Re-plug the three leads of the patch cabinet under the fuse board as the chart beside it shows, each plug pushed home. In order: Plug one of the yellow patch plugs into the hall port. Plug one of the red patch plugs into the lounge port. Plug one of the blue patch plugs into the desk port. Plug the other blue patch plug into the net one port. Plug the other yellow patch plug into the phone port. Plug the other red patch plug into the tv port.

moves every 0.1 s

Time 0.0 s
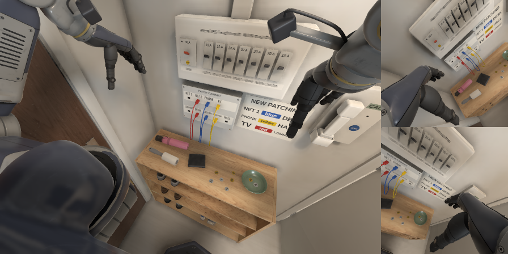C546 R559551312500600500553500585096t515488623i521606624m504606625r487607622l472604602e608534257 L455549354500600500447500415096t515512623i521394624m504394625r487393622l472396602e395552299

R500500498 L500499498
B500500505
B500500517
R500499498 B500500533
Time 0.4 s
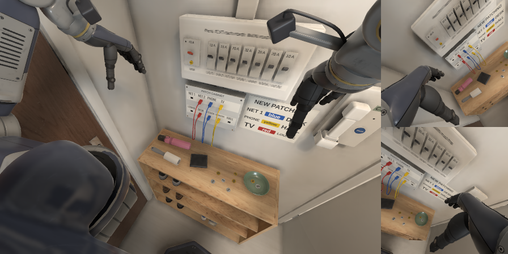C546 R559551312500600500553500585096t515488623i521606624m504606625r487607622l472604602e607534257 L454549354500600500447500415096t515512623i521394624m504394625r487393622l472396602e395552299

B500500548
B500500559
B500500565
B500500567
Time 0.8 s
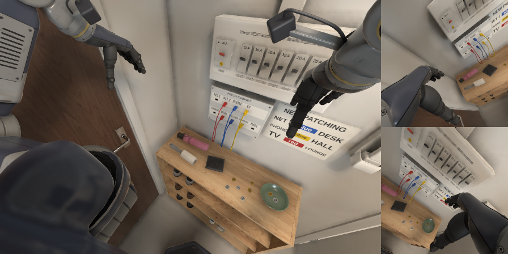C546 R559551312500600500553500585096t515488623i521606624m504606625r487607622l472604602e607534257 L454549353500600500447500415096t515512623i521394624m504394625r487393622l472396602e395552299

B500500565
B500500559
B500500548
L502499498 B500500534
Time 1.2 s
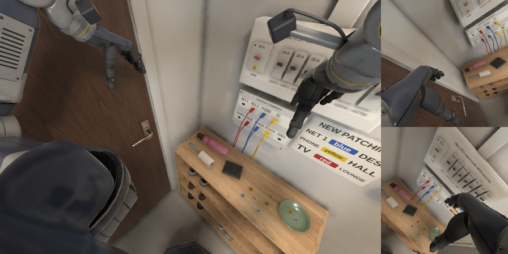C546 R559551312500600500553500585096t515488623i521606624m504606625r487607622l472604602e608534256 L455549353500600500447500415096t515512623i521394624m504394625r487393622l472396602e396552300

B500500518
hold
hold
hold
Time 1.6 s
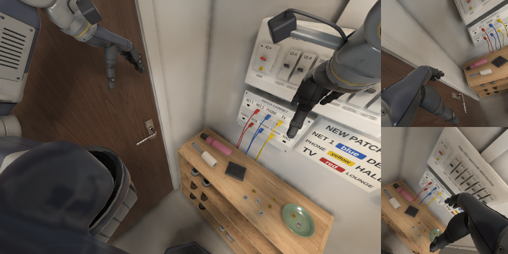C546 R559551312500600500553500585096t515488623i521606624m504606625r487607622l472604602e607534257 L455549354500600500447500415096t515512623i521394624m504394625r487393622l472396602e395552299

hold
hold
hold
Ri499500500m500491500r500498500
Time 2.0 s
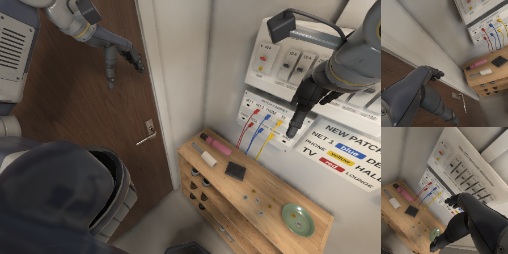C546 R559551312500600500553500585096t515488623i521606624m504606625r487607622l472604602e608534257 L455549354500600500447500415096t515512623i521394624m504394625r487393622l472396602e395552299

Ri497500500m500470494r500475500l501490505
Ri495500500m501448474r501445484l504460505
Ri495500500m502451454r502442458l507438483
Rm502472458r502464448l506450456 L501499498
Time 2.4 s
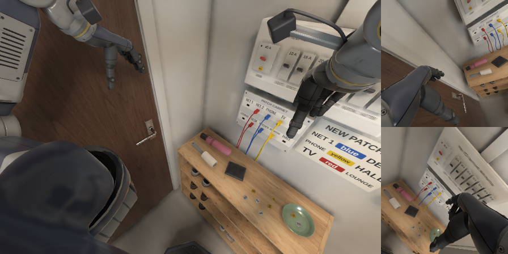C546 R559551312500600500553500585073t515488623i516605624m505547588r489544591l478548596e607534257 L455549354500600500447500415096t515512623i521394624m504394625r487393622l472396602e395552299

Rr501489464l503478457
Rr501499485l500499478
Rr500501496l500501494
Rr500500499l501500498
R501501498t500503501i500492502l501500497
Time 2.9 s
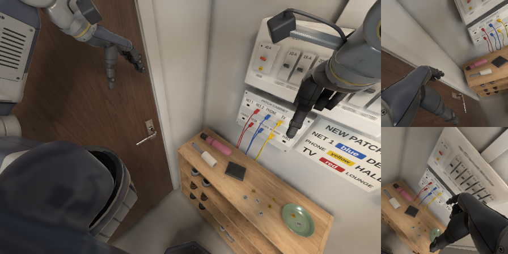C546 R559551312500600500553500585072t515488623i515605624m506543575r490540566l479538563e608534257 L455549354500600500447500415096t515512623i521394624m504394625r487393622l472396602e395552299

R501509500501496495500t500511502i500483502
R501518502501492489500t500511501i500484501e502498496
R502523503501491486500t500512500i500489500e501496496
R502524503502491485500t500510500i500490500e501500499
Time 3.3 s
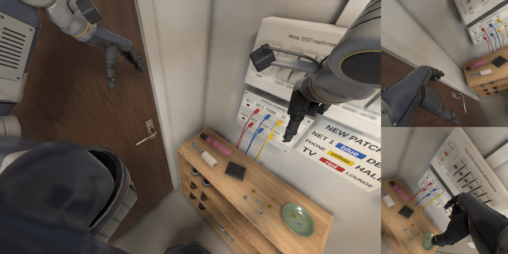C546 R560557313513599502545492589050t515500625i515587625m506543575r490540566l479539560e608533256 L455549354500600500447500415096t515512623i521394624m504394625r487393622l472396602e395552299

R501525503502490485500t500511500i500488500e501503501
R501525503501490485500t500512500i500489500e500503502
R501525503502490485500t500510500i500488500e500503502
R502525504502490486500t500510500i500494500e500503502
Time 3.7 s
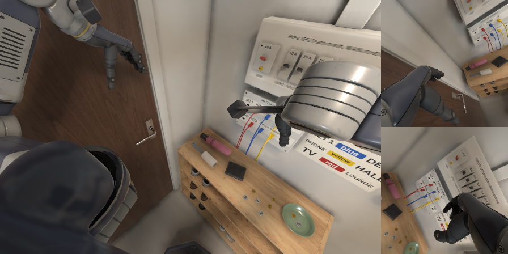C546 R561568316536593508528482594029t515514625i515573626m506543574r490540566l479539560e608534257 L455549354500600500447500415096t515512623i521394624m504394625r487393622l472396602e395552299

R502525503502490486500t500509500i500494500e498502503
R502525503502490485500t500510500
R502526503501490485500t500505499i501490498m500500499r500501499l500500499
R502526503501490486500t500502500i500499500m500501500r500501500
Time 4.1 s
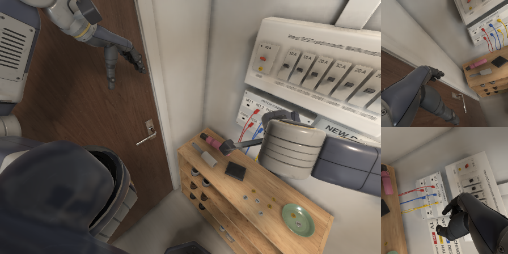C546 R562578318552584515511476597017t515524625i515567626m506543574r490540566l479539560e607535259 L455549354500600500447500415096t515512623i521394624m504394625r487393622l472396602e395552299

R502525503502490486500t500501500
R502525502502490485500e494501507
R502526502502490485500e494500508
R503526503502490485500m500499500
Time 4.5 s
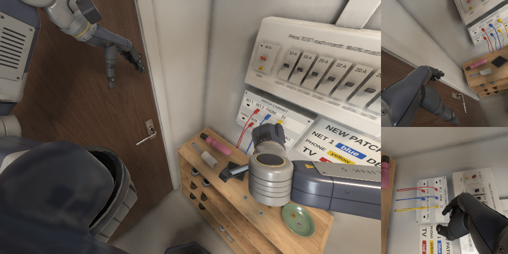C546 R564591321568568527487474596015t515526625i515567626m506544574r490541566l479539559e604536262 L455549354500600500447500415096t515512623i521394624m504394625r487393622l472396602e395552299

R503526503501490486500
R503526503501490486500
R503526503502490485500e491508512
R503526502502490485500e489509513
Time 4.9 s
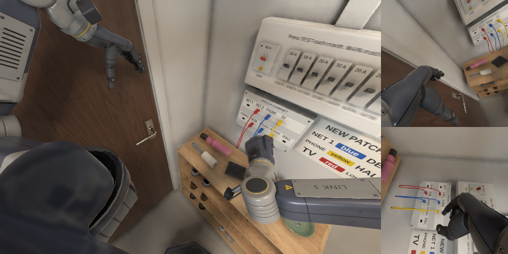C546 R565602323576551540467477592015t515526625i515567626m506543574r490541566l479539559e601540267 L455549354500600500447500415096t515512623i521394624m504394625r487393622l472396602e395552299

R503526503502490486500e490511512
R504526503501490486500e496518508
R504526503501490485500e499524506
R504527502502490485500e500527505
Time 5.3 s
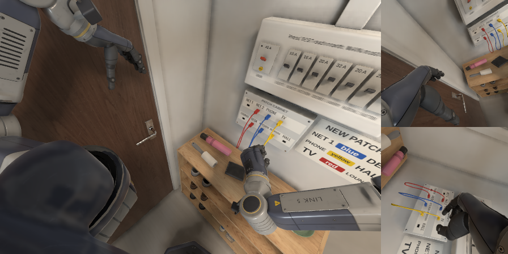C546 R567613326579532552450485585015t515526625i515567626m506543574r490541566l479539559e599548271 L455549354500600500447500415096t515512623i521394624m504394625r487393622l472396602e395552299

R504527502502490486500e502528502
R504526503501490486500e504526499
R504524503501491486500e505524497 Le501499501
R504521502501492488500e504522496
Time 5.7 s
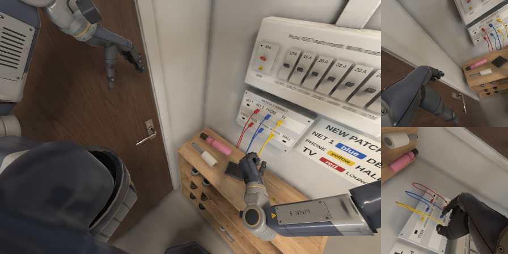C546 R568624328575514564435496576015t515526625i515567626m506543574r490541566l479539559e600559271 L455549354500600500447500415096t515512623i521394624m504394625r487393622l472396602e395552299

R503512500501495493500e503512497
hold
R500500499
R500499499
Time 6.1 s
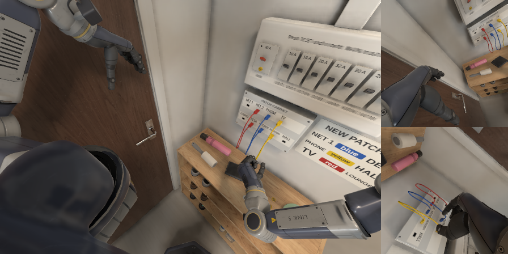C546 R569627329573508568432500573015t515526625i515567626m506543574r490541566l479539559e600563271 L455550354500600500447500415096t515512623i521394624m504394625r487393622l472396602e395552299

hold
hold
R501499498
R501499497
hold
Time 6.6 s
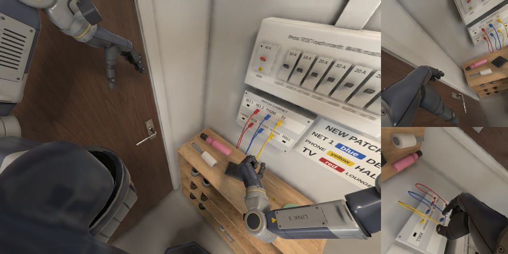C546 R569627329573509568432500573015t515526625i515567626m506543574r490541566l479539559e600563271 L455550354500600500447500415096t515512623i521394624m504394625r487393622l472396602e395552299

hold
hold
R511502503e509502492
R522504509e520504482
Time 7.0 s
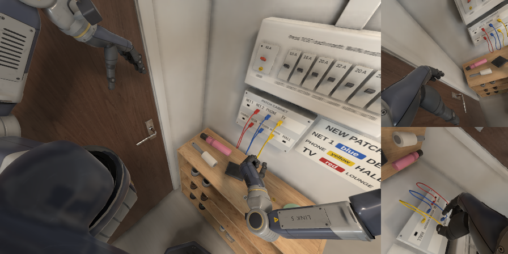C546 R572628330573508568432500574015t515526625i515567626m506543574r490541566l479539559e602563269 L455550354500600500447500415096t515512623i521394624m504394625r487393622l472396602e395552299

R531504516e527507473
R536503521e527510469
R535501525e523512470
R530498528e518514473
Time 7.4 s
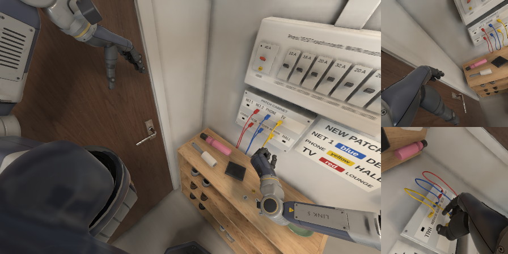C546 R586629341573508567432500574015t515526625i515567626m506543574r490541566l479539559e612567257 L455549354500600500447500415096t515512623i521394624m504394625r487393622l472396602e395552299

R519498531e509519482
R510499534e500522493
R507503535e494521501
R509507533
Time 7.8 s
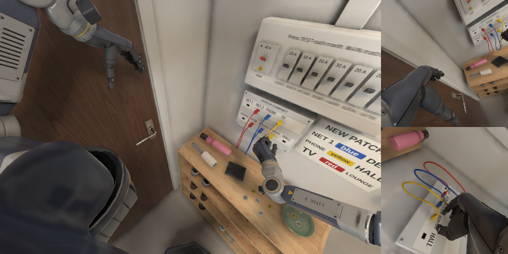C546 R592630356574508567433500574015t515526625i515567626m506543574r490541566l479539559e614577253 L455549354500600500447500415096t515512623i521394624m504394625r487393622l472396602e395552299

R512507527
R515505520
R513503513
R509501508
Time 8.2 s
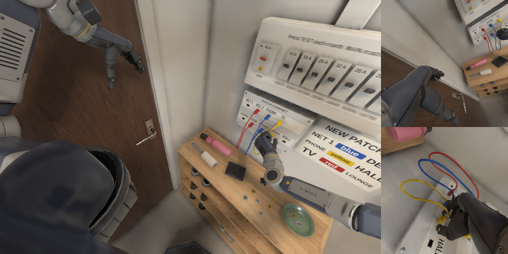C546 R598632364573508567432500574015t515526625i515567626m506543574r490541566l479539559e610579256 L455550353500600500447500415096t515512623i521394624m504394625r487393622l472396602e395552299

R505499503r500499500
hold
hold
hold
Rt500506500i500494500
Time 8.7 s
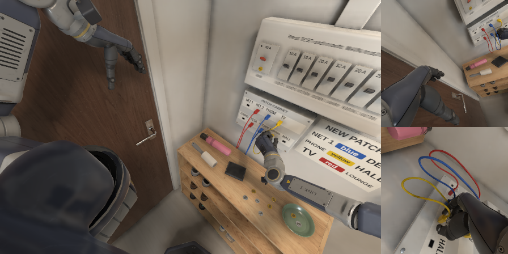C546 R599632365573508568432500573015t515526625i515567626m506543574r490540566l479539559e610579256 L455550354500600500447500415096t515512623i521394624m504394625r487393622l472396602e395552299

hold
Rt500505500i501493500
Rt500505500i501493500
Rt499505500i500498500
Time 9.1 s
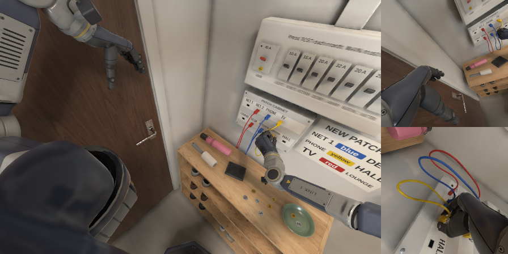C546 R598632365573508568432500573004t515533625i516560627m506543574r490540566l479539559e610579256 L455550354500600500447500415096t515512623i521394624m504394625r487393622l472396602e395552299

Rt500505500
Rt500512496i502485495m500500499r500501499
Rt502523491i505473489m500500497r500500497l501501498
Rt504531485i507465483l501500497
Rm500500497r500500497l501500497
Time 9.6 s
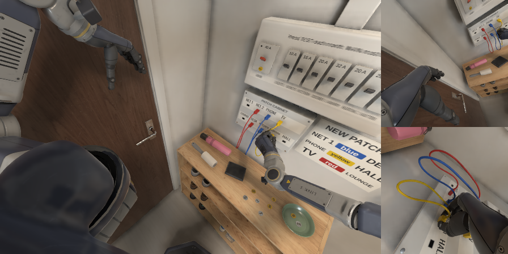C546 R599632365573508568432500573001t515535624i516558626m507543572r490540564l479539557e610579256 L455550354500600500447500415096t515512623i521394624m504394625r487393622l472396602e395552299

Rm500500497r500500497l500500497
Rm500500497r500500497
Ri507466483m500500497r500500497l500501498
hold
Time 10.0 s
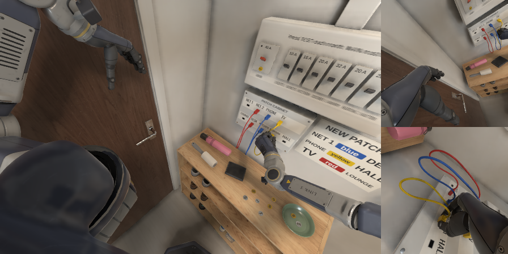C546 R599632365573508568432500573001t515535624i516558626m507544568r490540560l479540554e610579256 L455550353500600500447500415096t515512623i521394624m504394625r487393622l472396602e395552299

Rm500500497r500501497l500501498
R499500497
R496500493m500500497l500501498
R492499490m500500497r500501499
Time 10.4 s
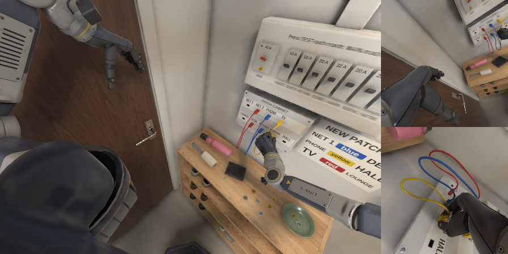C546 R598632364573508568432500574001t515535624i516559626m507544565r490541557l478541552e610579255 L455550353500600500447500415096t515512623i521394624m504394625r487393622l472396602e395552298

R488499488e501498500
R488499487i507465482m500501498r500501499l500501499
hold
hold
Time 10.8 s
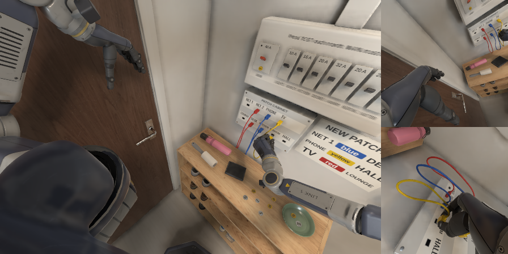C546 R595631361573508568432500573002t515535624i516558626m507545563r490542556l478542551e611578256 L454549353500600500447500415096t515512623i521394624m504394625r487393622l472396602e395552299

Rr499501499
R501501501
hold
hold
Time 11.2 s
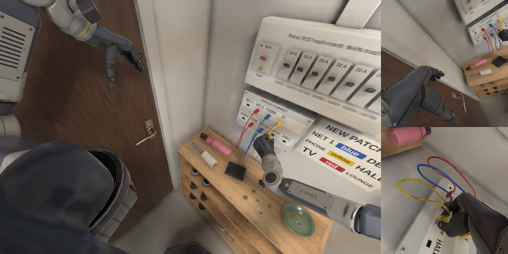C546 R595632361573509568432500573002t515535624i516558626m507545562r490542556l478542551e611578255 L455549354500600500447500415096t515512623i521394624m504394625r487393622l472396602e395552299

R498499498
hold
hold
hold
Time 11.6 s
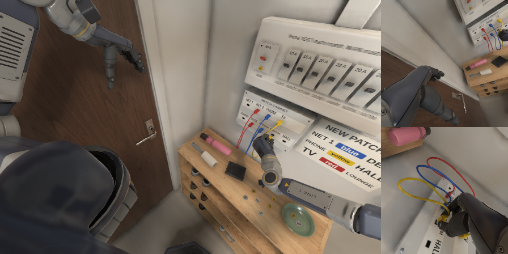C546 R595632362573508568432500573002t515535624i516558626m507545562r490542556l478542551e611579256 L455549353500600500447500415096t515512623i521394624m504394625r487393622l472396602e395552299

hold
hold
R502499492t503529488i506468485r500501500
R504499484499499501500t502524491i505472488
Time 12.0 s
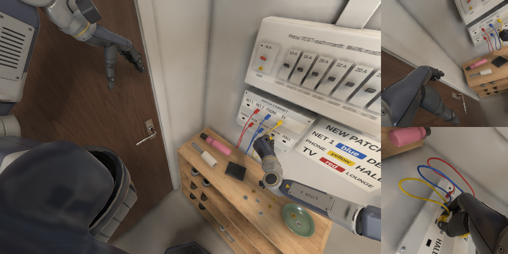C546 R595632360573509568432500573002t515535624i516558627m507545562r490543556l478542551e611579255 L455549353500600500447500415096t515512623i521394624m504394625r487393622l472396602e395552299

R510499480t502521492i504475490
R514498480499499501500t502520493i504477491
R516499483499499501500t502519494i503479492e511499481
R515499487t502517495i502480493e509504480
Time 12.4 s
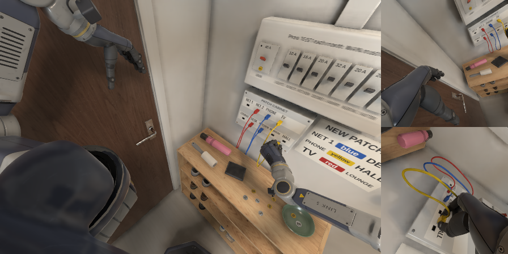C546 R601632352572511569431500572003t515534625i517558627m507545562r490543556l478542551e617577247 L455549354500600500447500415096t515512623i521394624m504394625r487393622l472396602e395552299

R512499493500500501500t502517495i502481493e506504486
R509499497t502517495i502482493
R505499499t502516495
R502499499500500500500i503483494
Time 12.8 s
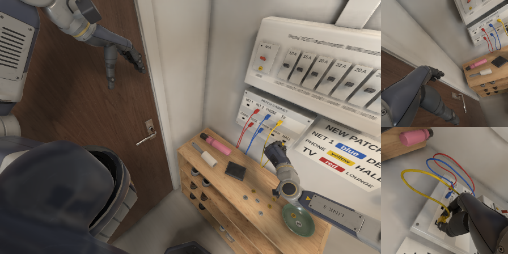C546 R604632351572512569431500572003t514533625i516557627m507545562r490543556l478542551e618578243 L455549354500600500447500415096t515512623i521394624m504394625r487393622l472396602e395552299

hold
hold
Ri503483494
Rt502515495
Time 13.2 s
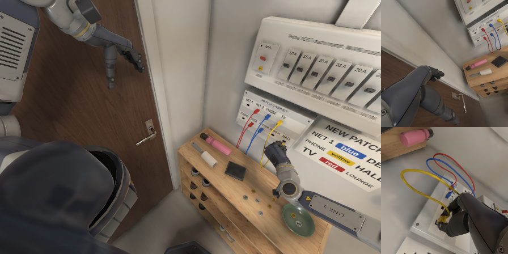C546 R604632351572512569431500572003t514533625i516557627m507545562r490543556l478542551e618578243 L455549354500600500447500415096t515512623i521394624m504394625r487393622l472396602e395552299

R500499498
hold
hold
R502499500503500503500
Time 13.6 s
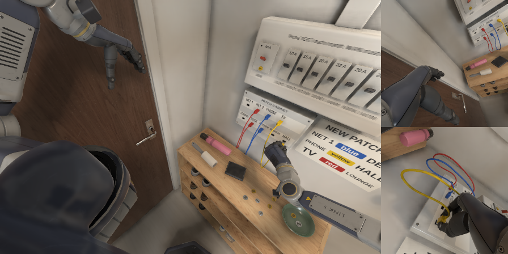C546 R604631351572512569431499572003t514533625i516557627m507545562r490543556l478542551e619578243 L455549354500600500447500415096t515512623i521394624m504394625r487393622l472396602e395552299

R503499501506500506500
R503500502
R503500502
R502499501
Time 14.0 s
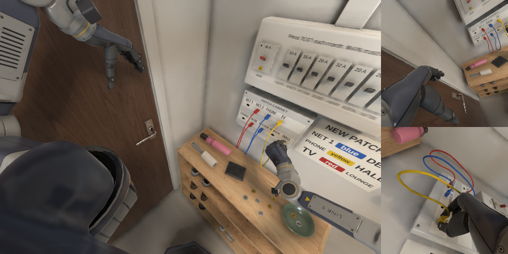C546 R605632353571512569431492572003t514533625i516557627m507545562r490543556l478542551e618580242 L455549354500600500447500415096t515512623i521394624m504394625r487393622l472396602e395552299

R502499500
hold
R501499499
hold
hold
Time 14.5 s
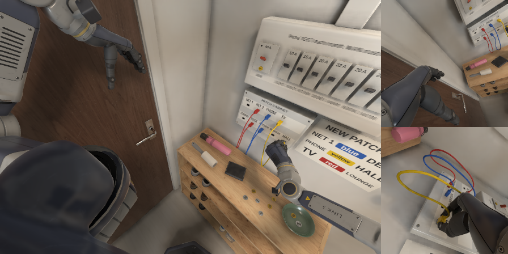C546 R606632353571512569431493572003t514533625i516557627m507545562r490543556l478542551e618580242 L455549354500600500447500415096t515512623i521394624m504394625r487393622l472396602e395552299

hold
hold
R502499499
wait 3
R503500499
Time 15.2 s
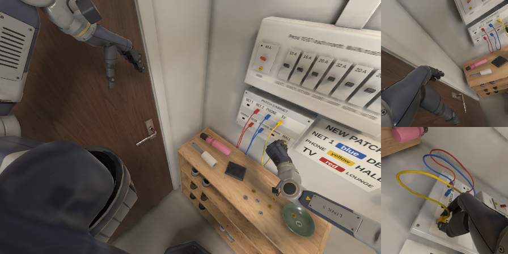C546 R606631353571512569431493572003t515533625i516557627m507545562r490543556l478542551e618580242 L455549354500600500447500415096t515512623i521394624m504394625r487393622l472396602e395552299

R504500500
R505500501
R506499502
hold
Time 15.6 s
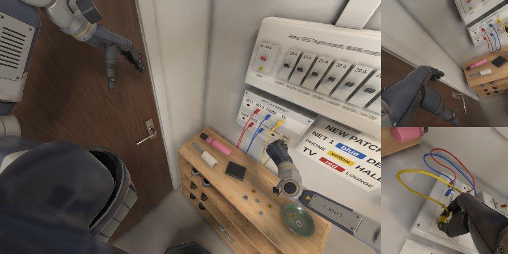C546 R607632354571512570431493572003t515533625i516557627m507545562r490543556l478542551e618580243 L455549354500600500447500415096t515512623i521394624m504394625r487393622l472396602e396552299

hold
hold
hold
Rt502518495i503480493m500500501
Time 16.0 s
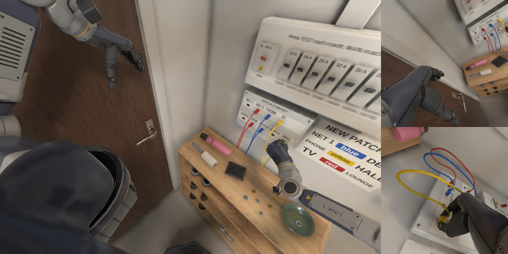C546 R607632354571512570431493572003t515533625i516557627m507545562r490543556l478542551e618580243 L455549354500600500447500415096t515512623i521394624m504394625r487393622l472396602e395552299

R504499500t503527490i505470486r500499501l501499501
R506499501t505534485i508464481r500500501
R509499503i508464480
R511499504r500501499
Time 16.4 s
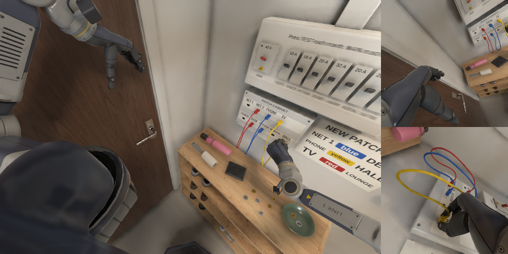C546 R608632355570512570430493571002t514533625i516556626m507545563r490543557l478541552e619580243 L455549354500600500447500415096t515512623i521394624m504394625r487393622l472396602e396552300

R513499505l500501499
R514499506
R515499506501501500500
R513499504
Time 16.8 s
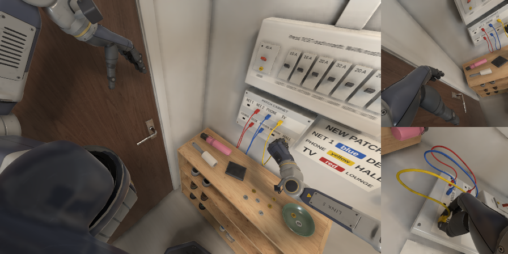C546 R609632356570512570430492571002t514534625i516557626m507545563r490543556l478542551e619580244 L455549354500600500447500415096t515512623i521394624m504394625r487393622l472396602e396552300

Rt504535484i507465481m500500499
hold
hold
R506499501t502518494i503481493
R501499498t500499500i499500500m500500501
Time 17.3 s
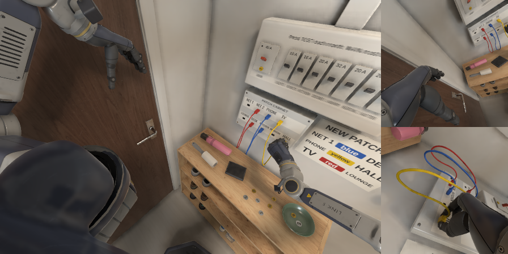C546 R609632356570512570430492571002t514534625i516557627m507545563r490543556l478542551e619581244 L455549354500600500447500415096t515512623i521394624m504394625r487393622l472396602e396552300

R500499498t500498500i500501500
Rt500497500i500502500
Rt500497500i500502499
R498498495t500494500i499508499m500500502r500499502l500499501e500497502
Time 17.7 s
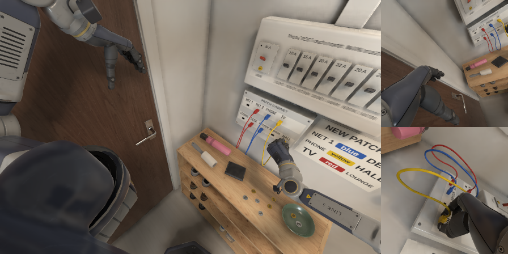C546 R608632355571512569431492572007t514531625i516561627m507545564r490543556l478542551e618581243 L455549354500600500447500415096t515512623i521394624m504394625r487393622l472396602e395552299

R490499488t501494500i499510498m500498504r500498505l501497503
R481500481t501497500m500499503r500499504l500499504
R473500473i500502500m500498505r500497504l500499503
R467498467499500499500i500498500m499500506r500498504l501499505e502504491
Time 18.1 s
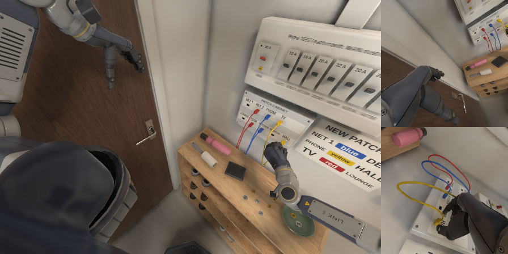C546 R600632348571512570431492572016t515526625i515570625m507543568r490541561l478540554e619582240 L455549354500600500447500415096t515512623i521394624m504394625r487393622l472396602e395552299

R464496465m499500506e501503494
R464495469500501499500r500500502l501500504
R465496480500501499500i500499500r500500502
R465497494m500501501l500500501
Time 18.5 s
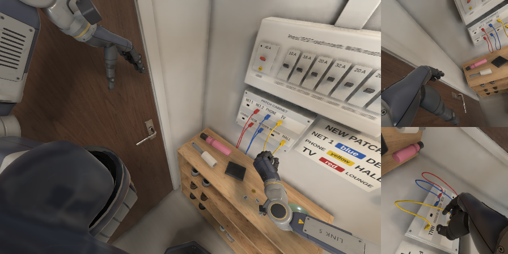C546 R585630336571511569431494572015t515526625i515568625m506543573r490540565l479539559e618585238 L455549354500600500447500415096t515512623i521394624m504394625r487393622l472396602e395552299

R462498511500500499500r500501501e482514527
R460499524500500498500e475514536
R460499531e470513538
R462499535499500499500e468510537
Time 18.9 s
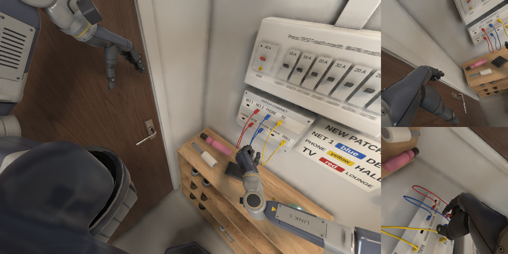C546 R568630345572510569431496573015t515526625i515568625m506544574r490540566l479539560e608591252 L455549354500600500447500415096t515512623i521394624m504394625r487393622l472396602e395552299

R464499537e466506536
R467498538500500499500e465503534
R475498538e467499529
R485498537
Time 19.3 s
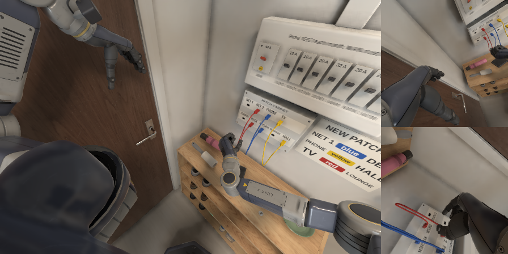C546 R554629362573510568432498573015t515526625i515568625m506544574r490540566l479539560e593593266 L455549353500600500447500415096t515512623i521394624m504394625r487393622l472396602e395552299

R500497534500499500500
R515496529
R528496522500500500500
R536498516500500499500e510491498
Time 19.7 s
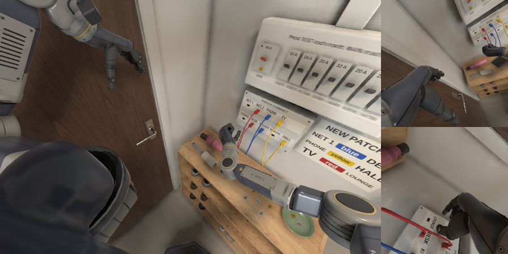C546 R558629375573510568432498573015t515526625i515568625m506544574r490540566l479539560e589591270 L455550353500600500447500415096t515512623i521394624m504394625r487393622l472396602e395552299

R540502510e513492496
R540506507
R534506510500500499500
R526505514
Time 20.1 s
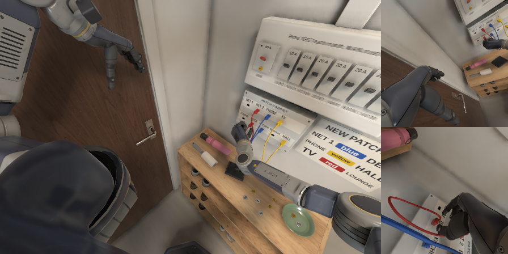C546 R575631380573509568432499573015t515526625i515568625m506544574r490540566l479539560e593588268 L455549353500600500447500415096t515512623i521394624m504394625r487393622l472396602e395552299

R517503513
R511501509
R506499503
hold
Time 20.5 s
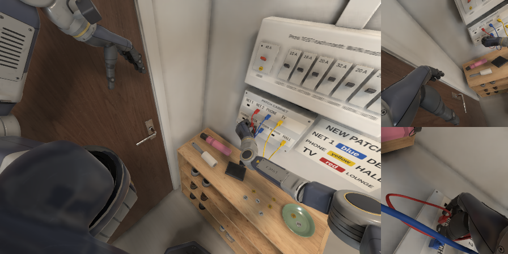C546 R580632385573509568432500573015t515526625i515568625m506544574r490540566l479539560e592588269 L455549353500600500447500415096t515512623i521394624m504394625r487393622l472396602e395552299

R501499498
hold
hold
Rt500506500i500496500
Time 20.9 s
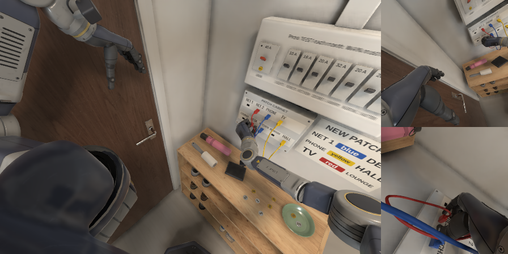C546 R580632385573509568432500573015t515526625i515568625m506544574r490540566l479539560e592588270 L455549353500600500447500415096t515512623i521394624m504394625r487393622l472396602e395552299

Ri500495500
Rt500506500i500495500
Rt500506500i500495500
Rt500506500i500495500
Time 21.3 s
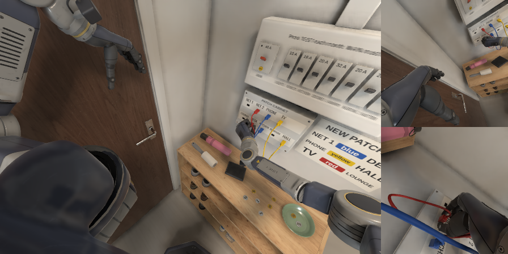C546 R580632385573509568432500573005t515533625i515562626m506544574r490540566l479539560e592588269 L455549353500600500447500415096t515512623i521394624m504394625r487393622l472396602e395552299

Rt500506500i500497500
Rt500508498i501492498
Rt502521492i504480493m500500497r500500498l500500498
Rt504531486i506469486r500500497
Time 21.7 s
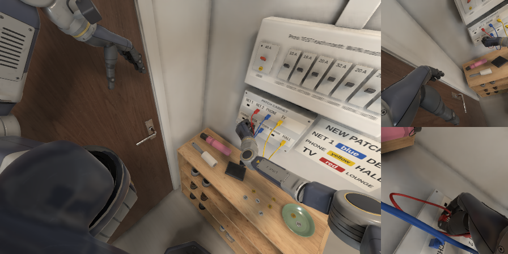C546 R580632385573508568432500573001t515536625i516561626m506544573r490540565l479539559e592589269 L455549353500600500447500415096t515512623i521394624m504394625r487393622l472396602e395552299

Rt504533484i506467484m500500497r500500497l501500497
Rm500500497r500500497
Rm500500497r500500497l501501497
Rm500500497r500500497
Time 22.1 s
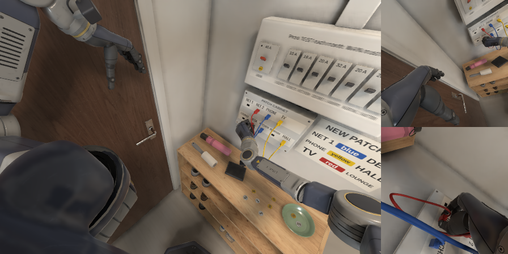C546 R580632385573509568432500573000t515537625i516560626m506544569r490540561l479540555e592589269 L455549353500600500447500415096t515512623i521394624m504394625r487393622l472396602e395552299

hold
Rm500500497r500501497l500500498
hold
Rm500500497l500500498
hold
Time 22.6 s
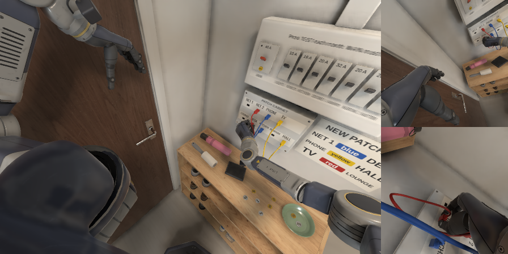C546 R580632385573509568432500573000t515537625i516560626m506544565r490541557l479540552e592588269 L455549353500600500447500415096t515512623i521394624m504394625r487393622l472396602e395552299

R499498499m500501497r499501499l500501499
hold
hold
Rr500501499l500501499
R499498498
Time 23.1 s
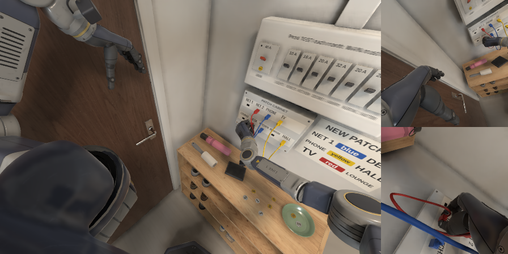C546 R580632385573509568432500573001t515537625i516560626m506545563r490542556l478541551e592588270 L455549353500600500447500415096t515512623i521394624m504394625r487393622l472396602e395552299

R496498495
R493499492
R489499489
R487499487
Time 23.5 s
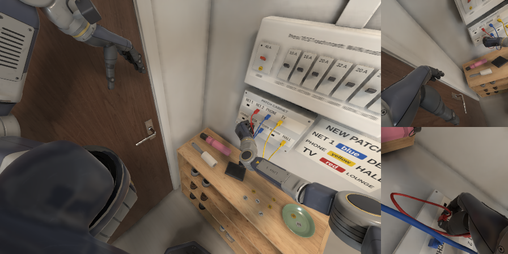C546 R578632383573508568432500574001t515537625i516561626m506545563r490543556l478542551e592589268 L454549353500600500447500415096t515512623i521394624m504394625r487393622l472396602e394552298

R490499489
hold
hold
hold
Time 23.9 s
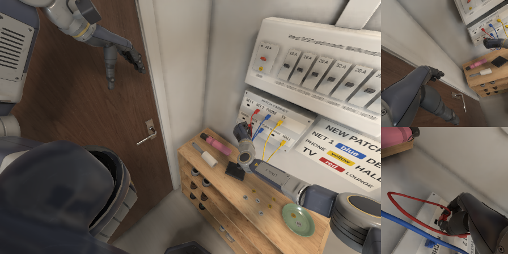C546 R576631382573508568432500573001t515537625i516561626m506545563r490543556l478542551e593589269 L455549353500600500447500415096t515512623i521394624m504394625r487393622l472396602e396552299

hold
R500499498
hold
R497498498t503527488i505471487
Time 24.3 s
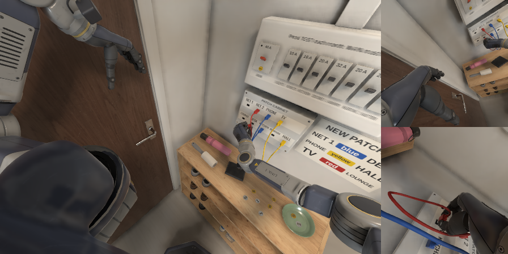C546 R576632381573509568432500573001t515537625i516561626m506545563r490543556l478542551e593589268 L455549353500600500447500415096t515512623i521394624m504394625r487393622l472396602e395552299

R492499501499500500500t502523490i504476490
R486500505499499501500t502520492i503478492e489497509
R483499511499499501500t502518493i500480492
R483499514499499501500t505516494i499482493
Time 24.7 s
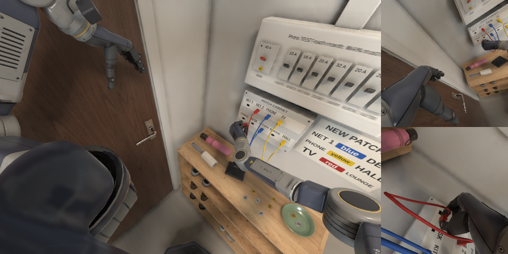C546 R571632385572510568431500573001t512537624i515561626m506545562r490543556l478542551e589589272 L455549353500600500447500415096t515512623i521394624m504394625r487393622l472396602e395552299

R487499514t505516495i503482494
R492499512499499501500t504515495i503483494
R497498510i503484494
R500498506500500501500t503515495i502485495
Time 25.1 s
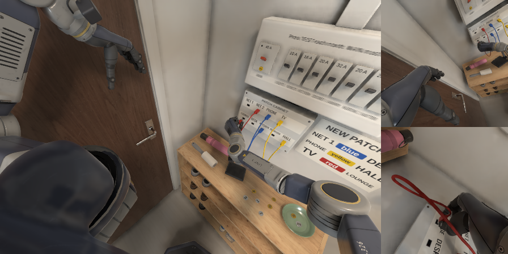C546 R567632390572512569431500572002t513536625i516561626m506545562r490543556l478542551e582588275 L455549353500600500447500415096t515512623i521394624m504394625r487393622l472396602e395552299

Ri502485495
Rt503514495
hold
hold
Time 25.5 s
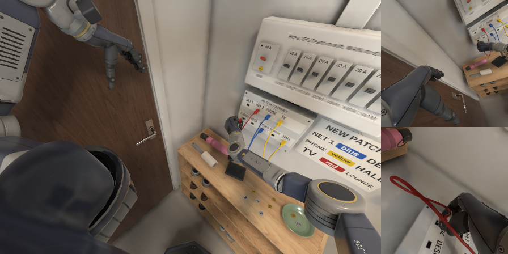C546 R567632392572512569431500572002t513536624i516561626m506545562r490543556l478542551e581588276 L455549353500600500447500415096t515512623i521394624m504394625r487393622l472396602e395552299

Rt503514496
hold
hold
R502500499504500503500
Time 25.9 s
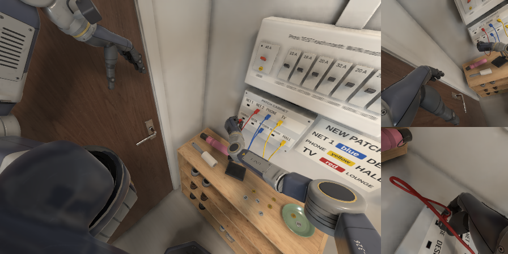C546 R567632392572512569431500572002t513536625i516560626m506545562r490543556l478542551e581588276 L455549353500600500447500415096t515512623i521394624m504394625r487393622l472396602e395552299

R503501499507500506500
R503500500508500508500
R502499500508500507500
R502499500505500504500
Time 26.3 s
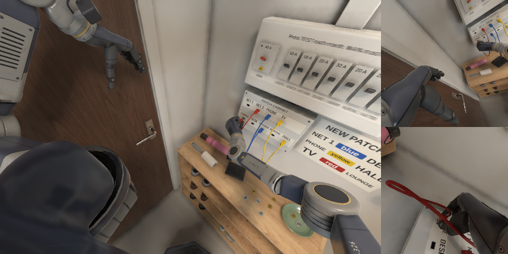C546 R568632392571512570432485571002t513536625i516560626m506545562r490543556l478542551e579591275 L455549353500600500447500415096t515512623i521394624m504394625r487393622l472396602e395552299

R503499500
R504498501
hold
R501499499
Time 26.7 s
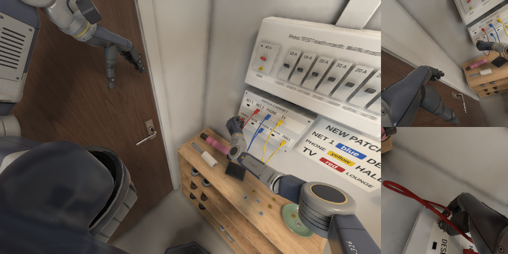C546 R569632393570512570432483571002t514536625i516560626m506545562r490543556l478542551e579591275 L455549353500600500447500415096t515512623i521394624m504394625r487393622l472396602e395552299

hold
hold
hold
hold
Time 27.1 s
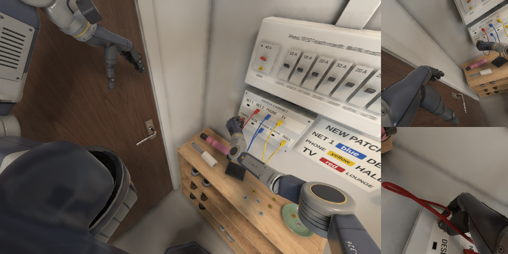C546 R569632393570512570432483571002t514536625i516560626m506545562r490543556l478542551e579591275 L455549353500600500447500415096t515512623i521394624m504394625r487393622l472396602e395552299

hold
hold
R502499499
R504499500
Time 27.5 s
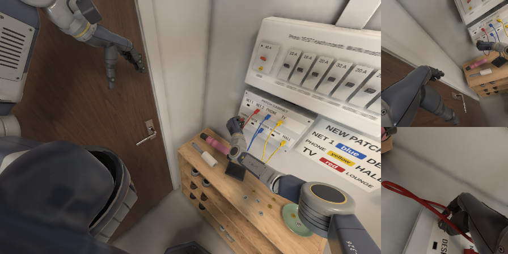C546 R569633393570512570432483571002t514536625i516560626m506545562r490543556l478542551e579591275 L455549353500600500447500415096t515512623i521394624m504394625r487393622l472396602e395552299

R504498501
R505498501
R506498501
hold
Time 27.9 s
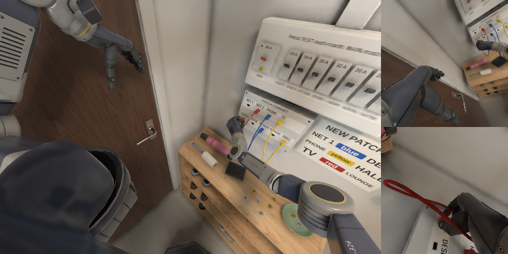C546 R570632394570512570431483571002t514536625i516560626m506545562r490543556l478542551e579591276 L455549354500600500447500415096t515512623i521394624m504394625r487393622l472396602e396552299

hold
hold
hold
Rt503517494i503483494m500500501
R506497500t505527489i505474489r500500501l500500501
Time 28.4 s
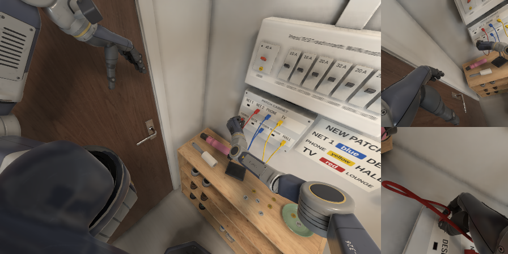C546 R570633394570512570431483571002t513536625i516560626m506545563r490543556l478542551e579591276 L455549354500600500447500415096t515512623i521394624m504394625r487393622l472396602e396552299

R508497501t505534484i506467484
R510498503i507467483
R512498504r500501499l501500499
R512498504t506533484
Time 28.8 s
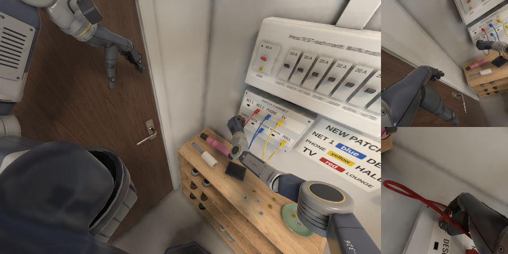C546 R571633395570512571431483571001t513537624i516560626m506545563r490543557l478542551e578591276 L455549354500600500447500415096t515512623i521394624m504394625r487393622l472396602e396552299

R514497505
R515497506
hold
hold
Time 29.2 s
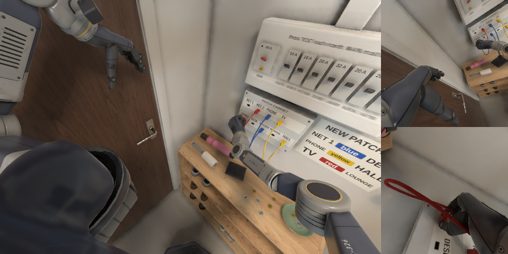C546 R572632397570512571431483570001t513536624i516559625m506545563r490543556l478542551e578591277 L455549354500600500447500415096t515512623i521394624m504394625r487393622l472396602e396552300

R512498503
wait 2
R505498500t503518494i503483494
R500497497t501500500i500499500
R500498497t500499500i500501500
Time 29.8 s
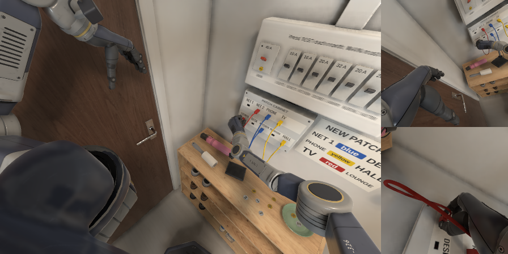C546 R572632395570512570432483571003t513535625i516560626m506545563r490543556l478542551e578591276 L455549354500600500447500415096t515512623i521394624m504394625r487393622l472396602e396552299

R500498497t500498500i500502500
Rt500497499i500503499
R498498495t500491499i499507499m500500502r500499502l500499501
R490498489t501492500i499508500m500497504r500500504l500498505
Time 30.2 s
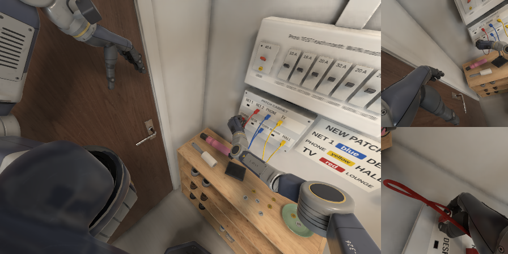C546 R571632395570511570432483571009t513531624i515565625m506545564r490543556l478542551e578591276 L455549353500600500447500415096t515512623i521394624m504394625r487393622l472396602e395552299

R481499482499500499500t502495500i500504500m500499504r500499504l500499504e507500497
R473498475i500499500m500498505r500497504l501498504e508501496
R467497469499500498500m500500507r500497504l501499504e508504494
R465496466498500498500r500499505l501499504e505507495
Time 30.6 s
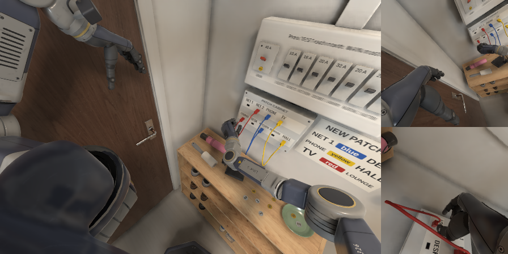C546 R559631385570511570431486571014t514526624i515568625m506542571r490540562l479539557e582592273 L455549353500600500447500415096t515512623i521394624m504394625r487393622l472396602e395552299

R466495465498501498500l500500503e502506496
R473496466499501498500r500500502e503505496
R483496467499500498500
R500497466499501498500
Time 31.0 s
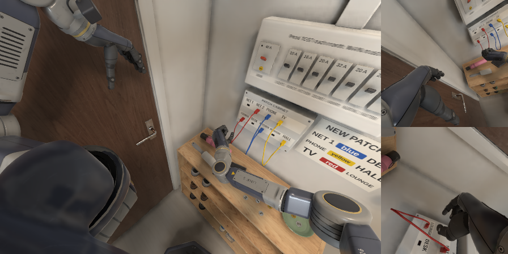C546 R548629371571511570431489572014t514526624i515568625m506543574r490540566l479539560e586594271 L455549353500600500447500415096t515512623i521394624m504394625r487393622l472396602e396552299

R516498466499501498500
R526499472499501498500
R531499481499501498500e525494483
R533498498499500498500e519489490
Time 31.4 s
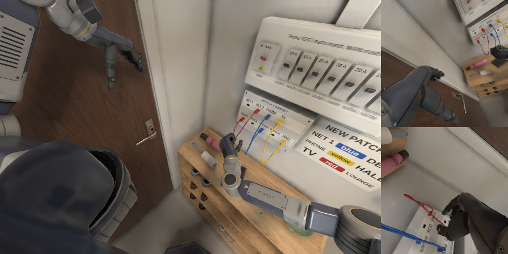C546 R557629359572510569432493573014t514526624i515568625m506543574r490540566l479539560e597594263 L455549353500600500447500415096t515512623i521394624m504394625r487393622l472396602e395552299

R534497513499500498500e513488496
R535498519499501498500e509490498
R536499518499501498500e508490498
R538502514499500498500e509491496
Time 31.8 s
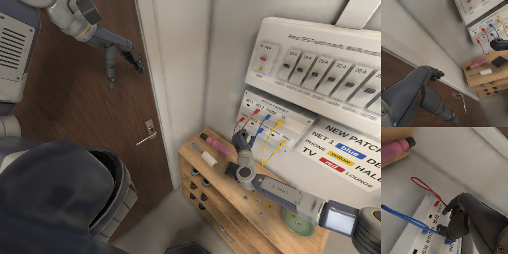C546 R572629366573509568432496573014t514526624i515568625m506543574r490540566l479539560e602590261 L455550354500600500447500415096t515512623i521394624m504394625r487393622l472396602e395552299

R538506510499500498500
R533507512499500499500
R525505515499500499500
R516502513499500499500
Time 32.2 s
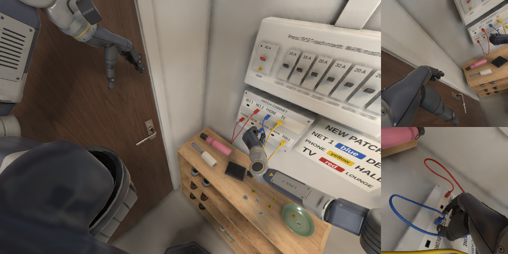C546 R585631372573509568432499573014t514526624i515568625m506543574r490540566l479539560e603588260 L455549353500600500447500415096t515512623i521394624m504394625r487393622l472396602e395552299

R510501508
R506500503
hold
hold
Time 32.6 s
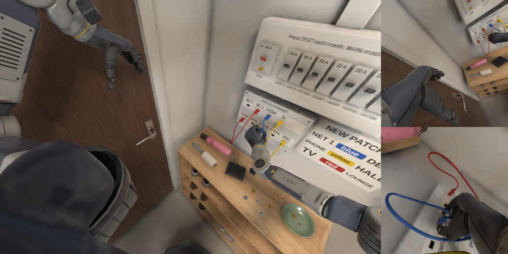C546 R589632375573509568432500573014t514526624i515568625m506543574r490540566l479539560e603588261 L455550353500600500447500415096t515512623i521394624m504394625r487393622l472396602e395552299

hold
R500499499
hold
hold
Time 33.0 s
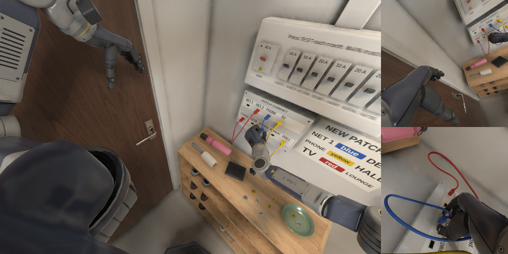C546 R589632375573509568432500573014t514526624i515568625m506543574r490540566l479539560e602588261 L455549353500600500447500415096t515512623i521394624m504394625r487393622l472396602e395552299

Rt501502500i500498500
Rt500504500i500495500
Rt500504500
Rt500504500i500495500
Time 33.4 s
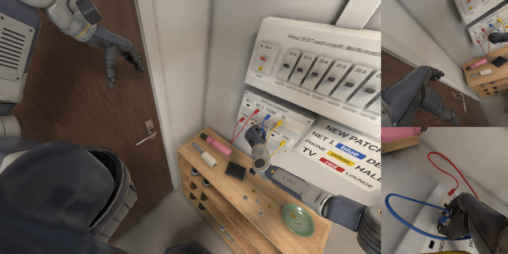C546 R589632375573509568432500573009t515529624i515564625m506543574r490540566l479539560e602588261 L455549353500600500447500415096t515512623i521394624m504394625r487393622l472396602e395552299

Rt500503500i500495500
Rt500503500i500495500
Rt500503500i501495500
Rt500499500i500498500
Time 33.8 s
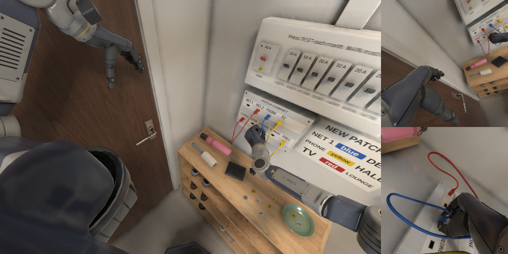C546 R589632375573509568432500573005t515532624i516560626m506543574r490540566l479539560e602588261 L455549353500600500447500415096t515512623i521394624m504394625r487393622l472396602e395552299

Rt501510497i502488496m500500499r500500499l500500499
Rt502522492i504477490m500500497r500500497l501500498
Rt503531487i506469484l501500497
Rm500500497r500500497
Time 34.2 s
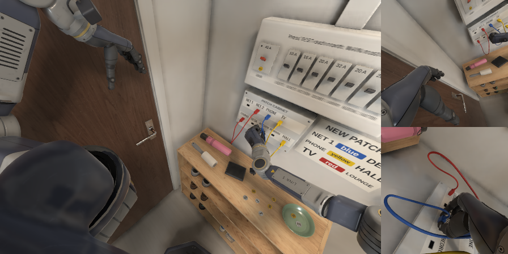C546 R589632375573509568432500573002t515534624i518558626m506543571r490540563l479539558e602588261 L455549353500600500447500415096t515512623i521394624m504394625r487393622l472396602e395552299

Rm500500497r500500497l501500497
Rm500500497r500500497
Rt504530487m500500497r500500497l500500498
Rl500500498
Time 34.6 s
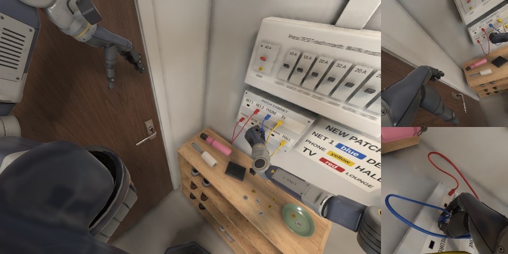C546 R589632375573509568432500573001t514534624i517558625m507543567r491540559l479539554e602588261 L455549353500600500447500415096t515512623i521394624m504394625r487393622l472396602e395552299

Rt503524491i504476489r500500499l500500499
Rt502508497i501492496m500500502r500500502l500500503
Rt501495500i499507500m500500505r499501505
Rt501492500i499510500m500500504l500499503
Rt501492501i499510500r500501503l500500502
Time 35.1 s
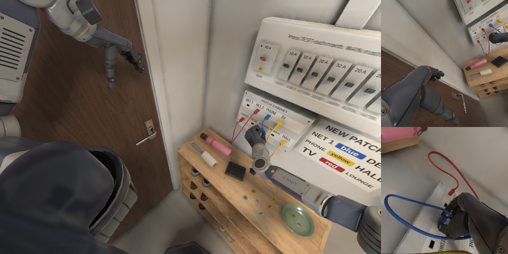C546 R589632375573509568432500573006t515532624i516561625m507543570r490540562l479539556e602588261 L455549353500600500447500415096t515512623i521394624m504394625r487393622l472396602e395552299

Rt500495501i499505500m500500502r500500502l500500502
Rt500499500i500501500r500500502
Ri500499500m500500502l500500501
Rr500500501
hold
Rm499500501
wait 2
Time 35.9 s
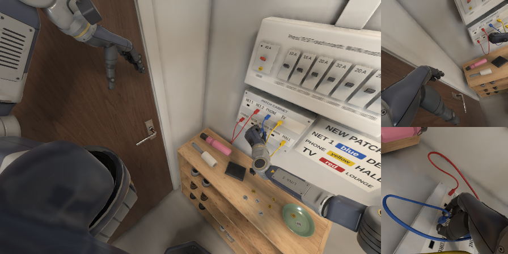C546 R589632375573509568432500573014t515526624i515568625m506543574r490540566l478539559e602588261 L455549353500600500447500415096t515512623i521394624m504394625r487393622l472396602e395552299

Rt500504500i500496500
hold
Ri500496500
Rt499503500i500496500
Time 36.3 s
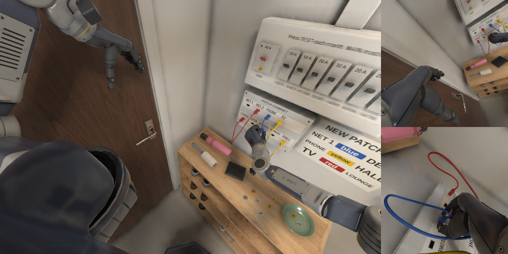C546 R589632375573509568432500573009t516530624i515564625m506543574r490540566l478539559e602588261 L455549353500600500447500415096t515512623i521394624m504394625r487393622l472396602e395552299

Rt499503500i500496500
Rt499503500i500495500
Rt500504500i500495500
Rt500499500i500495500
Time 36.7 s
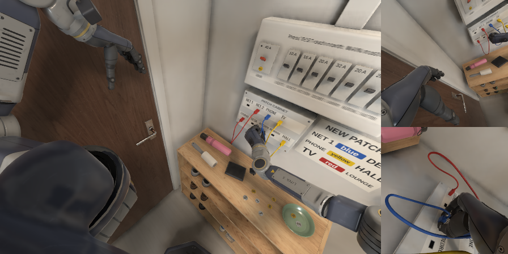C546 R589632375573509568432500573004t515532625i515560626m506543574r490540566l478539559e602588261 L455549353500600500447500415096t515512623i521394624m504394625r487393622l472396602e395552299

Rt501509498i502490497m500500499r500500499l501501500
Rt502522492i504478491m500500497r500500497l501501498
Rt504532486i506470484
Rt504532486m501500497r500500497l501500497
Rm501500497r500500497
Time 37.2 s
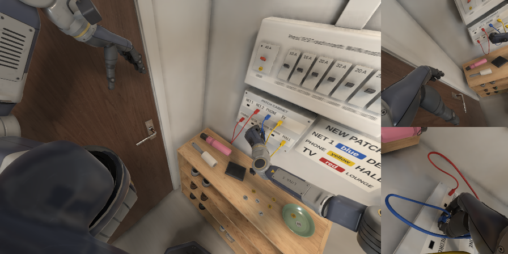C546 R589632375573509568432500573002t515534624i516557625m506543571r490540563l479539557e602588261 L455549353500600500447500415096t515512623i521394624m504394625r487393622l472396602e395552299

Rm500500497l500500498
Ri506470485m500500497r500500497l500500498
hold
Rm500500497r500501497l500501498
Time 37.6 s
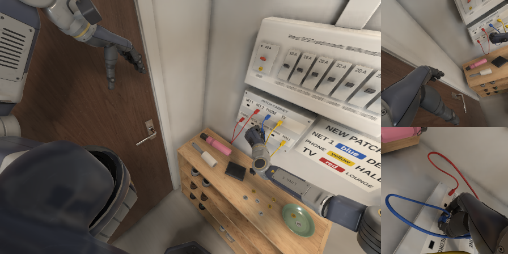C546 R589632375573509568432500573002t515534624i516557625m507543568r490540559l479539554e603588261 L455549353500600500447500415096t515512623i521394624m504394625r487393622l472396602e395552299

R499499497
R496499494m500500497r500501498l500501498
R492499491
R489499488e501499500
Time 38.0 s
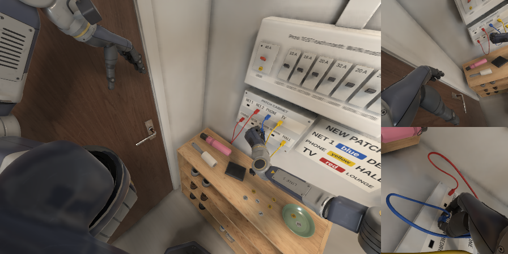C546 R589632374573508568432500573001t515535624i516558626m507544565r490541557l478541552e603588260 L455550353500600500447500415096t515512623i521394624m504394625r487393622l472396602e395552298

R487499487t504531486i507468484m500501498r499501499l500501499
hold
hold
hold
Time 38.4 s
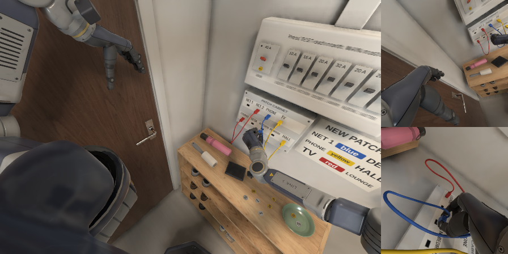C546 R586632372573508568432500573002t515535624i516558626m507545563r490542556l478542551e604588261 L455549353500600500447500415096t515512623i521394624m504394625r487393622l472396602e395552299

hold
hold
hold
hold
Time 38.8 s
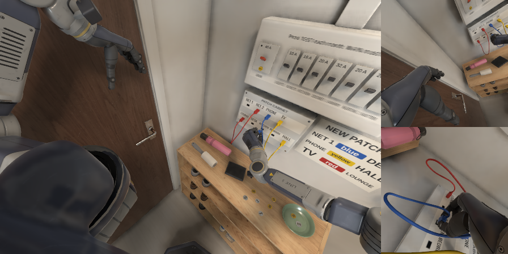C546 R585632372573509568432500573002t515535624i516558626m507545563r490542556l478542551e603588260 L455549353500600500447500415096t515512623i521394624m504394625r487393622l472396602e395552299

R500499498
hold
hold
hold
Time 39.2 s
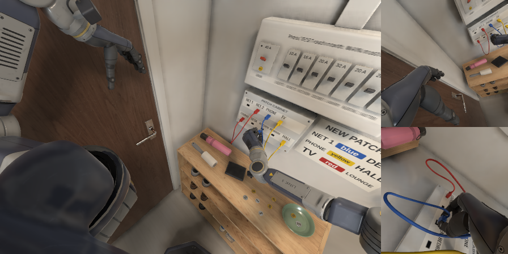C546 R586632372573509568432500573002t515535624i516558626m507545563r490542556l478542551e603588260 L455549353500600500447500415096t515512623i521394624m504394625r487393622l472396602e395552299

hold
R493499500t504529488i506471486r500501499
R486499503499500501500t503525491i505475489
R483499508499499501500t502521492i504478491
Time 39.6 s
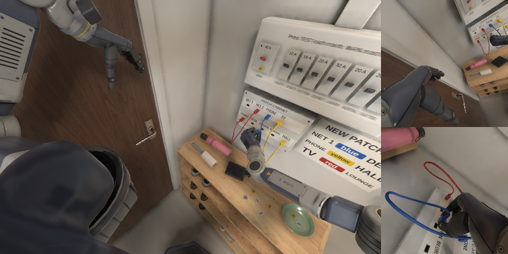C546 R582632373573510568432500573002t515534624i516558626m507545563r490543556l478542551e601588262 L455549353500600500447500415096t515512623i521394624m504394625r487393622l472396602e395552299

R483498513499499501500t502520493i504480492
R486499514t502518494i503481493
R491499513499499501500t502516495i501482494
R496499510i500483494
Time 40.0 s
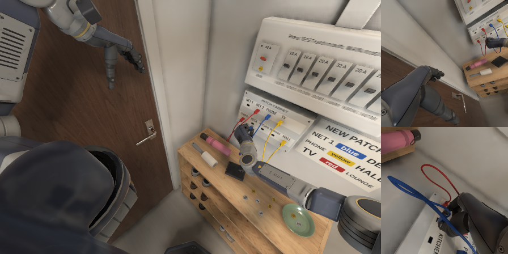C546 R576632379572512569431500572003t514534624i516558626m507545562r490543556l478542551e596588267 L455549353500600500447500415096t515512623i521394624m504394625r487393622l472396602e395552299

R500498507t503515495i503484494
R500498503
hold
R500499499t502515496
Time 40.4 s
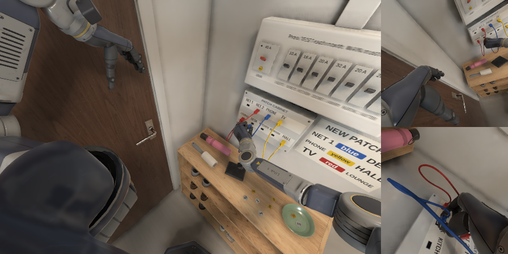C546 R576632382572512569431500572003t514534625i517558626m507545562r490543556l478542551e594588268 L455549353500600500447500415096t515512623i521394624m504394625r487393622l472396602e395552299

hold
Ri501485495
hold
hold
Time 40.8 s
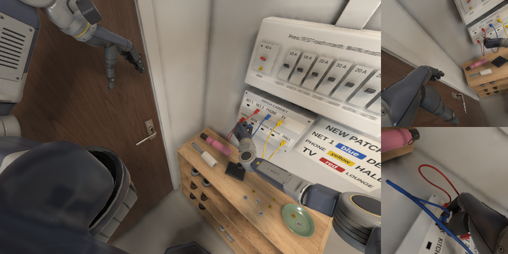C546 R576632382572512569431500572003t514534625i516558626m507545562r490543556l478542551e594588268 L455549353500600500447500415096t515512623i521394624m504394625r487393622l472396602e395552299

R501499498503500503500
R502499499507500507500e498505499
R503499500508500508500
R502499500508500507500
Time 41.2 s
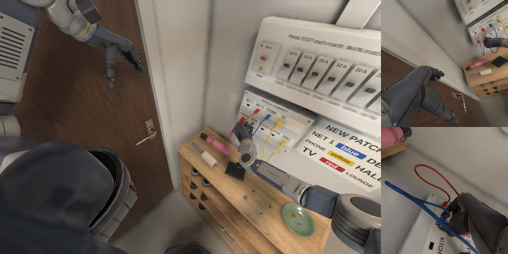C546 R577632382571512570431491572003t514534625i516558626m507545562r490543556l478542551e594590268 L455549353500600500447500415096t515512623i521394624m504394625r487393622l472396602e395552299

R502499500
R503499501502500501500
R503498501
R502499500
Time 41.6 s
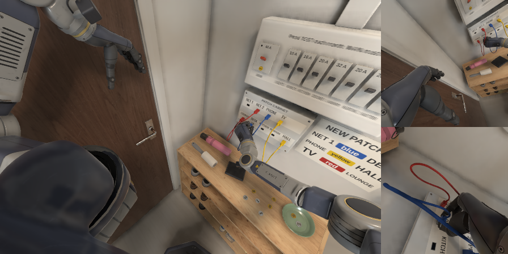C546 R578632383570512570432483571003t514534625i516558626m507545562r490543556l478542551e593591268 L455549353500600500447500415096t515512623i521394624m504394625r487393622l472396602e395552299

hold
hold
R503499500
R504499501
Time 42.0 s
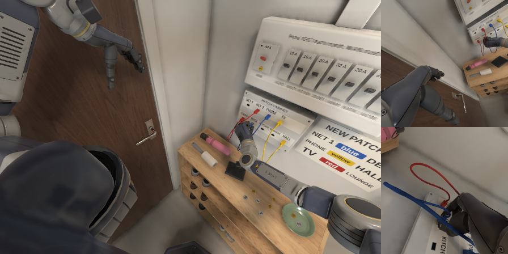C546 R578632384570512570432483571003t514534625i516558626m507545562r490543556l478542551e593591268 L455549353500600500447500415096t515512623i521394624m504394625r487393622l472396602e395552299

R505499502
R506499502
hold
R506498501
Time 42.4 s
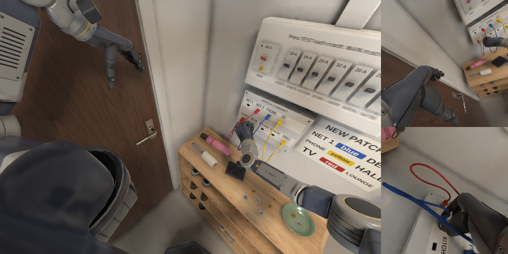C546 R579632384570512571431483571003t513534625i516558626m507545562r490543556l478542551e593591268 L455549354500600500447500415096t515512623i521394624m504394625r487393622l472396602e396552300

hold
hold
hold
hold
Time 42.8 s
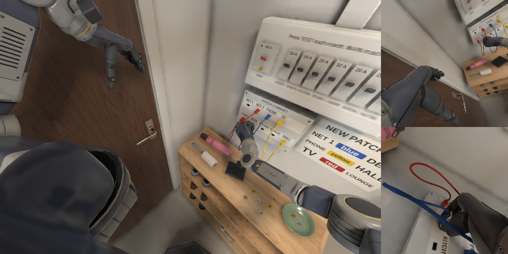C546 R579632384570512571431483571003t513534625i516558626m507545562r490543556l478542551e593591268 L455549354500600500447500415096t515512623i521394624m504394625r487393622l472396602e396552299

hold
R504499500t503518494i503482493m500500501r500500501
Rt504528489i505472487l501500501
R506499502t505534484i507466482
R508499503t506535484
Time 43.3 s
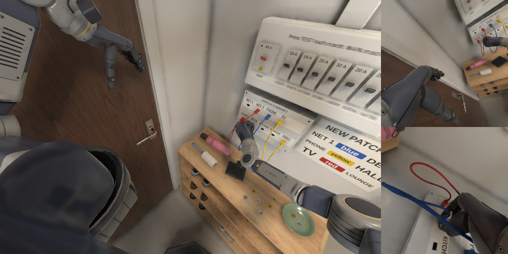C546 R579632385570512571431483571002t513535625i516558626m507545563r490543557l478542551e592591268 L455549354500600500447500415096t515512623i521394624m504394625r487393622l472396602e396552299

R511499504t506534484
R513499505r500500499l500500499
R514498506
R515498507
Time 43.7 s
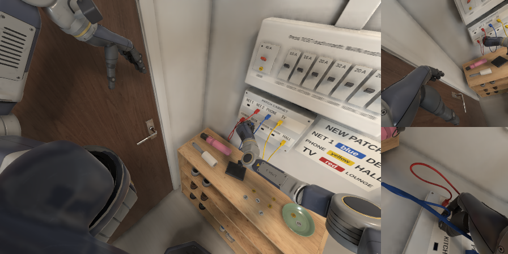C546 R580632386569512571431483570001t513535624i516558626m507545563r490543556l478542551e593591270 L455549354500600500447500415096t515512623i521394624m504394625r487393622l472396602e396552300

R515498507
hold
hold
hold
R506499501t506530487i506470485r500500501l500500501
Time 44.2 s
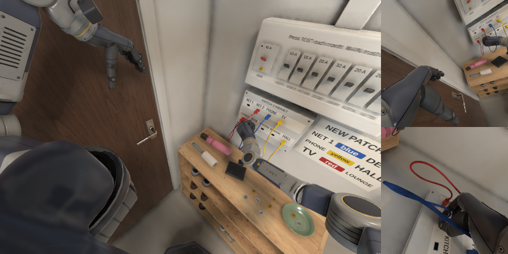C546 R581632387569512571431483570001t513535624i516558626m507545563r490543556l478542551e592591270 L455549354500600500447500415096t515512623i521394624m504394625r487393622l472396602e396552300

R501498498t504516494i503485493m500501503r500500503l500500503
R500499498t502498499i500503498m500499505r500498508l501498507
Rt502492500i499509499m500499509r500499506l500498504
Rt502491500i498510500r500499503l500499502
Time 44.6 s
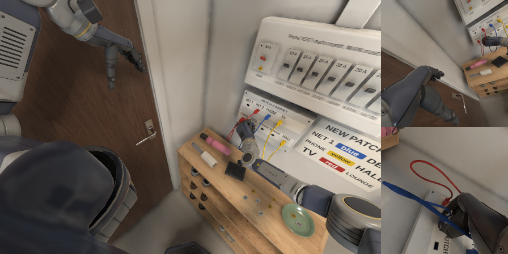C546 R580632385570512570432483571006t514532624i516562625m507544569r490541563l478540556e592591268 L455549354500600500447500415096t515512623i521394624m504394625r487393622l472396602e395551299

R498498496m499500505r500500502l500500502
R491498490t500498500i499502500r500500502
R483499483499500499500r500500502e504501496
R475499475498500498500i500499500r500500502l501500501e505502495
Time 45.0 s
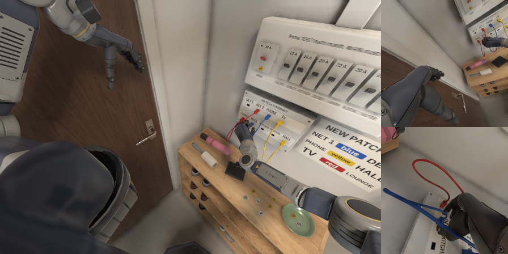C546 R576632382570512570431484571015t515526624i515568625m506544574r490541565l478540558e593591267 L455549353500600500447500415096t515512623i521394624m504394625r487393622l472396602e395552299

R469498470r500499501e504505494
R466497467499501498500e501507495
R467495467499501498500l500499501e500506496
R473491470499501498500
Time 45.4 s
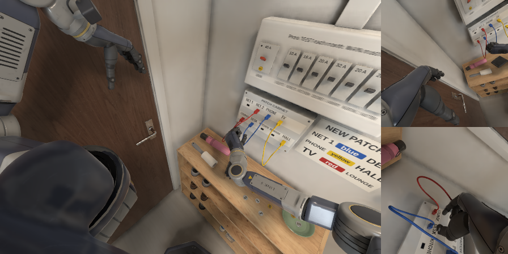C546 R562631369571511570431487572015t515526624i515567625m506544574r490540566l479539559e595594264 L455549353500600500447500415096t515512623i521394624m504394625r487393622l472396602e395552299

R480487474499501498500
R491479478499500498500
R503469481499500498500
R514462485499501498500e521479493
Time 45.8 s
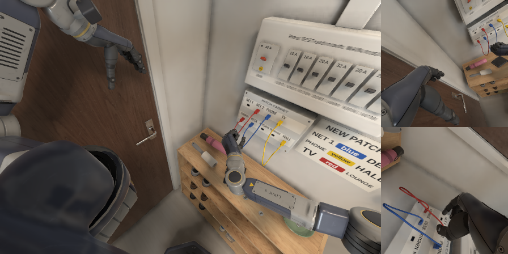C546 R557622359571510569431491572015t515526624i515567625m506544574r490540566l479539560e600592261 L455549353500600500447500415096t515512623i521394624m504394625r487393622l472396602e395552299

R521458490499501498500e523473493
R526461497499501498500
R530468505498500498500
R533479515498500498500
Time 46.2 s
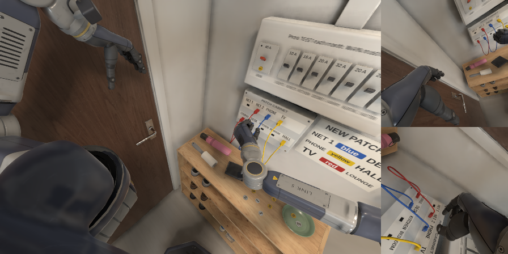C546 R568605358572510569432495573015t515526624i515567625m506544574r490540566l479539560e609581257 L455549354500600500447500415096t515512623i521394624m504394625r487393622l472396602e395552299

R535490523499501498500e507484498
R533502526e502491501
R530510525499500499500
R524513520499500498500
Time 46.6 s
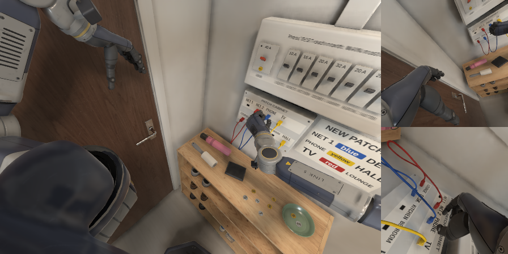C546 R582605369573509568432498573015t515526624i515568625m506544574r490540566l479539560e610577257 L455549354500600500447500415096t515512623i521394624m504394625r487393622l472396602e395552299

R518512515
R513508510499499499500
R510504506
R505502502500500500500
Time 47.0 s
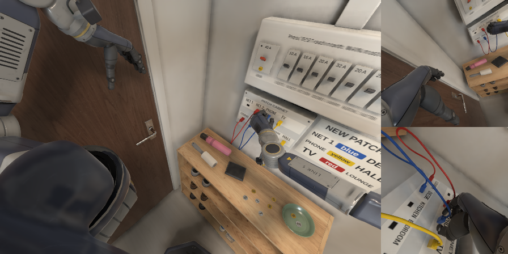C546 R589609375573509568432500573015t515526624i515568625m506544574r490540566l479539560e609579258 L455549353500600500447500415096t515512623i521394624m504394625r487393622l472396602e395552299

hold
hold
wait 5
Rt500504500i500496500
hold
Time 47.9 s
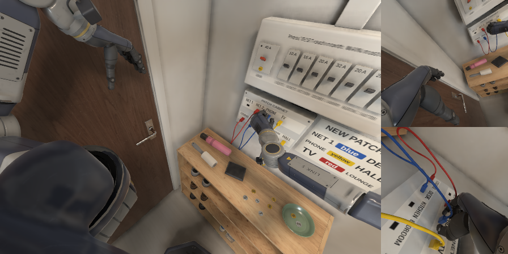C546 R589610375573509568432500573013t515527624i515567625m506544574r490540566l479539560e609579258 L455549353500600500447500415096t515512623i521394624m504394625r487393622l472396602e395552299

Rt500504500i500495500
Rt500504500i500495500
Ri500495500
Rt500504500i501495500
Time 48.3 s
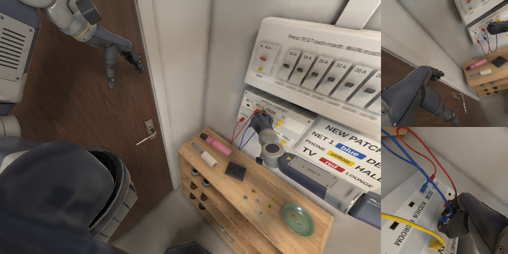C546 R589610375573509568432500573005t515532624i515561626m506544574r490540566l479539560e609579258 L455549353500600500447500415096t515512623i521394624m504394625r487393622l472396602e395552299

Rt500504500i500498500
R501499498t500505499i501494498
Rt502516494i503483493m500500498r500501498l500501498
Rt503526489i505473487m500500497r500500497l501500497
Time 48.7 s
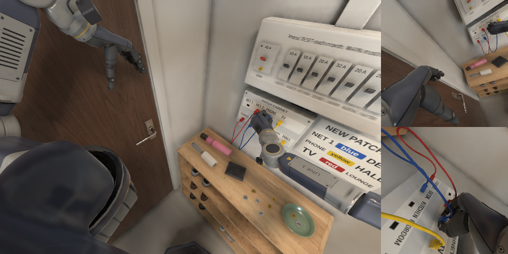C546 R589610375573509568432500573002t515534624i516559625m506544573r490540565l478539558e609579258 L455549353500600500447500415096t515512623i521394624m504394625r487393622l472396602e395552299

Rt503529487i505471485r500500497l501501497
R500499498i505471485m500500497r500500497l501501497
Rm500500497r500500497
Rm500500497r500500497l500500498
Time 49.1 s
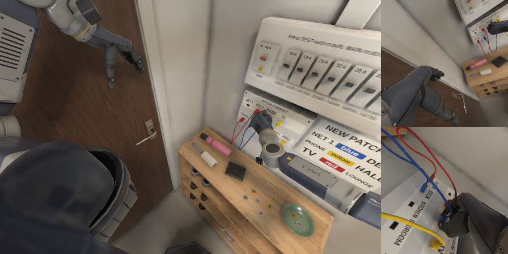C546 R589610375573509568432500573002t516535624i517558625m506544569r490540561l479540555e609579258 L455549353500600500447500415096t515512623i521394624m504394625r487393622l472396602e395552299

Rm500500497r500500497l500500498
R498499496
R495499493m500500497r500501497l500501498
R491499490
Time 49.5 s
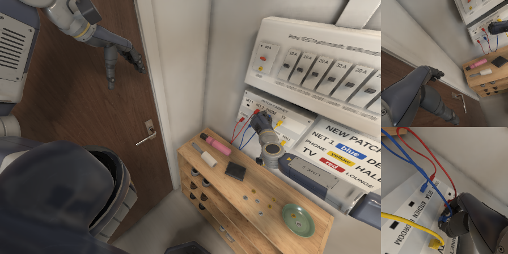C546 R589610374573508567432500574002t515535624i517558625m506544566r490541558l479541552e609579257 L455550353500600500447500415096t515512623i521394624m504394625r487393622l472396602e395552298

R488499487t504528487m500500497l500501498
R488499487r499501499
R492499490
Rm500501499r500502499
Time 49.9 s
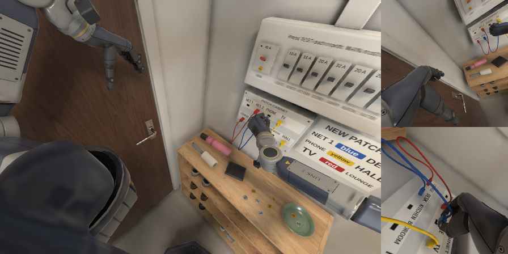C546 R585609371573508568432500573002t515535624i517558625m506544564r490542556l478542551e610580257 L454549353500600500447500415096t515512623i521394624m504394625r487393622l472396602e395552299

hold
hold
hold
hold
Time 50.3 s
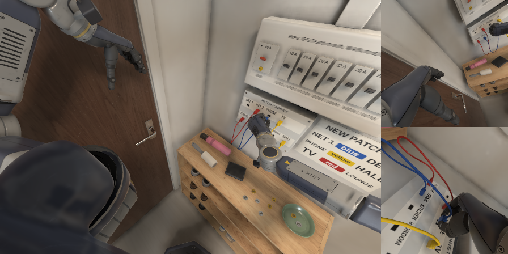C546 R585610372573509568432500573002t515535624i517558625m506545563r490543556l478542551e609580257 L455550354500600500447500415096t515512623i521394624m504394625r487393622l472396602e395552299

R500498498
hold
hold
hold
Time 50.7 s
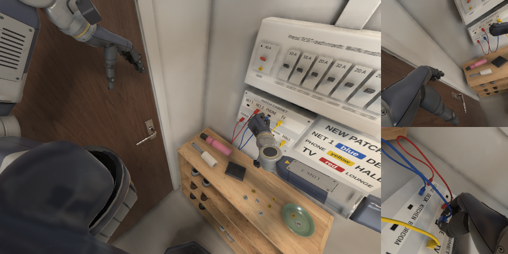C546 R586610372573509568432500573002t515535624i517558625m506545563r490543556l478542551e609580257 L455549353500600500447500415096t515512623i521394624m504394625r487393622l472396602e395552299

hold
R492493495t504523490i504476489e500493503
R483486492t504519493i503479492
R477483498500500501500t503517494i503482493
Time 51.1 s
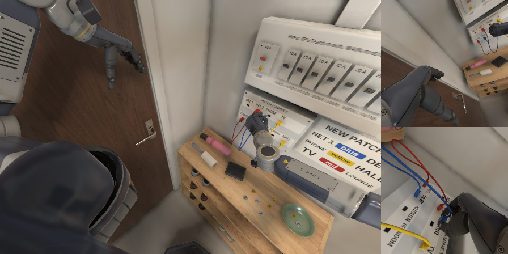C546 R581606370573509568432500573003t516534624i517559625m506545563r490543556l478542551e609578258 L455549353500600500447500415096t515512623i521394624m504394625r487393622l472396602e395552299

R474483509499500501500t502515495i502484494
R470489520t501514495i501485494e478492526
R470497527499499501500t501513496i502486495e471496529
R476505529t501512496i502487495e470502525
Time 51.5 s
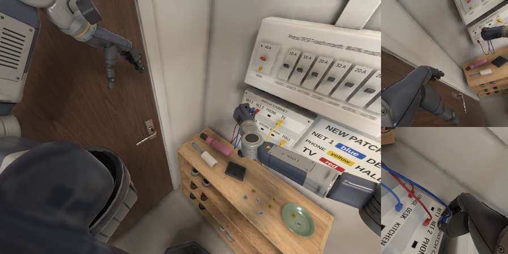C546 R568603381572511568431500573003t516534624i516558625m506545563r490543556l478542551e600575268 L455550354500600500447500415096t515512623i521394624m504394625r487393622l472396602e395552299

R483511526i502488496e472506520
R493514521t501512496
R501513516500499501500
R506509511t501511497
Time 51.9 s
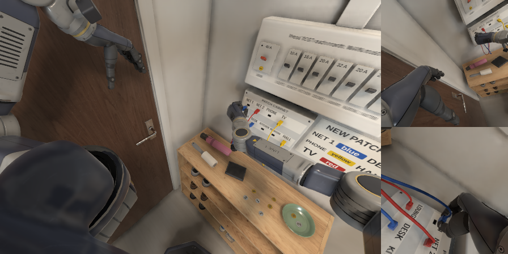C546 R565609390572512568431500572003t516534624i516559625m506545563r490543556l478542551e591577275 L455549353500600500447500415096t515512623i521394624m504394625r487393622l472396602e395551299

R507505507
R505501503i502489496
hold
hold
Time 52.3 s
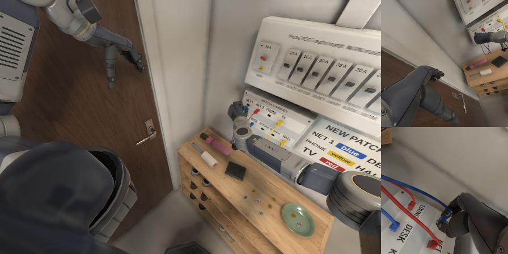C546 R567610392572512569431500572004t516533624i516558625m506545563r490543556l478542551e589578275 L455549353500600500447500415096t515512623i521394624m504394625r487393622l472396602e395552299

hold
hold
hold
R500499497
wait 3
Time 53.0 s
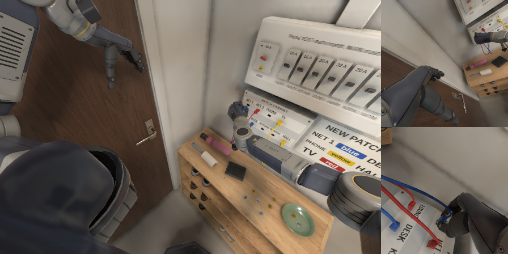C546 R567609392572512569431500572004t516533624i516558625m506545563r490543556l478542551e590578275 L455549353500600500447500415096t515512623i521394624m504394625r487393622l472396602e395552299

R502499501499500499500
R503498503498500498500
R503498502
R503499501
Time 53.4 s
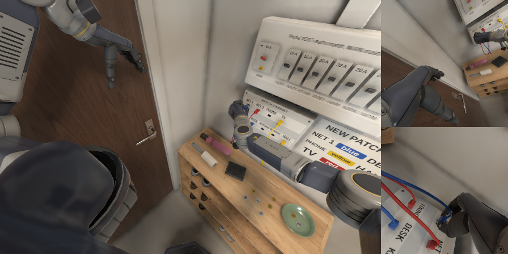C546 R568609393572512568431502572004t516533624i516558625m506545563r490543556l478542551e589577276 L455549353500600500447500415096t515512623i521394624m504394625r487393622l472396602e395551299

R503499500
R502499500
R502499499
hold
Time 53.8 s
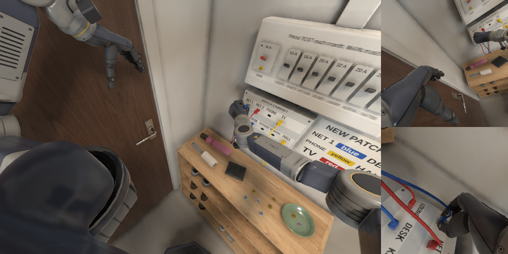C546 R568609394572512569431502572004t516533624i516558625m506545563r490543556l478542551e589577276 L455549353500600500447500415096t515512623i521394624m504394625r487393622l472396602e395552299

hold
hold
hold
hold
R502499499
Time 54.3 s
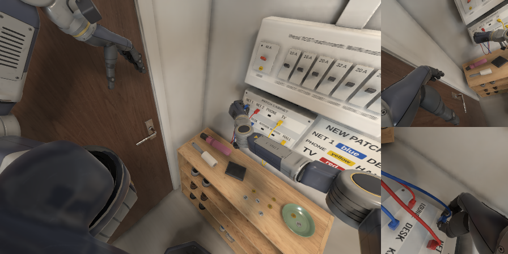C546 R569609394572512569431502572004t516533624i516558625m506545563r490543556l478542551e589577276 L455549353500600500447500415096t515512623i521394624m504394625r487393622l472396602e395552299

R504499500
R505499501
R506499501
R505499501
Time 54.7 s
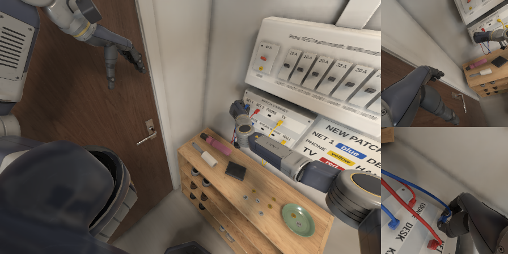C546 R570609394572512569431502572003t516533624i516558625m506545563r490543556l478542551e589577276 L455549353500600500447500415096t515512623i521394624m504394625r487393622l472396602e396552299

hold
hold
hold
Rt501519493i503482493m500500501r499500501l500500501
R505499501t502529487i505473487
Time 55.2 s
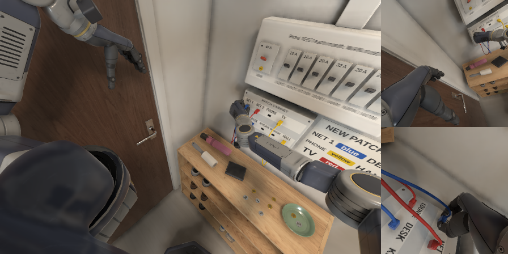C546 R570609395572512569431502572003t516534624i516558625m506545563r490543556l478542551e589577276 L455549354500600500447500415096t515512623i521394624m504394625r487393622l472396602e396551299

R507499502t503531486i506471485
R507499503r500500499
R510498504i506470485m500500499l500500499
R512498505
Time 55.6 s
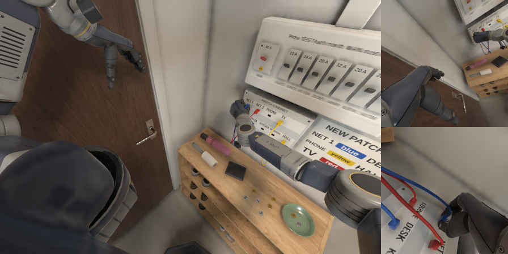C546 R571609396571512569430502572002t516535624i516558625m506545563r490543556l478542551e589577277 L455549354500600500447500415096t515512623i521394624m504394625r487393622l472396602e396551300

R513499506
R515499507
hold
hold
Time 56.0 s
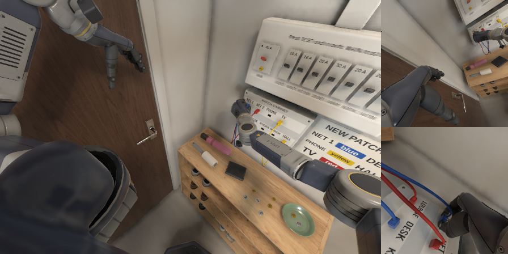C546 R572609397571512569430502572002t516535624i516558625m506545563r490543556l478542551e589578277 L455549354500600500447500415096t515512623i521394624m504394625r487393622l472396602e396551300

hold
hold
hold
R505499501t501515495i503484494
R499499498t500501500i500499500
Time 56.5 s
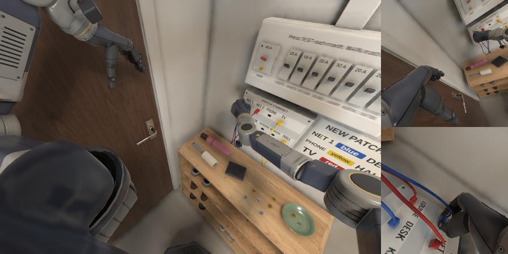C546 R572609396572512569431502572003t516534624i517558625m506545563r490543556l478542551e589578277 L455549354500600500447500415096t515512623i521394624m504394625r487393622l472396602e396551300

R499500498t500498500i500501500
Rt500498500i499502500
Rt500497499i499503499
R498497496t500494500i499506500m500500502r500499502l500500501e499495502
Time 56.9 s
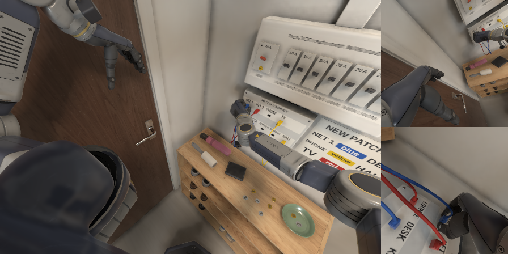C546 R571610395572512568431502572008t516531624i515562625m506545563r490543556l478542551e588578276 L455549353500600500447500415096t515512623i521394624m504394625r487393622l472396602e395551299

R492492489i500506500m500497504r500497503l501497503
R489488480i500504500m500500505r500498506l501499504
R496485471m500498505r500499504l501498504
R506484465501501500500m500500507l501500505
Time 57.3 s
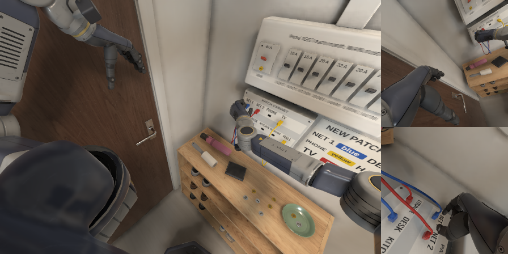C546 R568604386572512569431502572014t516526624i515567625m506543569r490540561l478539556e594575273 L455549353500600500447500415096t515512623i521394624m504394625r487393622l472396602e396552299

R518488460r500500502
R527493458501501500500r500500502e534495471
R533497459502501499500m500501502r500500502l500500502
R536501463r500500502
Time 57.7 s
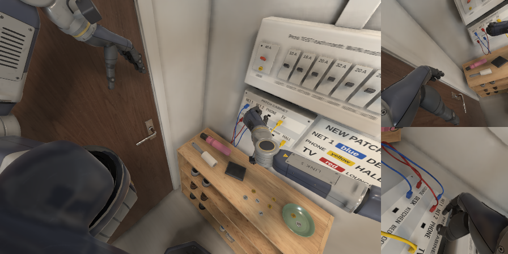C546 R580602369572510568431501573015t516526624i515567625m506543574r490540564l479539559e608574261 L455549353500600500447500415096t515512623i521394624m504394625r487393622l472396602e395552299

R537506470501501500500r500500502
R536510478501501500500r500500502e518505470
R532513491
R525513502
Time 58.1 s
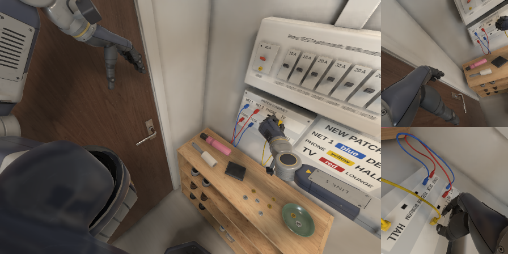C546 R594607363573509568432500573015t516526624i515567625m506544574r490540566l478539560e617576248 L455549354500600500447500415096t515512623i521394624m504394625r487393622l472396602e395552299

R517511506501500500500
R511506506
R506502502t499500500
R502500499
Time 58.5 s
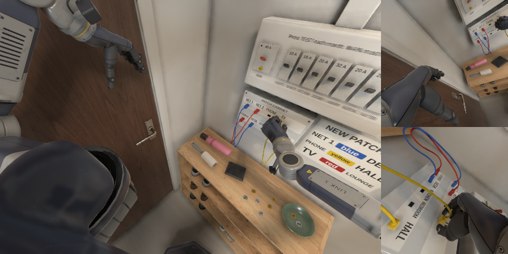C546 R598610365573509568432500573015t515526624i515567625m506544574r490540566l478539560e616579246 L455549354500600500447500415096t515512623i521394624m504394625r487393622l472396602e395552299

hold
hold
Rt500503500i499497500
Rt500504500
Ri500496500
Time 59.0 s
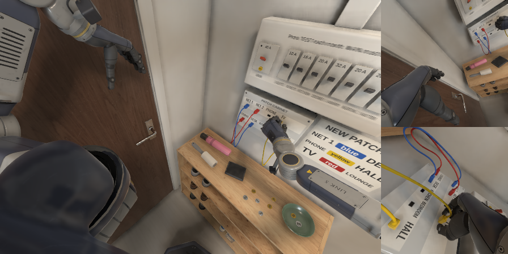C546 R598610365573509568432500573011t515528624i515565625m506544574r490540566l478539560e616579247 L455549354500600500447500415096t515512623i521394624m504394625r487393622l472396602e395552299

Rt500504500i500496500
Ri500496500
Rt500503500i500496500
Rt500503500i501495500
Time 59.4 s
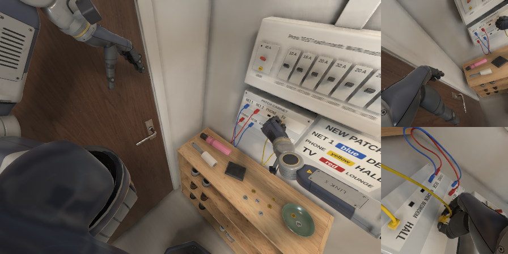C546 R598610365573509568432500573006t515532624i515562625m506544574r490540566l478539560e616579247 L455549354500600500447500415096t515512623i521394624m504394625r487393622l472396602e395552299

Rt500503500i500501500
Rt500499500i500498499
Rt501511497i502487496m500500498r500500499l501500499
Rt502522492i504476491m500500497r500500497l501500497
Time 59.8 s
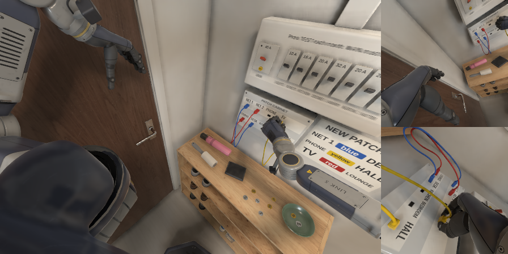C546 R598610365573509568432500573003t515534624i516559625m506544573r490540565l479539559e616579247 L455549354500600500447500415096t515512623i521394624m504394625r487393622l472396602e395552299

Rt504529487i506471486m500500497
Rm500500497r500500497l501500497
Rt504529487i506471486m500500497r500500497
Rt503529487m500500497l500500498
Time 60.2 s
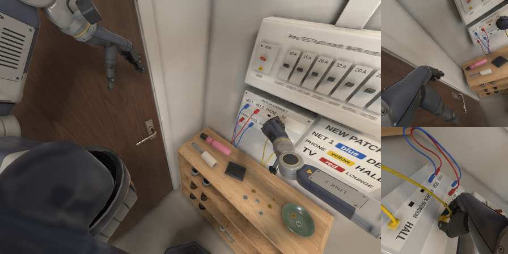C546 R598609365573509568432500573002t515535624i516558625m506544569r490540561l479539556e616579247 L455549354500600500447500415096t515512623i521394624m504394625r487393622l472396602e395552299

Rm500500497r500500497l500500498
hold
R500499498i506471485m500500497r500501497l500501498
R497499495
R494499492m500500497r500501498l500501498
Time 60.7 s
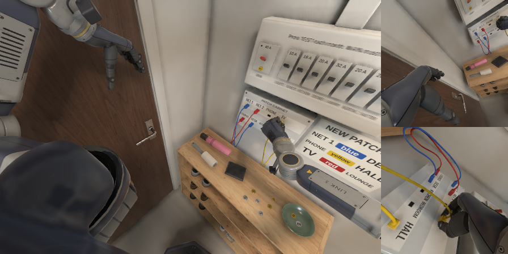C546 R598609365573509568432500573002t515535624i516558625m507544566r490540558l479540553e616579246 L455549353500600500447500415096t515512623i521394624m504394625r487393622l472396602e395552299

R490499489
R487499487500500500500
R489499488m500501499r500501499l500501499
hold
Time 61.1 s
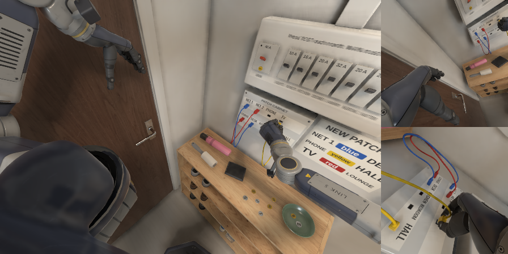C546 R595609361573509568432500573002t515535624i516558625m507545564r490541557l478541552e617580245 L454549353500600500447500415096t515512623i521394624m504394625r487393622l472396602e395552298

hold
Rr499502499
hold
hold
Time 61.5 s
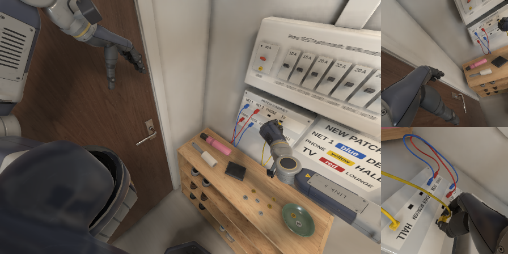C546 R595610362573509568432500574002t515535624i516558625m507545563r490543556l478542551e617580245 L455549354500600500447500415096t515512623i521394624m504394625r487393622l472396602e395552299

R499499498
R499499498
hold
hold
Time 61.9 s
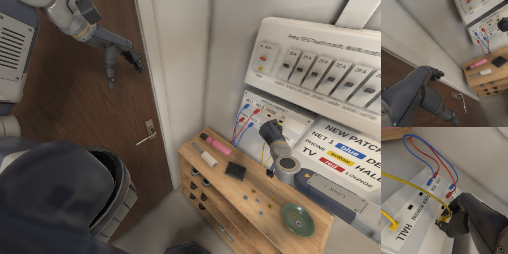C546 R595610362573509568432500573002t515535624i516558625m507545563r490543556l478542551e617580246 L455549353500600500447500415096t515512623i521394624m504394625r487393622l472396602e395552299

hold
R494499501t504526489i505474488
R487499504499499501500t504522491i504478490m500500499e495496512
R483499508t503519493i503481492e493495515
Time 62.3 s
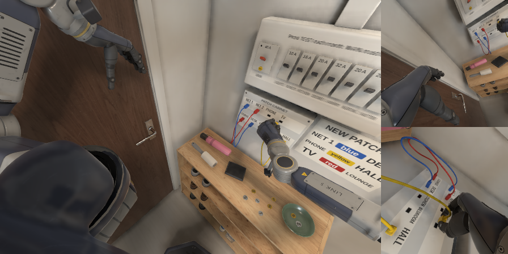C546 R592610363573510568432500573002t515535624i517558625m507545563r490543556l478542551e615579248 L455549354500600500447500415096t515512623i521394624m504394625r487393622l472396602e395552299

R483498512499500501500t503516494i502483493e489497519
R485499514499499501500t502515495i502484494e489498518
R490499513t502514496i502486495
R496499510500499501500t502513496i502487495
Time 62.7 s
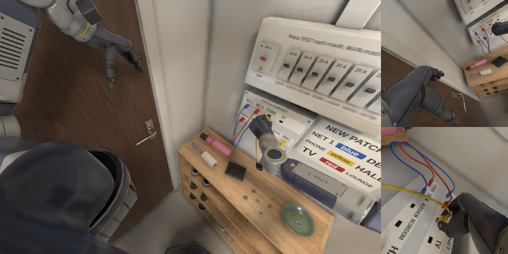C546 R586610369572511568431500572003t515534624i516558625m507545562r490543556l478542551e611578255 L455549354500600500447500415096t515512623i521394624m504394625r487393622l472396602e395552299

R500498507t502513496i502488496
R501499503t502512496
R500499500
Ri502488496
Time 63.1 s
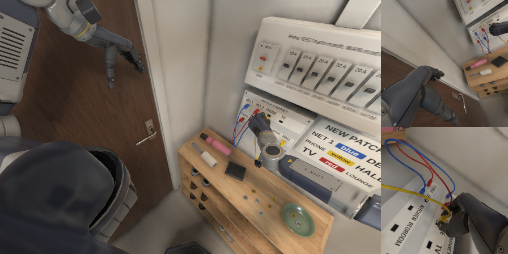C546 R585610372572512569431500572003t515534624i516559625m507545562r490543556l478542551e610578257 L455549353500600500447500415096t515512623i521394624m504394625r487393622l472396602e395552299

hold
hold
Ri502489496
hold
R501499497t502511497
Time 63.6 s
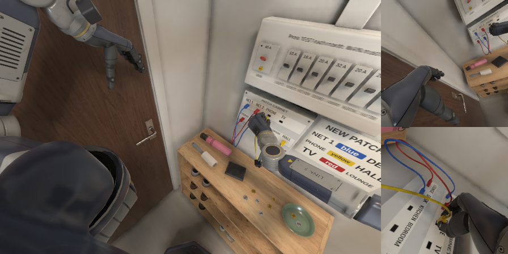C546 R585609372572512569431500572003t516534624i516559625m507545562r490543556l478542551e610578257 L455549353500600500447500415096t515512623i521394624m504394625r487393622l472396602e395552299

hold
hold
hold
R501499500
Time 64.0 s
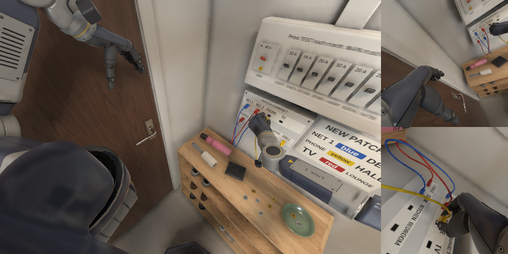C546 R585609372572512569431500572004t516534624i516559625m507545562r490543556l478542551e610578257 L455549353500600500447500415096t515512623i521394624m504394625r487393622l472396602e395552299

R502499501
R503499502
R503499502
R503498501
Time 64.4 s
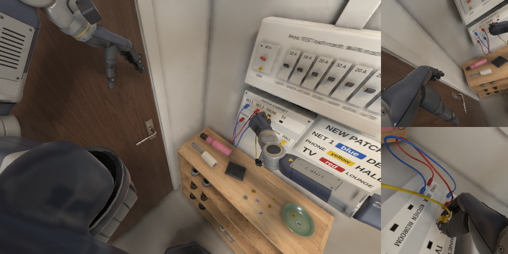C546 R586609373572512569431500572004t516534624i516559625m507545562r490543556l478542551e610578257 L455549353500600500447500415096t515512623i521394624m504394625r487393622l472396602e395552299

hold
R502499499
hold
hold
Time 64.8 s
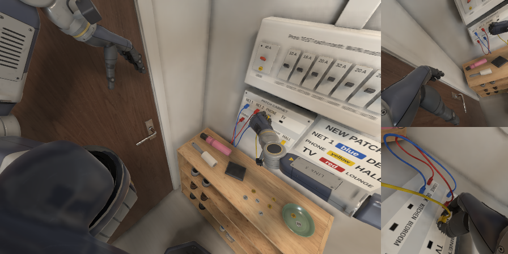C546 R587609373572512569431500572004t516534624i516559625m507545562r490543556l478542551e610578257 L455549353500600500447500415096t515512623i521394624m504394625r487393622l472396602e395552299

R501500499
R503500500
R504499501
R505499501
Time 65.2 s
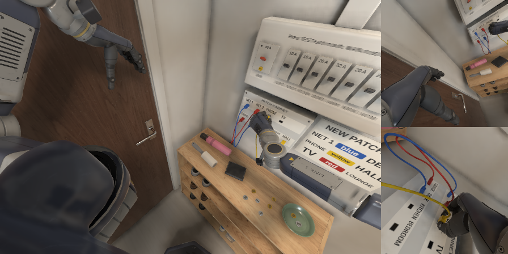C546 R588609374571512569431500572004t516533624i516558625m507545562r490543556l478542551e610578257 L455549354500600500447500415096t515512623i521394624m504394625r487393622l472396602e395552299

R505499501
hold
hold
R504499501t501515495i502487496m500500501r500500501
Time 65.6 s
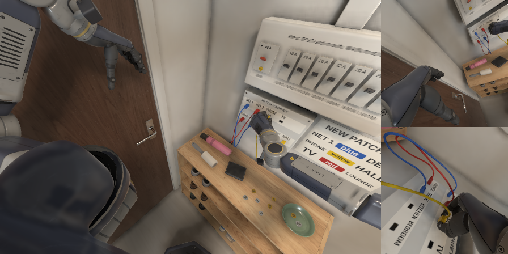C546 R588609374571512569430500572003t516534624i516558625m507545562r490543556l478542551e610579257 L455549354500600500447500415096t515512623i521394624m504394625r487393622l472396602e396552299

Rt502525490i504477490l501500501
R506499502t503531486i505471486
R508499503i506470485
R510498503r500500499l500500499
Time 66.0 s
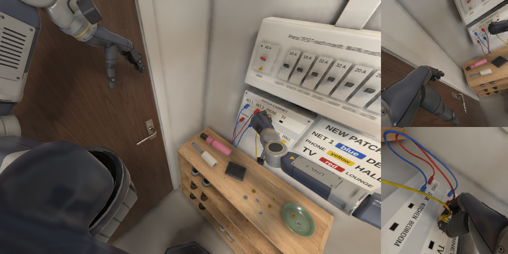C546 R589609375571512569430500572002t516535624i516558625m507545563r490543557l479542552e610579258 L455549354500600500447500415096t515512623i521394624m504394625r487393622l472396602e396552300

R512498504
R514499505
R515499506
R514499506
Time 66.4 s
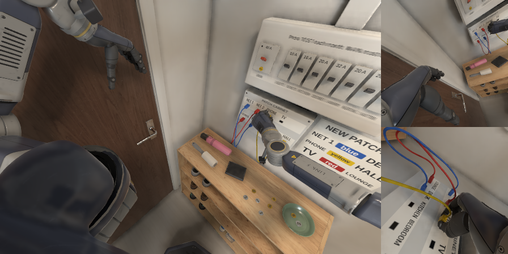C546 R591609376571512570430500571002t516535624i516558625m507545563r490543556l478542551e611579258 L455549354500600500447500415096t515512623i521394624m504394625r487393622l472396602e396552300

hold
hold
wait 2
R504499501t501515495i503483494
R499499498t500499500i500499500
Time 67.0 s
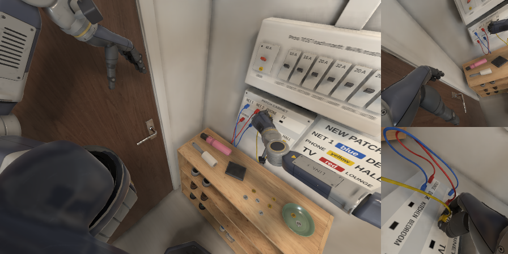C546 R590609376571512569430500572002t516535624i516559625m507545563r490543556l478542551e611579258 L455549354500600500447500415096t515512623i521394624m504394625r487393622l472396602e396552300

R498499498500501500500t500499500i500501500e499498502
Rt500498500i499503500e499496503
Rt500498500i499504500
R497497497t500494500i499507500m500500502r500499502l500499501
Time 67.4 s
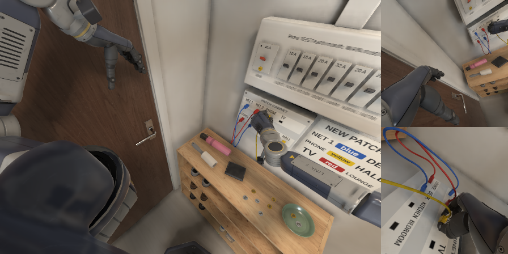C546 R589609375572512569431500572007t515532624i515562626m507545563r490543556l478542551e609578257 L455549353500600500447500415096t515512623i521394624m504394625r487393622l472396602e395552299

R492494491t500494500i500505500m500497504r500497503l501497503
R486490486t500496500m500499504r500498506l501498505
R481486488501501499500m500498505r500499504
R478484493m499500507l500500502
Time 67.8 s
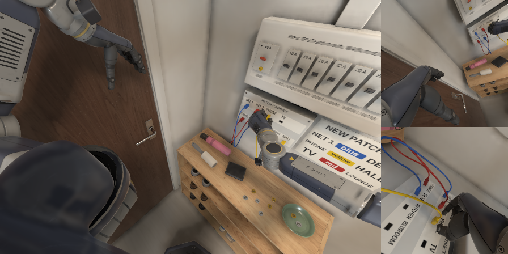C546 R583606371572511569431500572014t515526624i515567626m507543568r490540561l479539555e610576258 L455549353500600500447500415096t515512623i521394624m504394625r487393622l472396602e395552299

R477488503r500500502l500500502
R479495513501501499500e483497520
R488504520r500500502
R498511521r500500502l501500502
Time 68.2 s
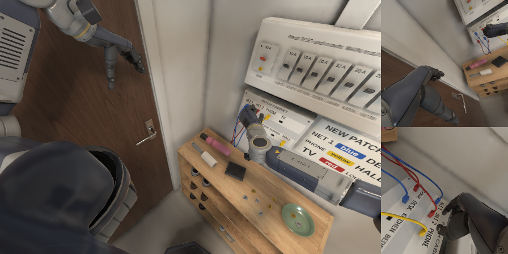C546 R575603375573510568432500573014t515526624i515567626m506543573r490540563l478539557e604576265 L455549354500600500447500415096t515512623i521394624m504394625r487393622l472396602e395552299

R507514518r500500502
R512513515501500499500r500500502l500500502
R512509510l500500501
R509505506
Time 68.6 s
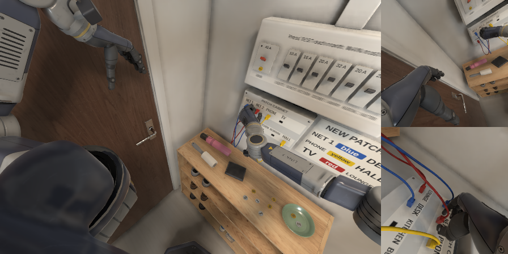C546 R579609384573509567432500574014t515526624i515567626m506543574r490540566l479539559e600579268 L455550353500600500447500415096t515512623i521394624m504394625r487393622l472396602e395552299

R505502502
hold
hold
hold
Rt500503501i500495500
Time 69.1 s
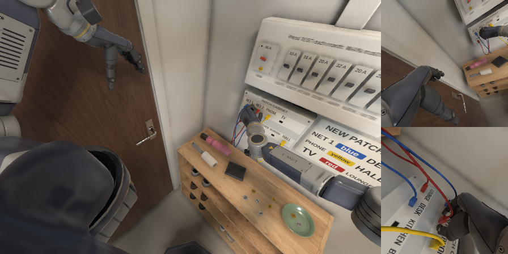C546 R580610385573509568432500573014t515526624i515567626m506543574r490540566l479539560e599580268 L455550353500600500447500415096t515512623i521394624m504394625r487393622l472396602e395552299

Rt500504501i500494500
Rt500505500i500494500
Rt500506500i501493500
Rt500506500i501493500
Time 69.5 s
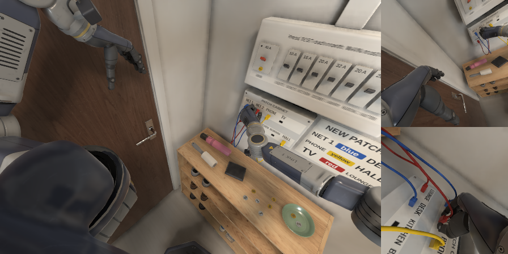C546 R580610385573509568432500573006t515531625i516561626m506543574r490540566l479539560e599580268 L455550353500600500447500415096t515512623i521394624m504394625r487393622l472396602e395552299

Rt500505500i500498499m500500501
Rt500506498i501491497
Rt501518493i503480492m500500498r500500498l500500498
Rt503528488i506470486m500500497r500500497l501500497
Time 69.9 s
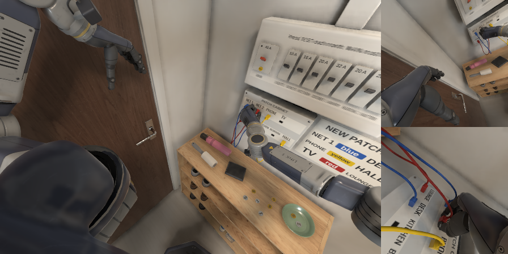C546 R580610385573509568432500573002t515534624i516558626m506543573r490540565l479539558e599580268 L455550353500600500447500415096t515512623i521394624m504394625r487393622l472396602e395552299

Rt503530486i506468484m500500497r500500497
Rm500500497r500500497l501501497
Rm500500497r500500497
Rm500500497r500500497l500500498
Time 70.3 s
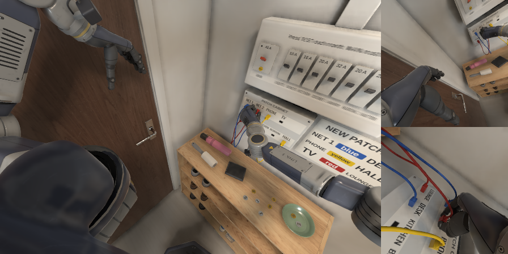C546 R580610385573509568432500573001t515535624i516558626m506544569r490540561l479540555e599580267 L455550353500600500447500415096t515512623i521394624m504394625r487393622l472396602e395552299

Rm500500497r500500497l500500498
hold
R500499497m500500497r500501497l500501498
R497499495
R493499492t504528487m500500497l500501498
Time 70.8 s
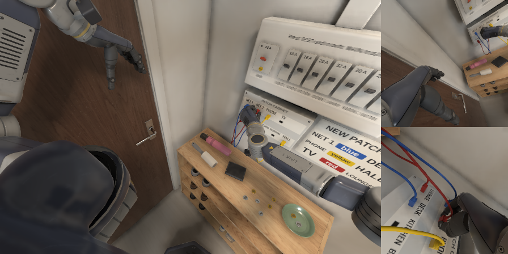C546 R580610385573509568432500573001t515535624i516559626m506544566r490541557l479541552e600580267 L455550353500600500447500415096t515512623i521394624m504394625r487393622l472396602e395552298

R490499489e500499501
R487499486m500501498r499501499l500501499e500499501
hold
R495498492
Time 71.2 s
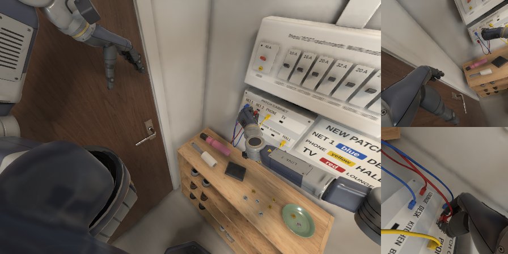C546 R576610381573509568432500573002t515535624i517558626m506545563r490542556l478542551e600579267 L454549353500600500447500415096t515512623i521394624m504394625r487393622l472396602e395552298

Rr500502500
hold
hold
hold
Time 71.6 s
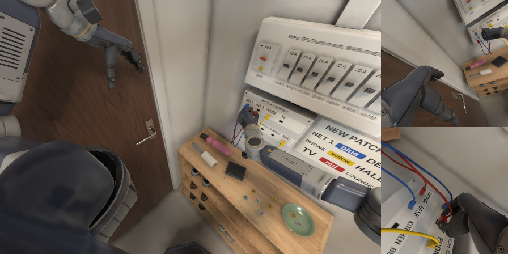C546 R576610382573509568432500573002t515535624i517558626m506545563r490543556l478542551e600579267 L455549354500600500447500415096t515512623i521394624m504394625r487393622l472396602e395552299

R499498499
hold
hold
hold
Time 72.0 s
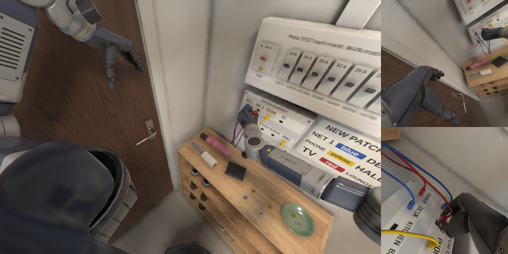C546 R576609382573509568432500573002t515535624i517558626m506545563r490543556l478542551e600579268 L455549353500600500447500415096t515512623i521394624m504394625r487393622l472396602e395552299

hold
R497493491t504526489i505471486
R494487482500500501500t504522492i504475489
R500483475t503518494i503478491
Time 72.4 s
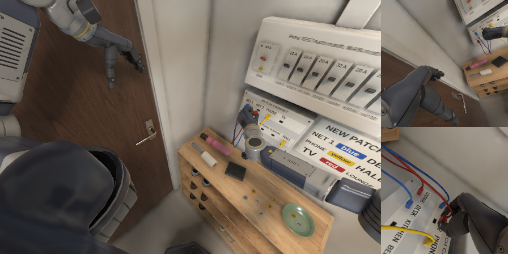C546 R575608380573509568432500573002t516535624i516558626m506545563r490543556l478542551e602578266 L455549353500600500447500415096t515512623i521394624m504394625r487393622l472396602e395552299

R509483471t502516494i503480492
R520489467499499501500t502515495i500482493e525490475
R527497466t504514495i498484493e527491469
R529505472t503514496i502486495
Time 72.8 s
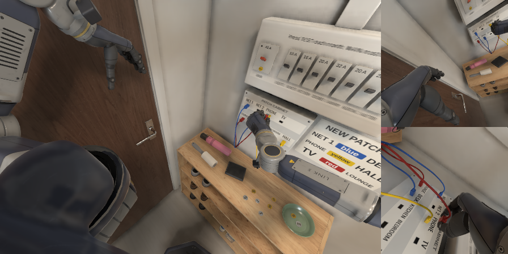C546 R582603366572511568431500573003t516533624i516557626m506545563r490543556l478542551e613575255 L455549353500600500447500415096t515512623i521394624m504394625r487393622l472396602e395552299

R528512479t502513496
R524514489499500501500i502487495
R519513497t501512496
R514509502t501512497
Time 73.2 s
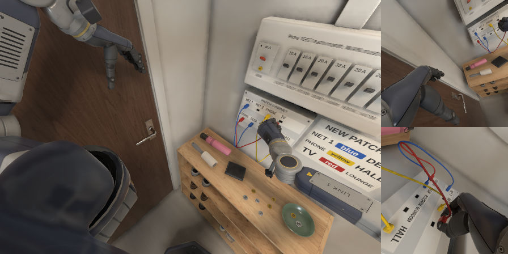C546 R592608361572512568431500572004t517533624i516557626m506545563r490543556l478542551e617578246 L455549354500600500447500415096t515512623i521394624m504394625r487393622l472396602e395552299

R510505504
R505502502i502488496
hold
hold
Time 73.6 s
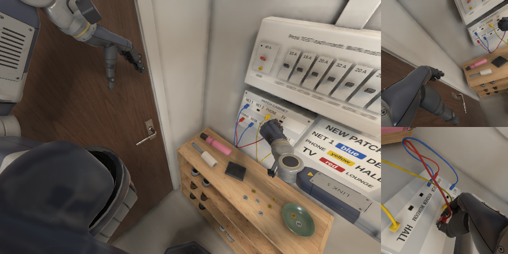C546 R595610362572512568431500573004t517533625i516558626m506545563r490543556l478542551e617579245 L455549354500600500447500415096t515512623i521394624m504394625r487393622l472396602e395552299

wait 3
R500499498
hold
hold
Rt500512496
hold
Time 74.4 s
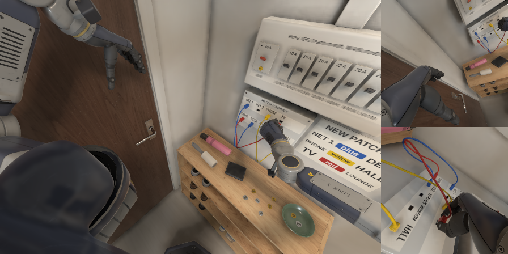C546 R595610362572512568431500573004t516533625i516558626m506545563r490543556l478542551e617579245 L455549354500600500447500415096t515512623i521394624m504394625r487393622l472396602e395552299

hold
R501498500498499498500
R502498501494499495500
R503498502495500495500
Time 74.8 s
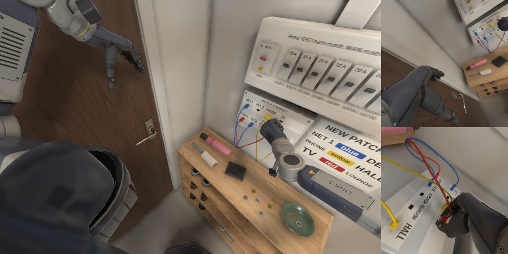C546 R595609362572512568431505572004t516533624i516558626m506545563r490543556l478542551e617575247 L455549354500600500447500415096t515512623i521394624m504394625r487393622l472396602e395552299

R503498502
R503500500
R503499500
hold
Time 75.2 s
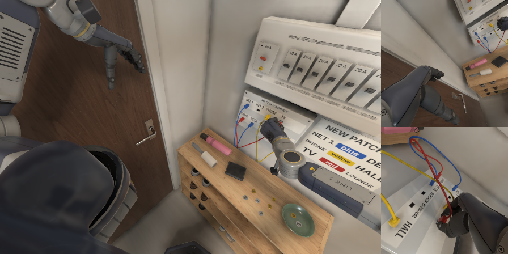C546 R596609363572512568431508572004t516533624i516558626m506545563r490543556l478542551e617574248 L455549354500600500447500415096t515512623i521394624m504394625r487393622l472396602e395552299

R501499499t500511497i502487495
hold
hold
hold
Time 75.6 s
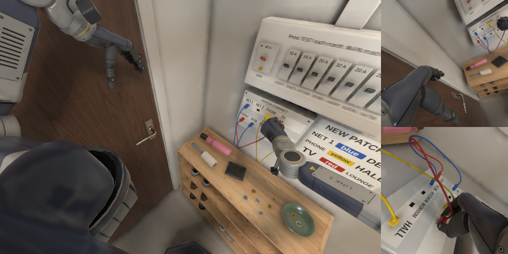C546 R596609364572512568431508572004t516532625i516557625m506545563r490543556l478542551e617574248 L455549354500600500447500415096t515512623i521394624m504394625r487393622l472396602e395552299

R502499499
R503499500
R505499501
R505499501
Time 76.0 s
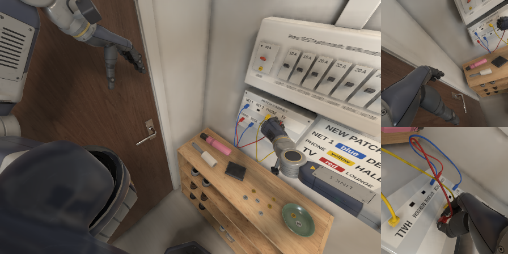C546 R597609364572512568431508572004t516532625i516557625m506545563r490543556l478542551e617574248 L455549354500600500447500415096t515512623i521394624m504394625r487393622l472396602e395552299

R505499501
hold
hold
Rt500516495i503485494
R505500501t501526490i505476489m500500501r500499501l501500501
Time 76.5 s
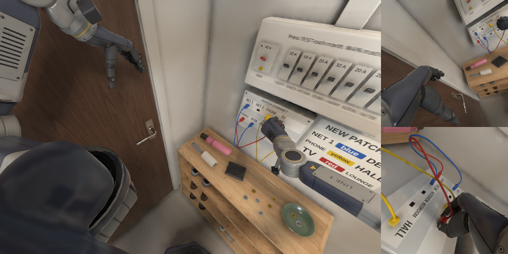C546 R597609365572512568431508572004t516532625i516557625m506545563r490543556l478542551e617574248 L455549354500600500447500415096t515512623i521394624m504394625r487393622l472396602e395552299

R507500502t502532486i506469484r500499500e499494504
R509499503e500495502
R510499503m500500499e500500500
R512499504r500501499l500500499
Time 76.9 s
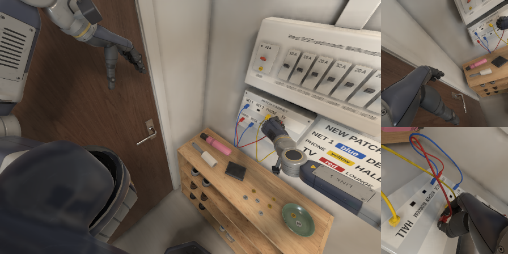C546 R598610365572512569430508571002t516534624i516557625m506545564r490543557l479542552e618573249 L455549354500600500447500415096t515512623i521394624m504394625r487393622l472396602e396552300

R514499505
R515499506
R515499506
hold
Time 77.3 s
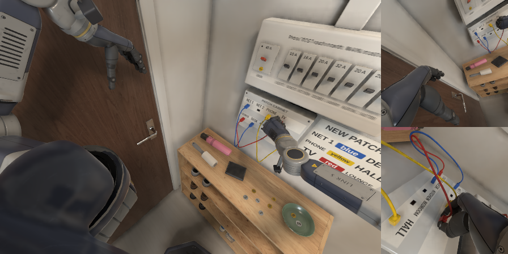C546 R600610367571512569430508571002t516534624i516557625m506545563r490543556l478542551e618574249 L455549354500600500447500415096t515512623i521394624m504394625r487393622l472396602e396552300

R512499503
hold
hold
R505499500t501516494i503483493
R499499498t499500500i500499500
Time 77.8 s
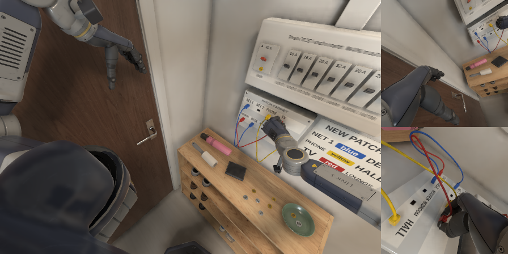C546 R600610366572512569430508571002t516534624i516558626m506545563r490543556l478542551e618574249 L455549354500600500447500415096t515512623i521394624m504394625r487393622l472396602e396552300

R498500498t500498500i500501500
Rt500498500i499502500
Rt500497500i499503500
R498498496t500493500i499508499m500500502r500499502l500499501
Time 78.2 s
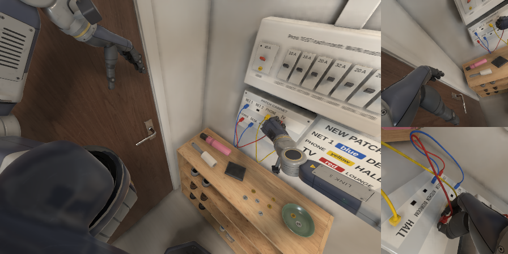C546 R598610365572512568431508572007t516531624i516561626m506545563r490543556l478542551e617574248 L455549354500600500447500415096t515512623i521394624m504394625r487393622l472396602e395552299

R492494490499500500500t500485500i500517499m500497504r500498505l500498505
R485490484t500485500i500518500m500499507r500499504l500499504
R478486477500500500500m500500506r500497504l501498504
R472485471m500501506r500498504l501499504e503492497
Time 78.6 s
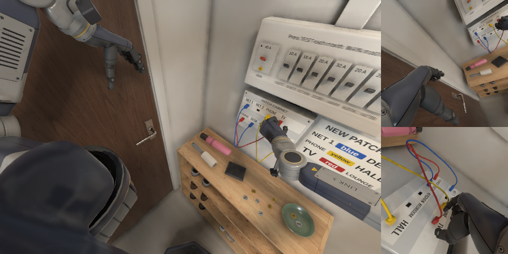C546 R592606359572513568431508572031t516515624i515579626m506543569r490541561l478540555e618571247 L455549353500600500447500415096t515512623i521394624m504394625r487393622l472396602e395552299

R468488467m500500504l501499504e501493500
R465492466m500500503r500500502e499497503
R465495467r500500502e497503505
R466497468e495508507
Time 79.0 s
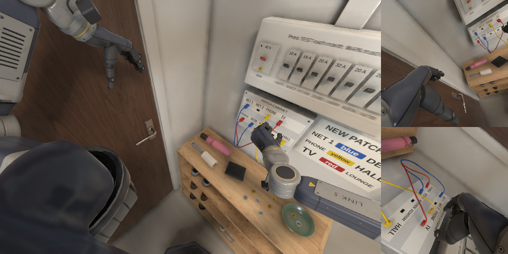C546 R577602346572512568431508572034t516514624i515580626m506543574r490540565l479539559e618569248 L455549354500600500447500415096t515512623i521394624m504394625r487393622l472396602e395552299

R470499471e494510508
R475500474r500501501e493509509
R480499479
R485499485
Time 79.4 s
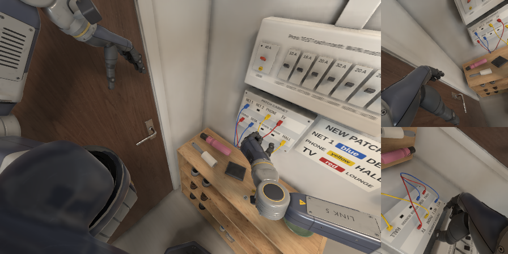C546 R566602335572512568431508572034t516514624i515580626m506543574r490540566l479539559e616573251 L455549354500600500447500415096t515512623i521394624m504394625r487393622l472396602e395552299

R492500491
R498500496
hold
hold
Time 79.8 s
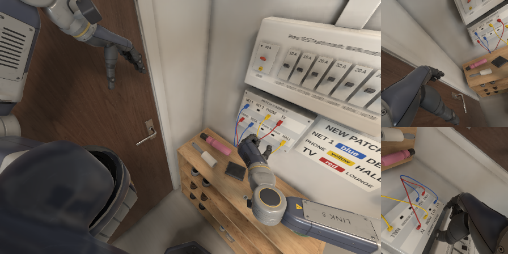C546 R564602333572512568431508572034t516514624i515580626m506543574r490540566l479539559e615574252 L455549354500600500447500415096t515512623i521394624m504394625r487393622l472396602e395552299

hold
hold
hold
hold
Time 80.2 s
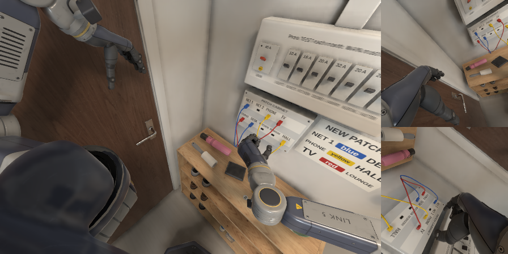C546 R564602333572512568431508572034t516514624i515580626m506543574r490540566l479539559e615574252 L455549354500600500447500415096t515512623i521394624m504394625r487393622l472396602e395552299

hold
hold
hold
hold
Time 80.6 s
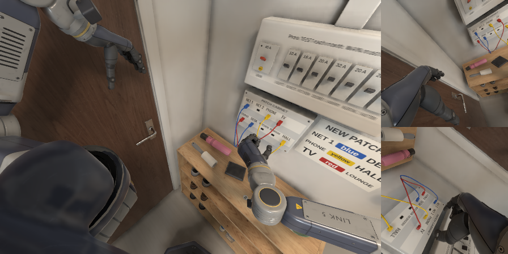C546 R564602333572512568431508572034t516514624i515580626m506543574r490540566l479539559e615574252 L455549354500600500447500415096t515512623i521394624m504394625r487393622l472396602e395552299

done
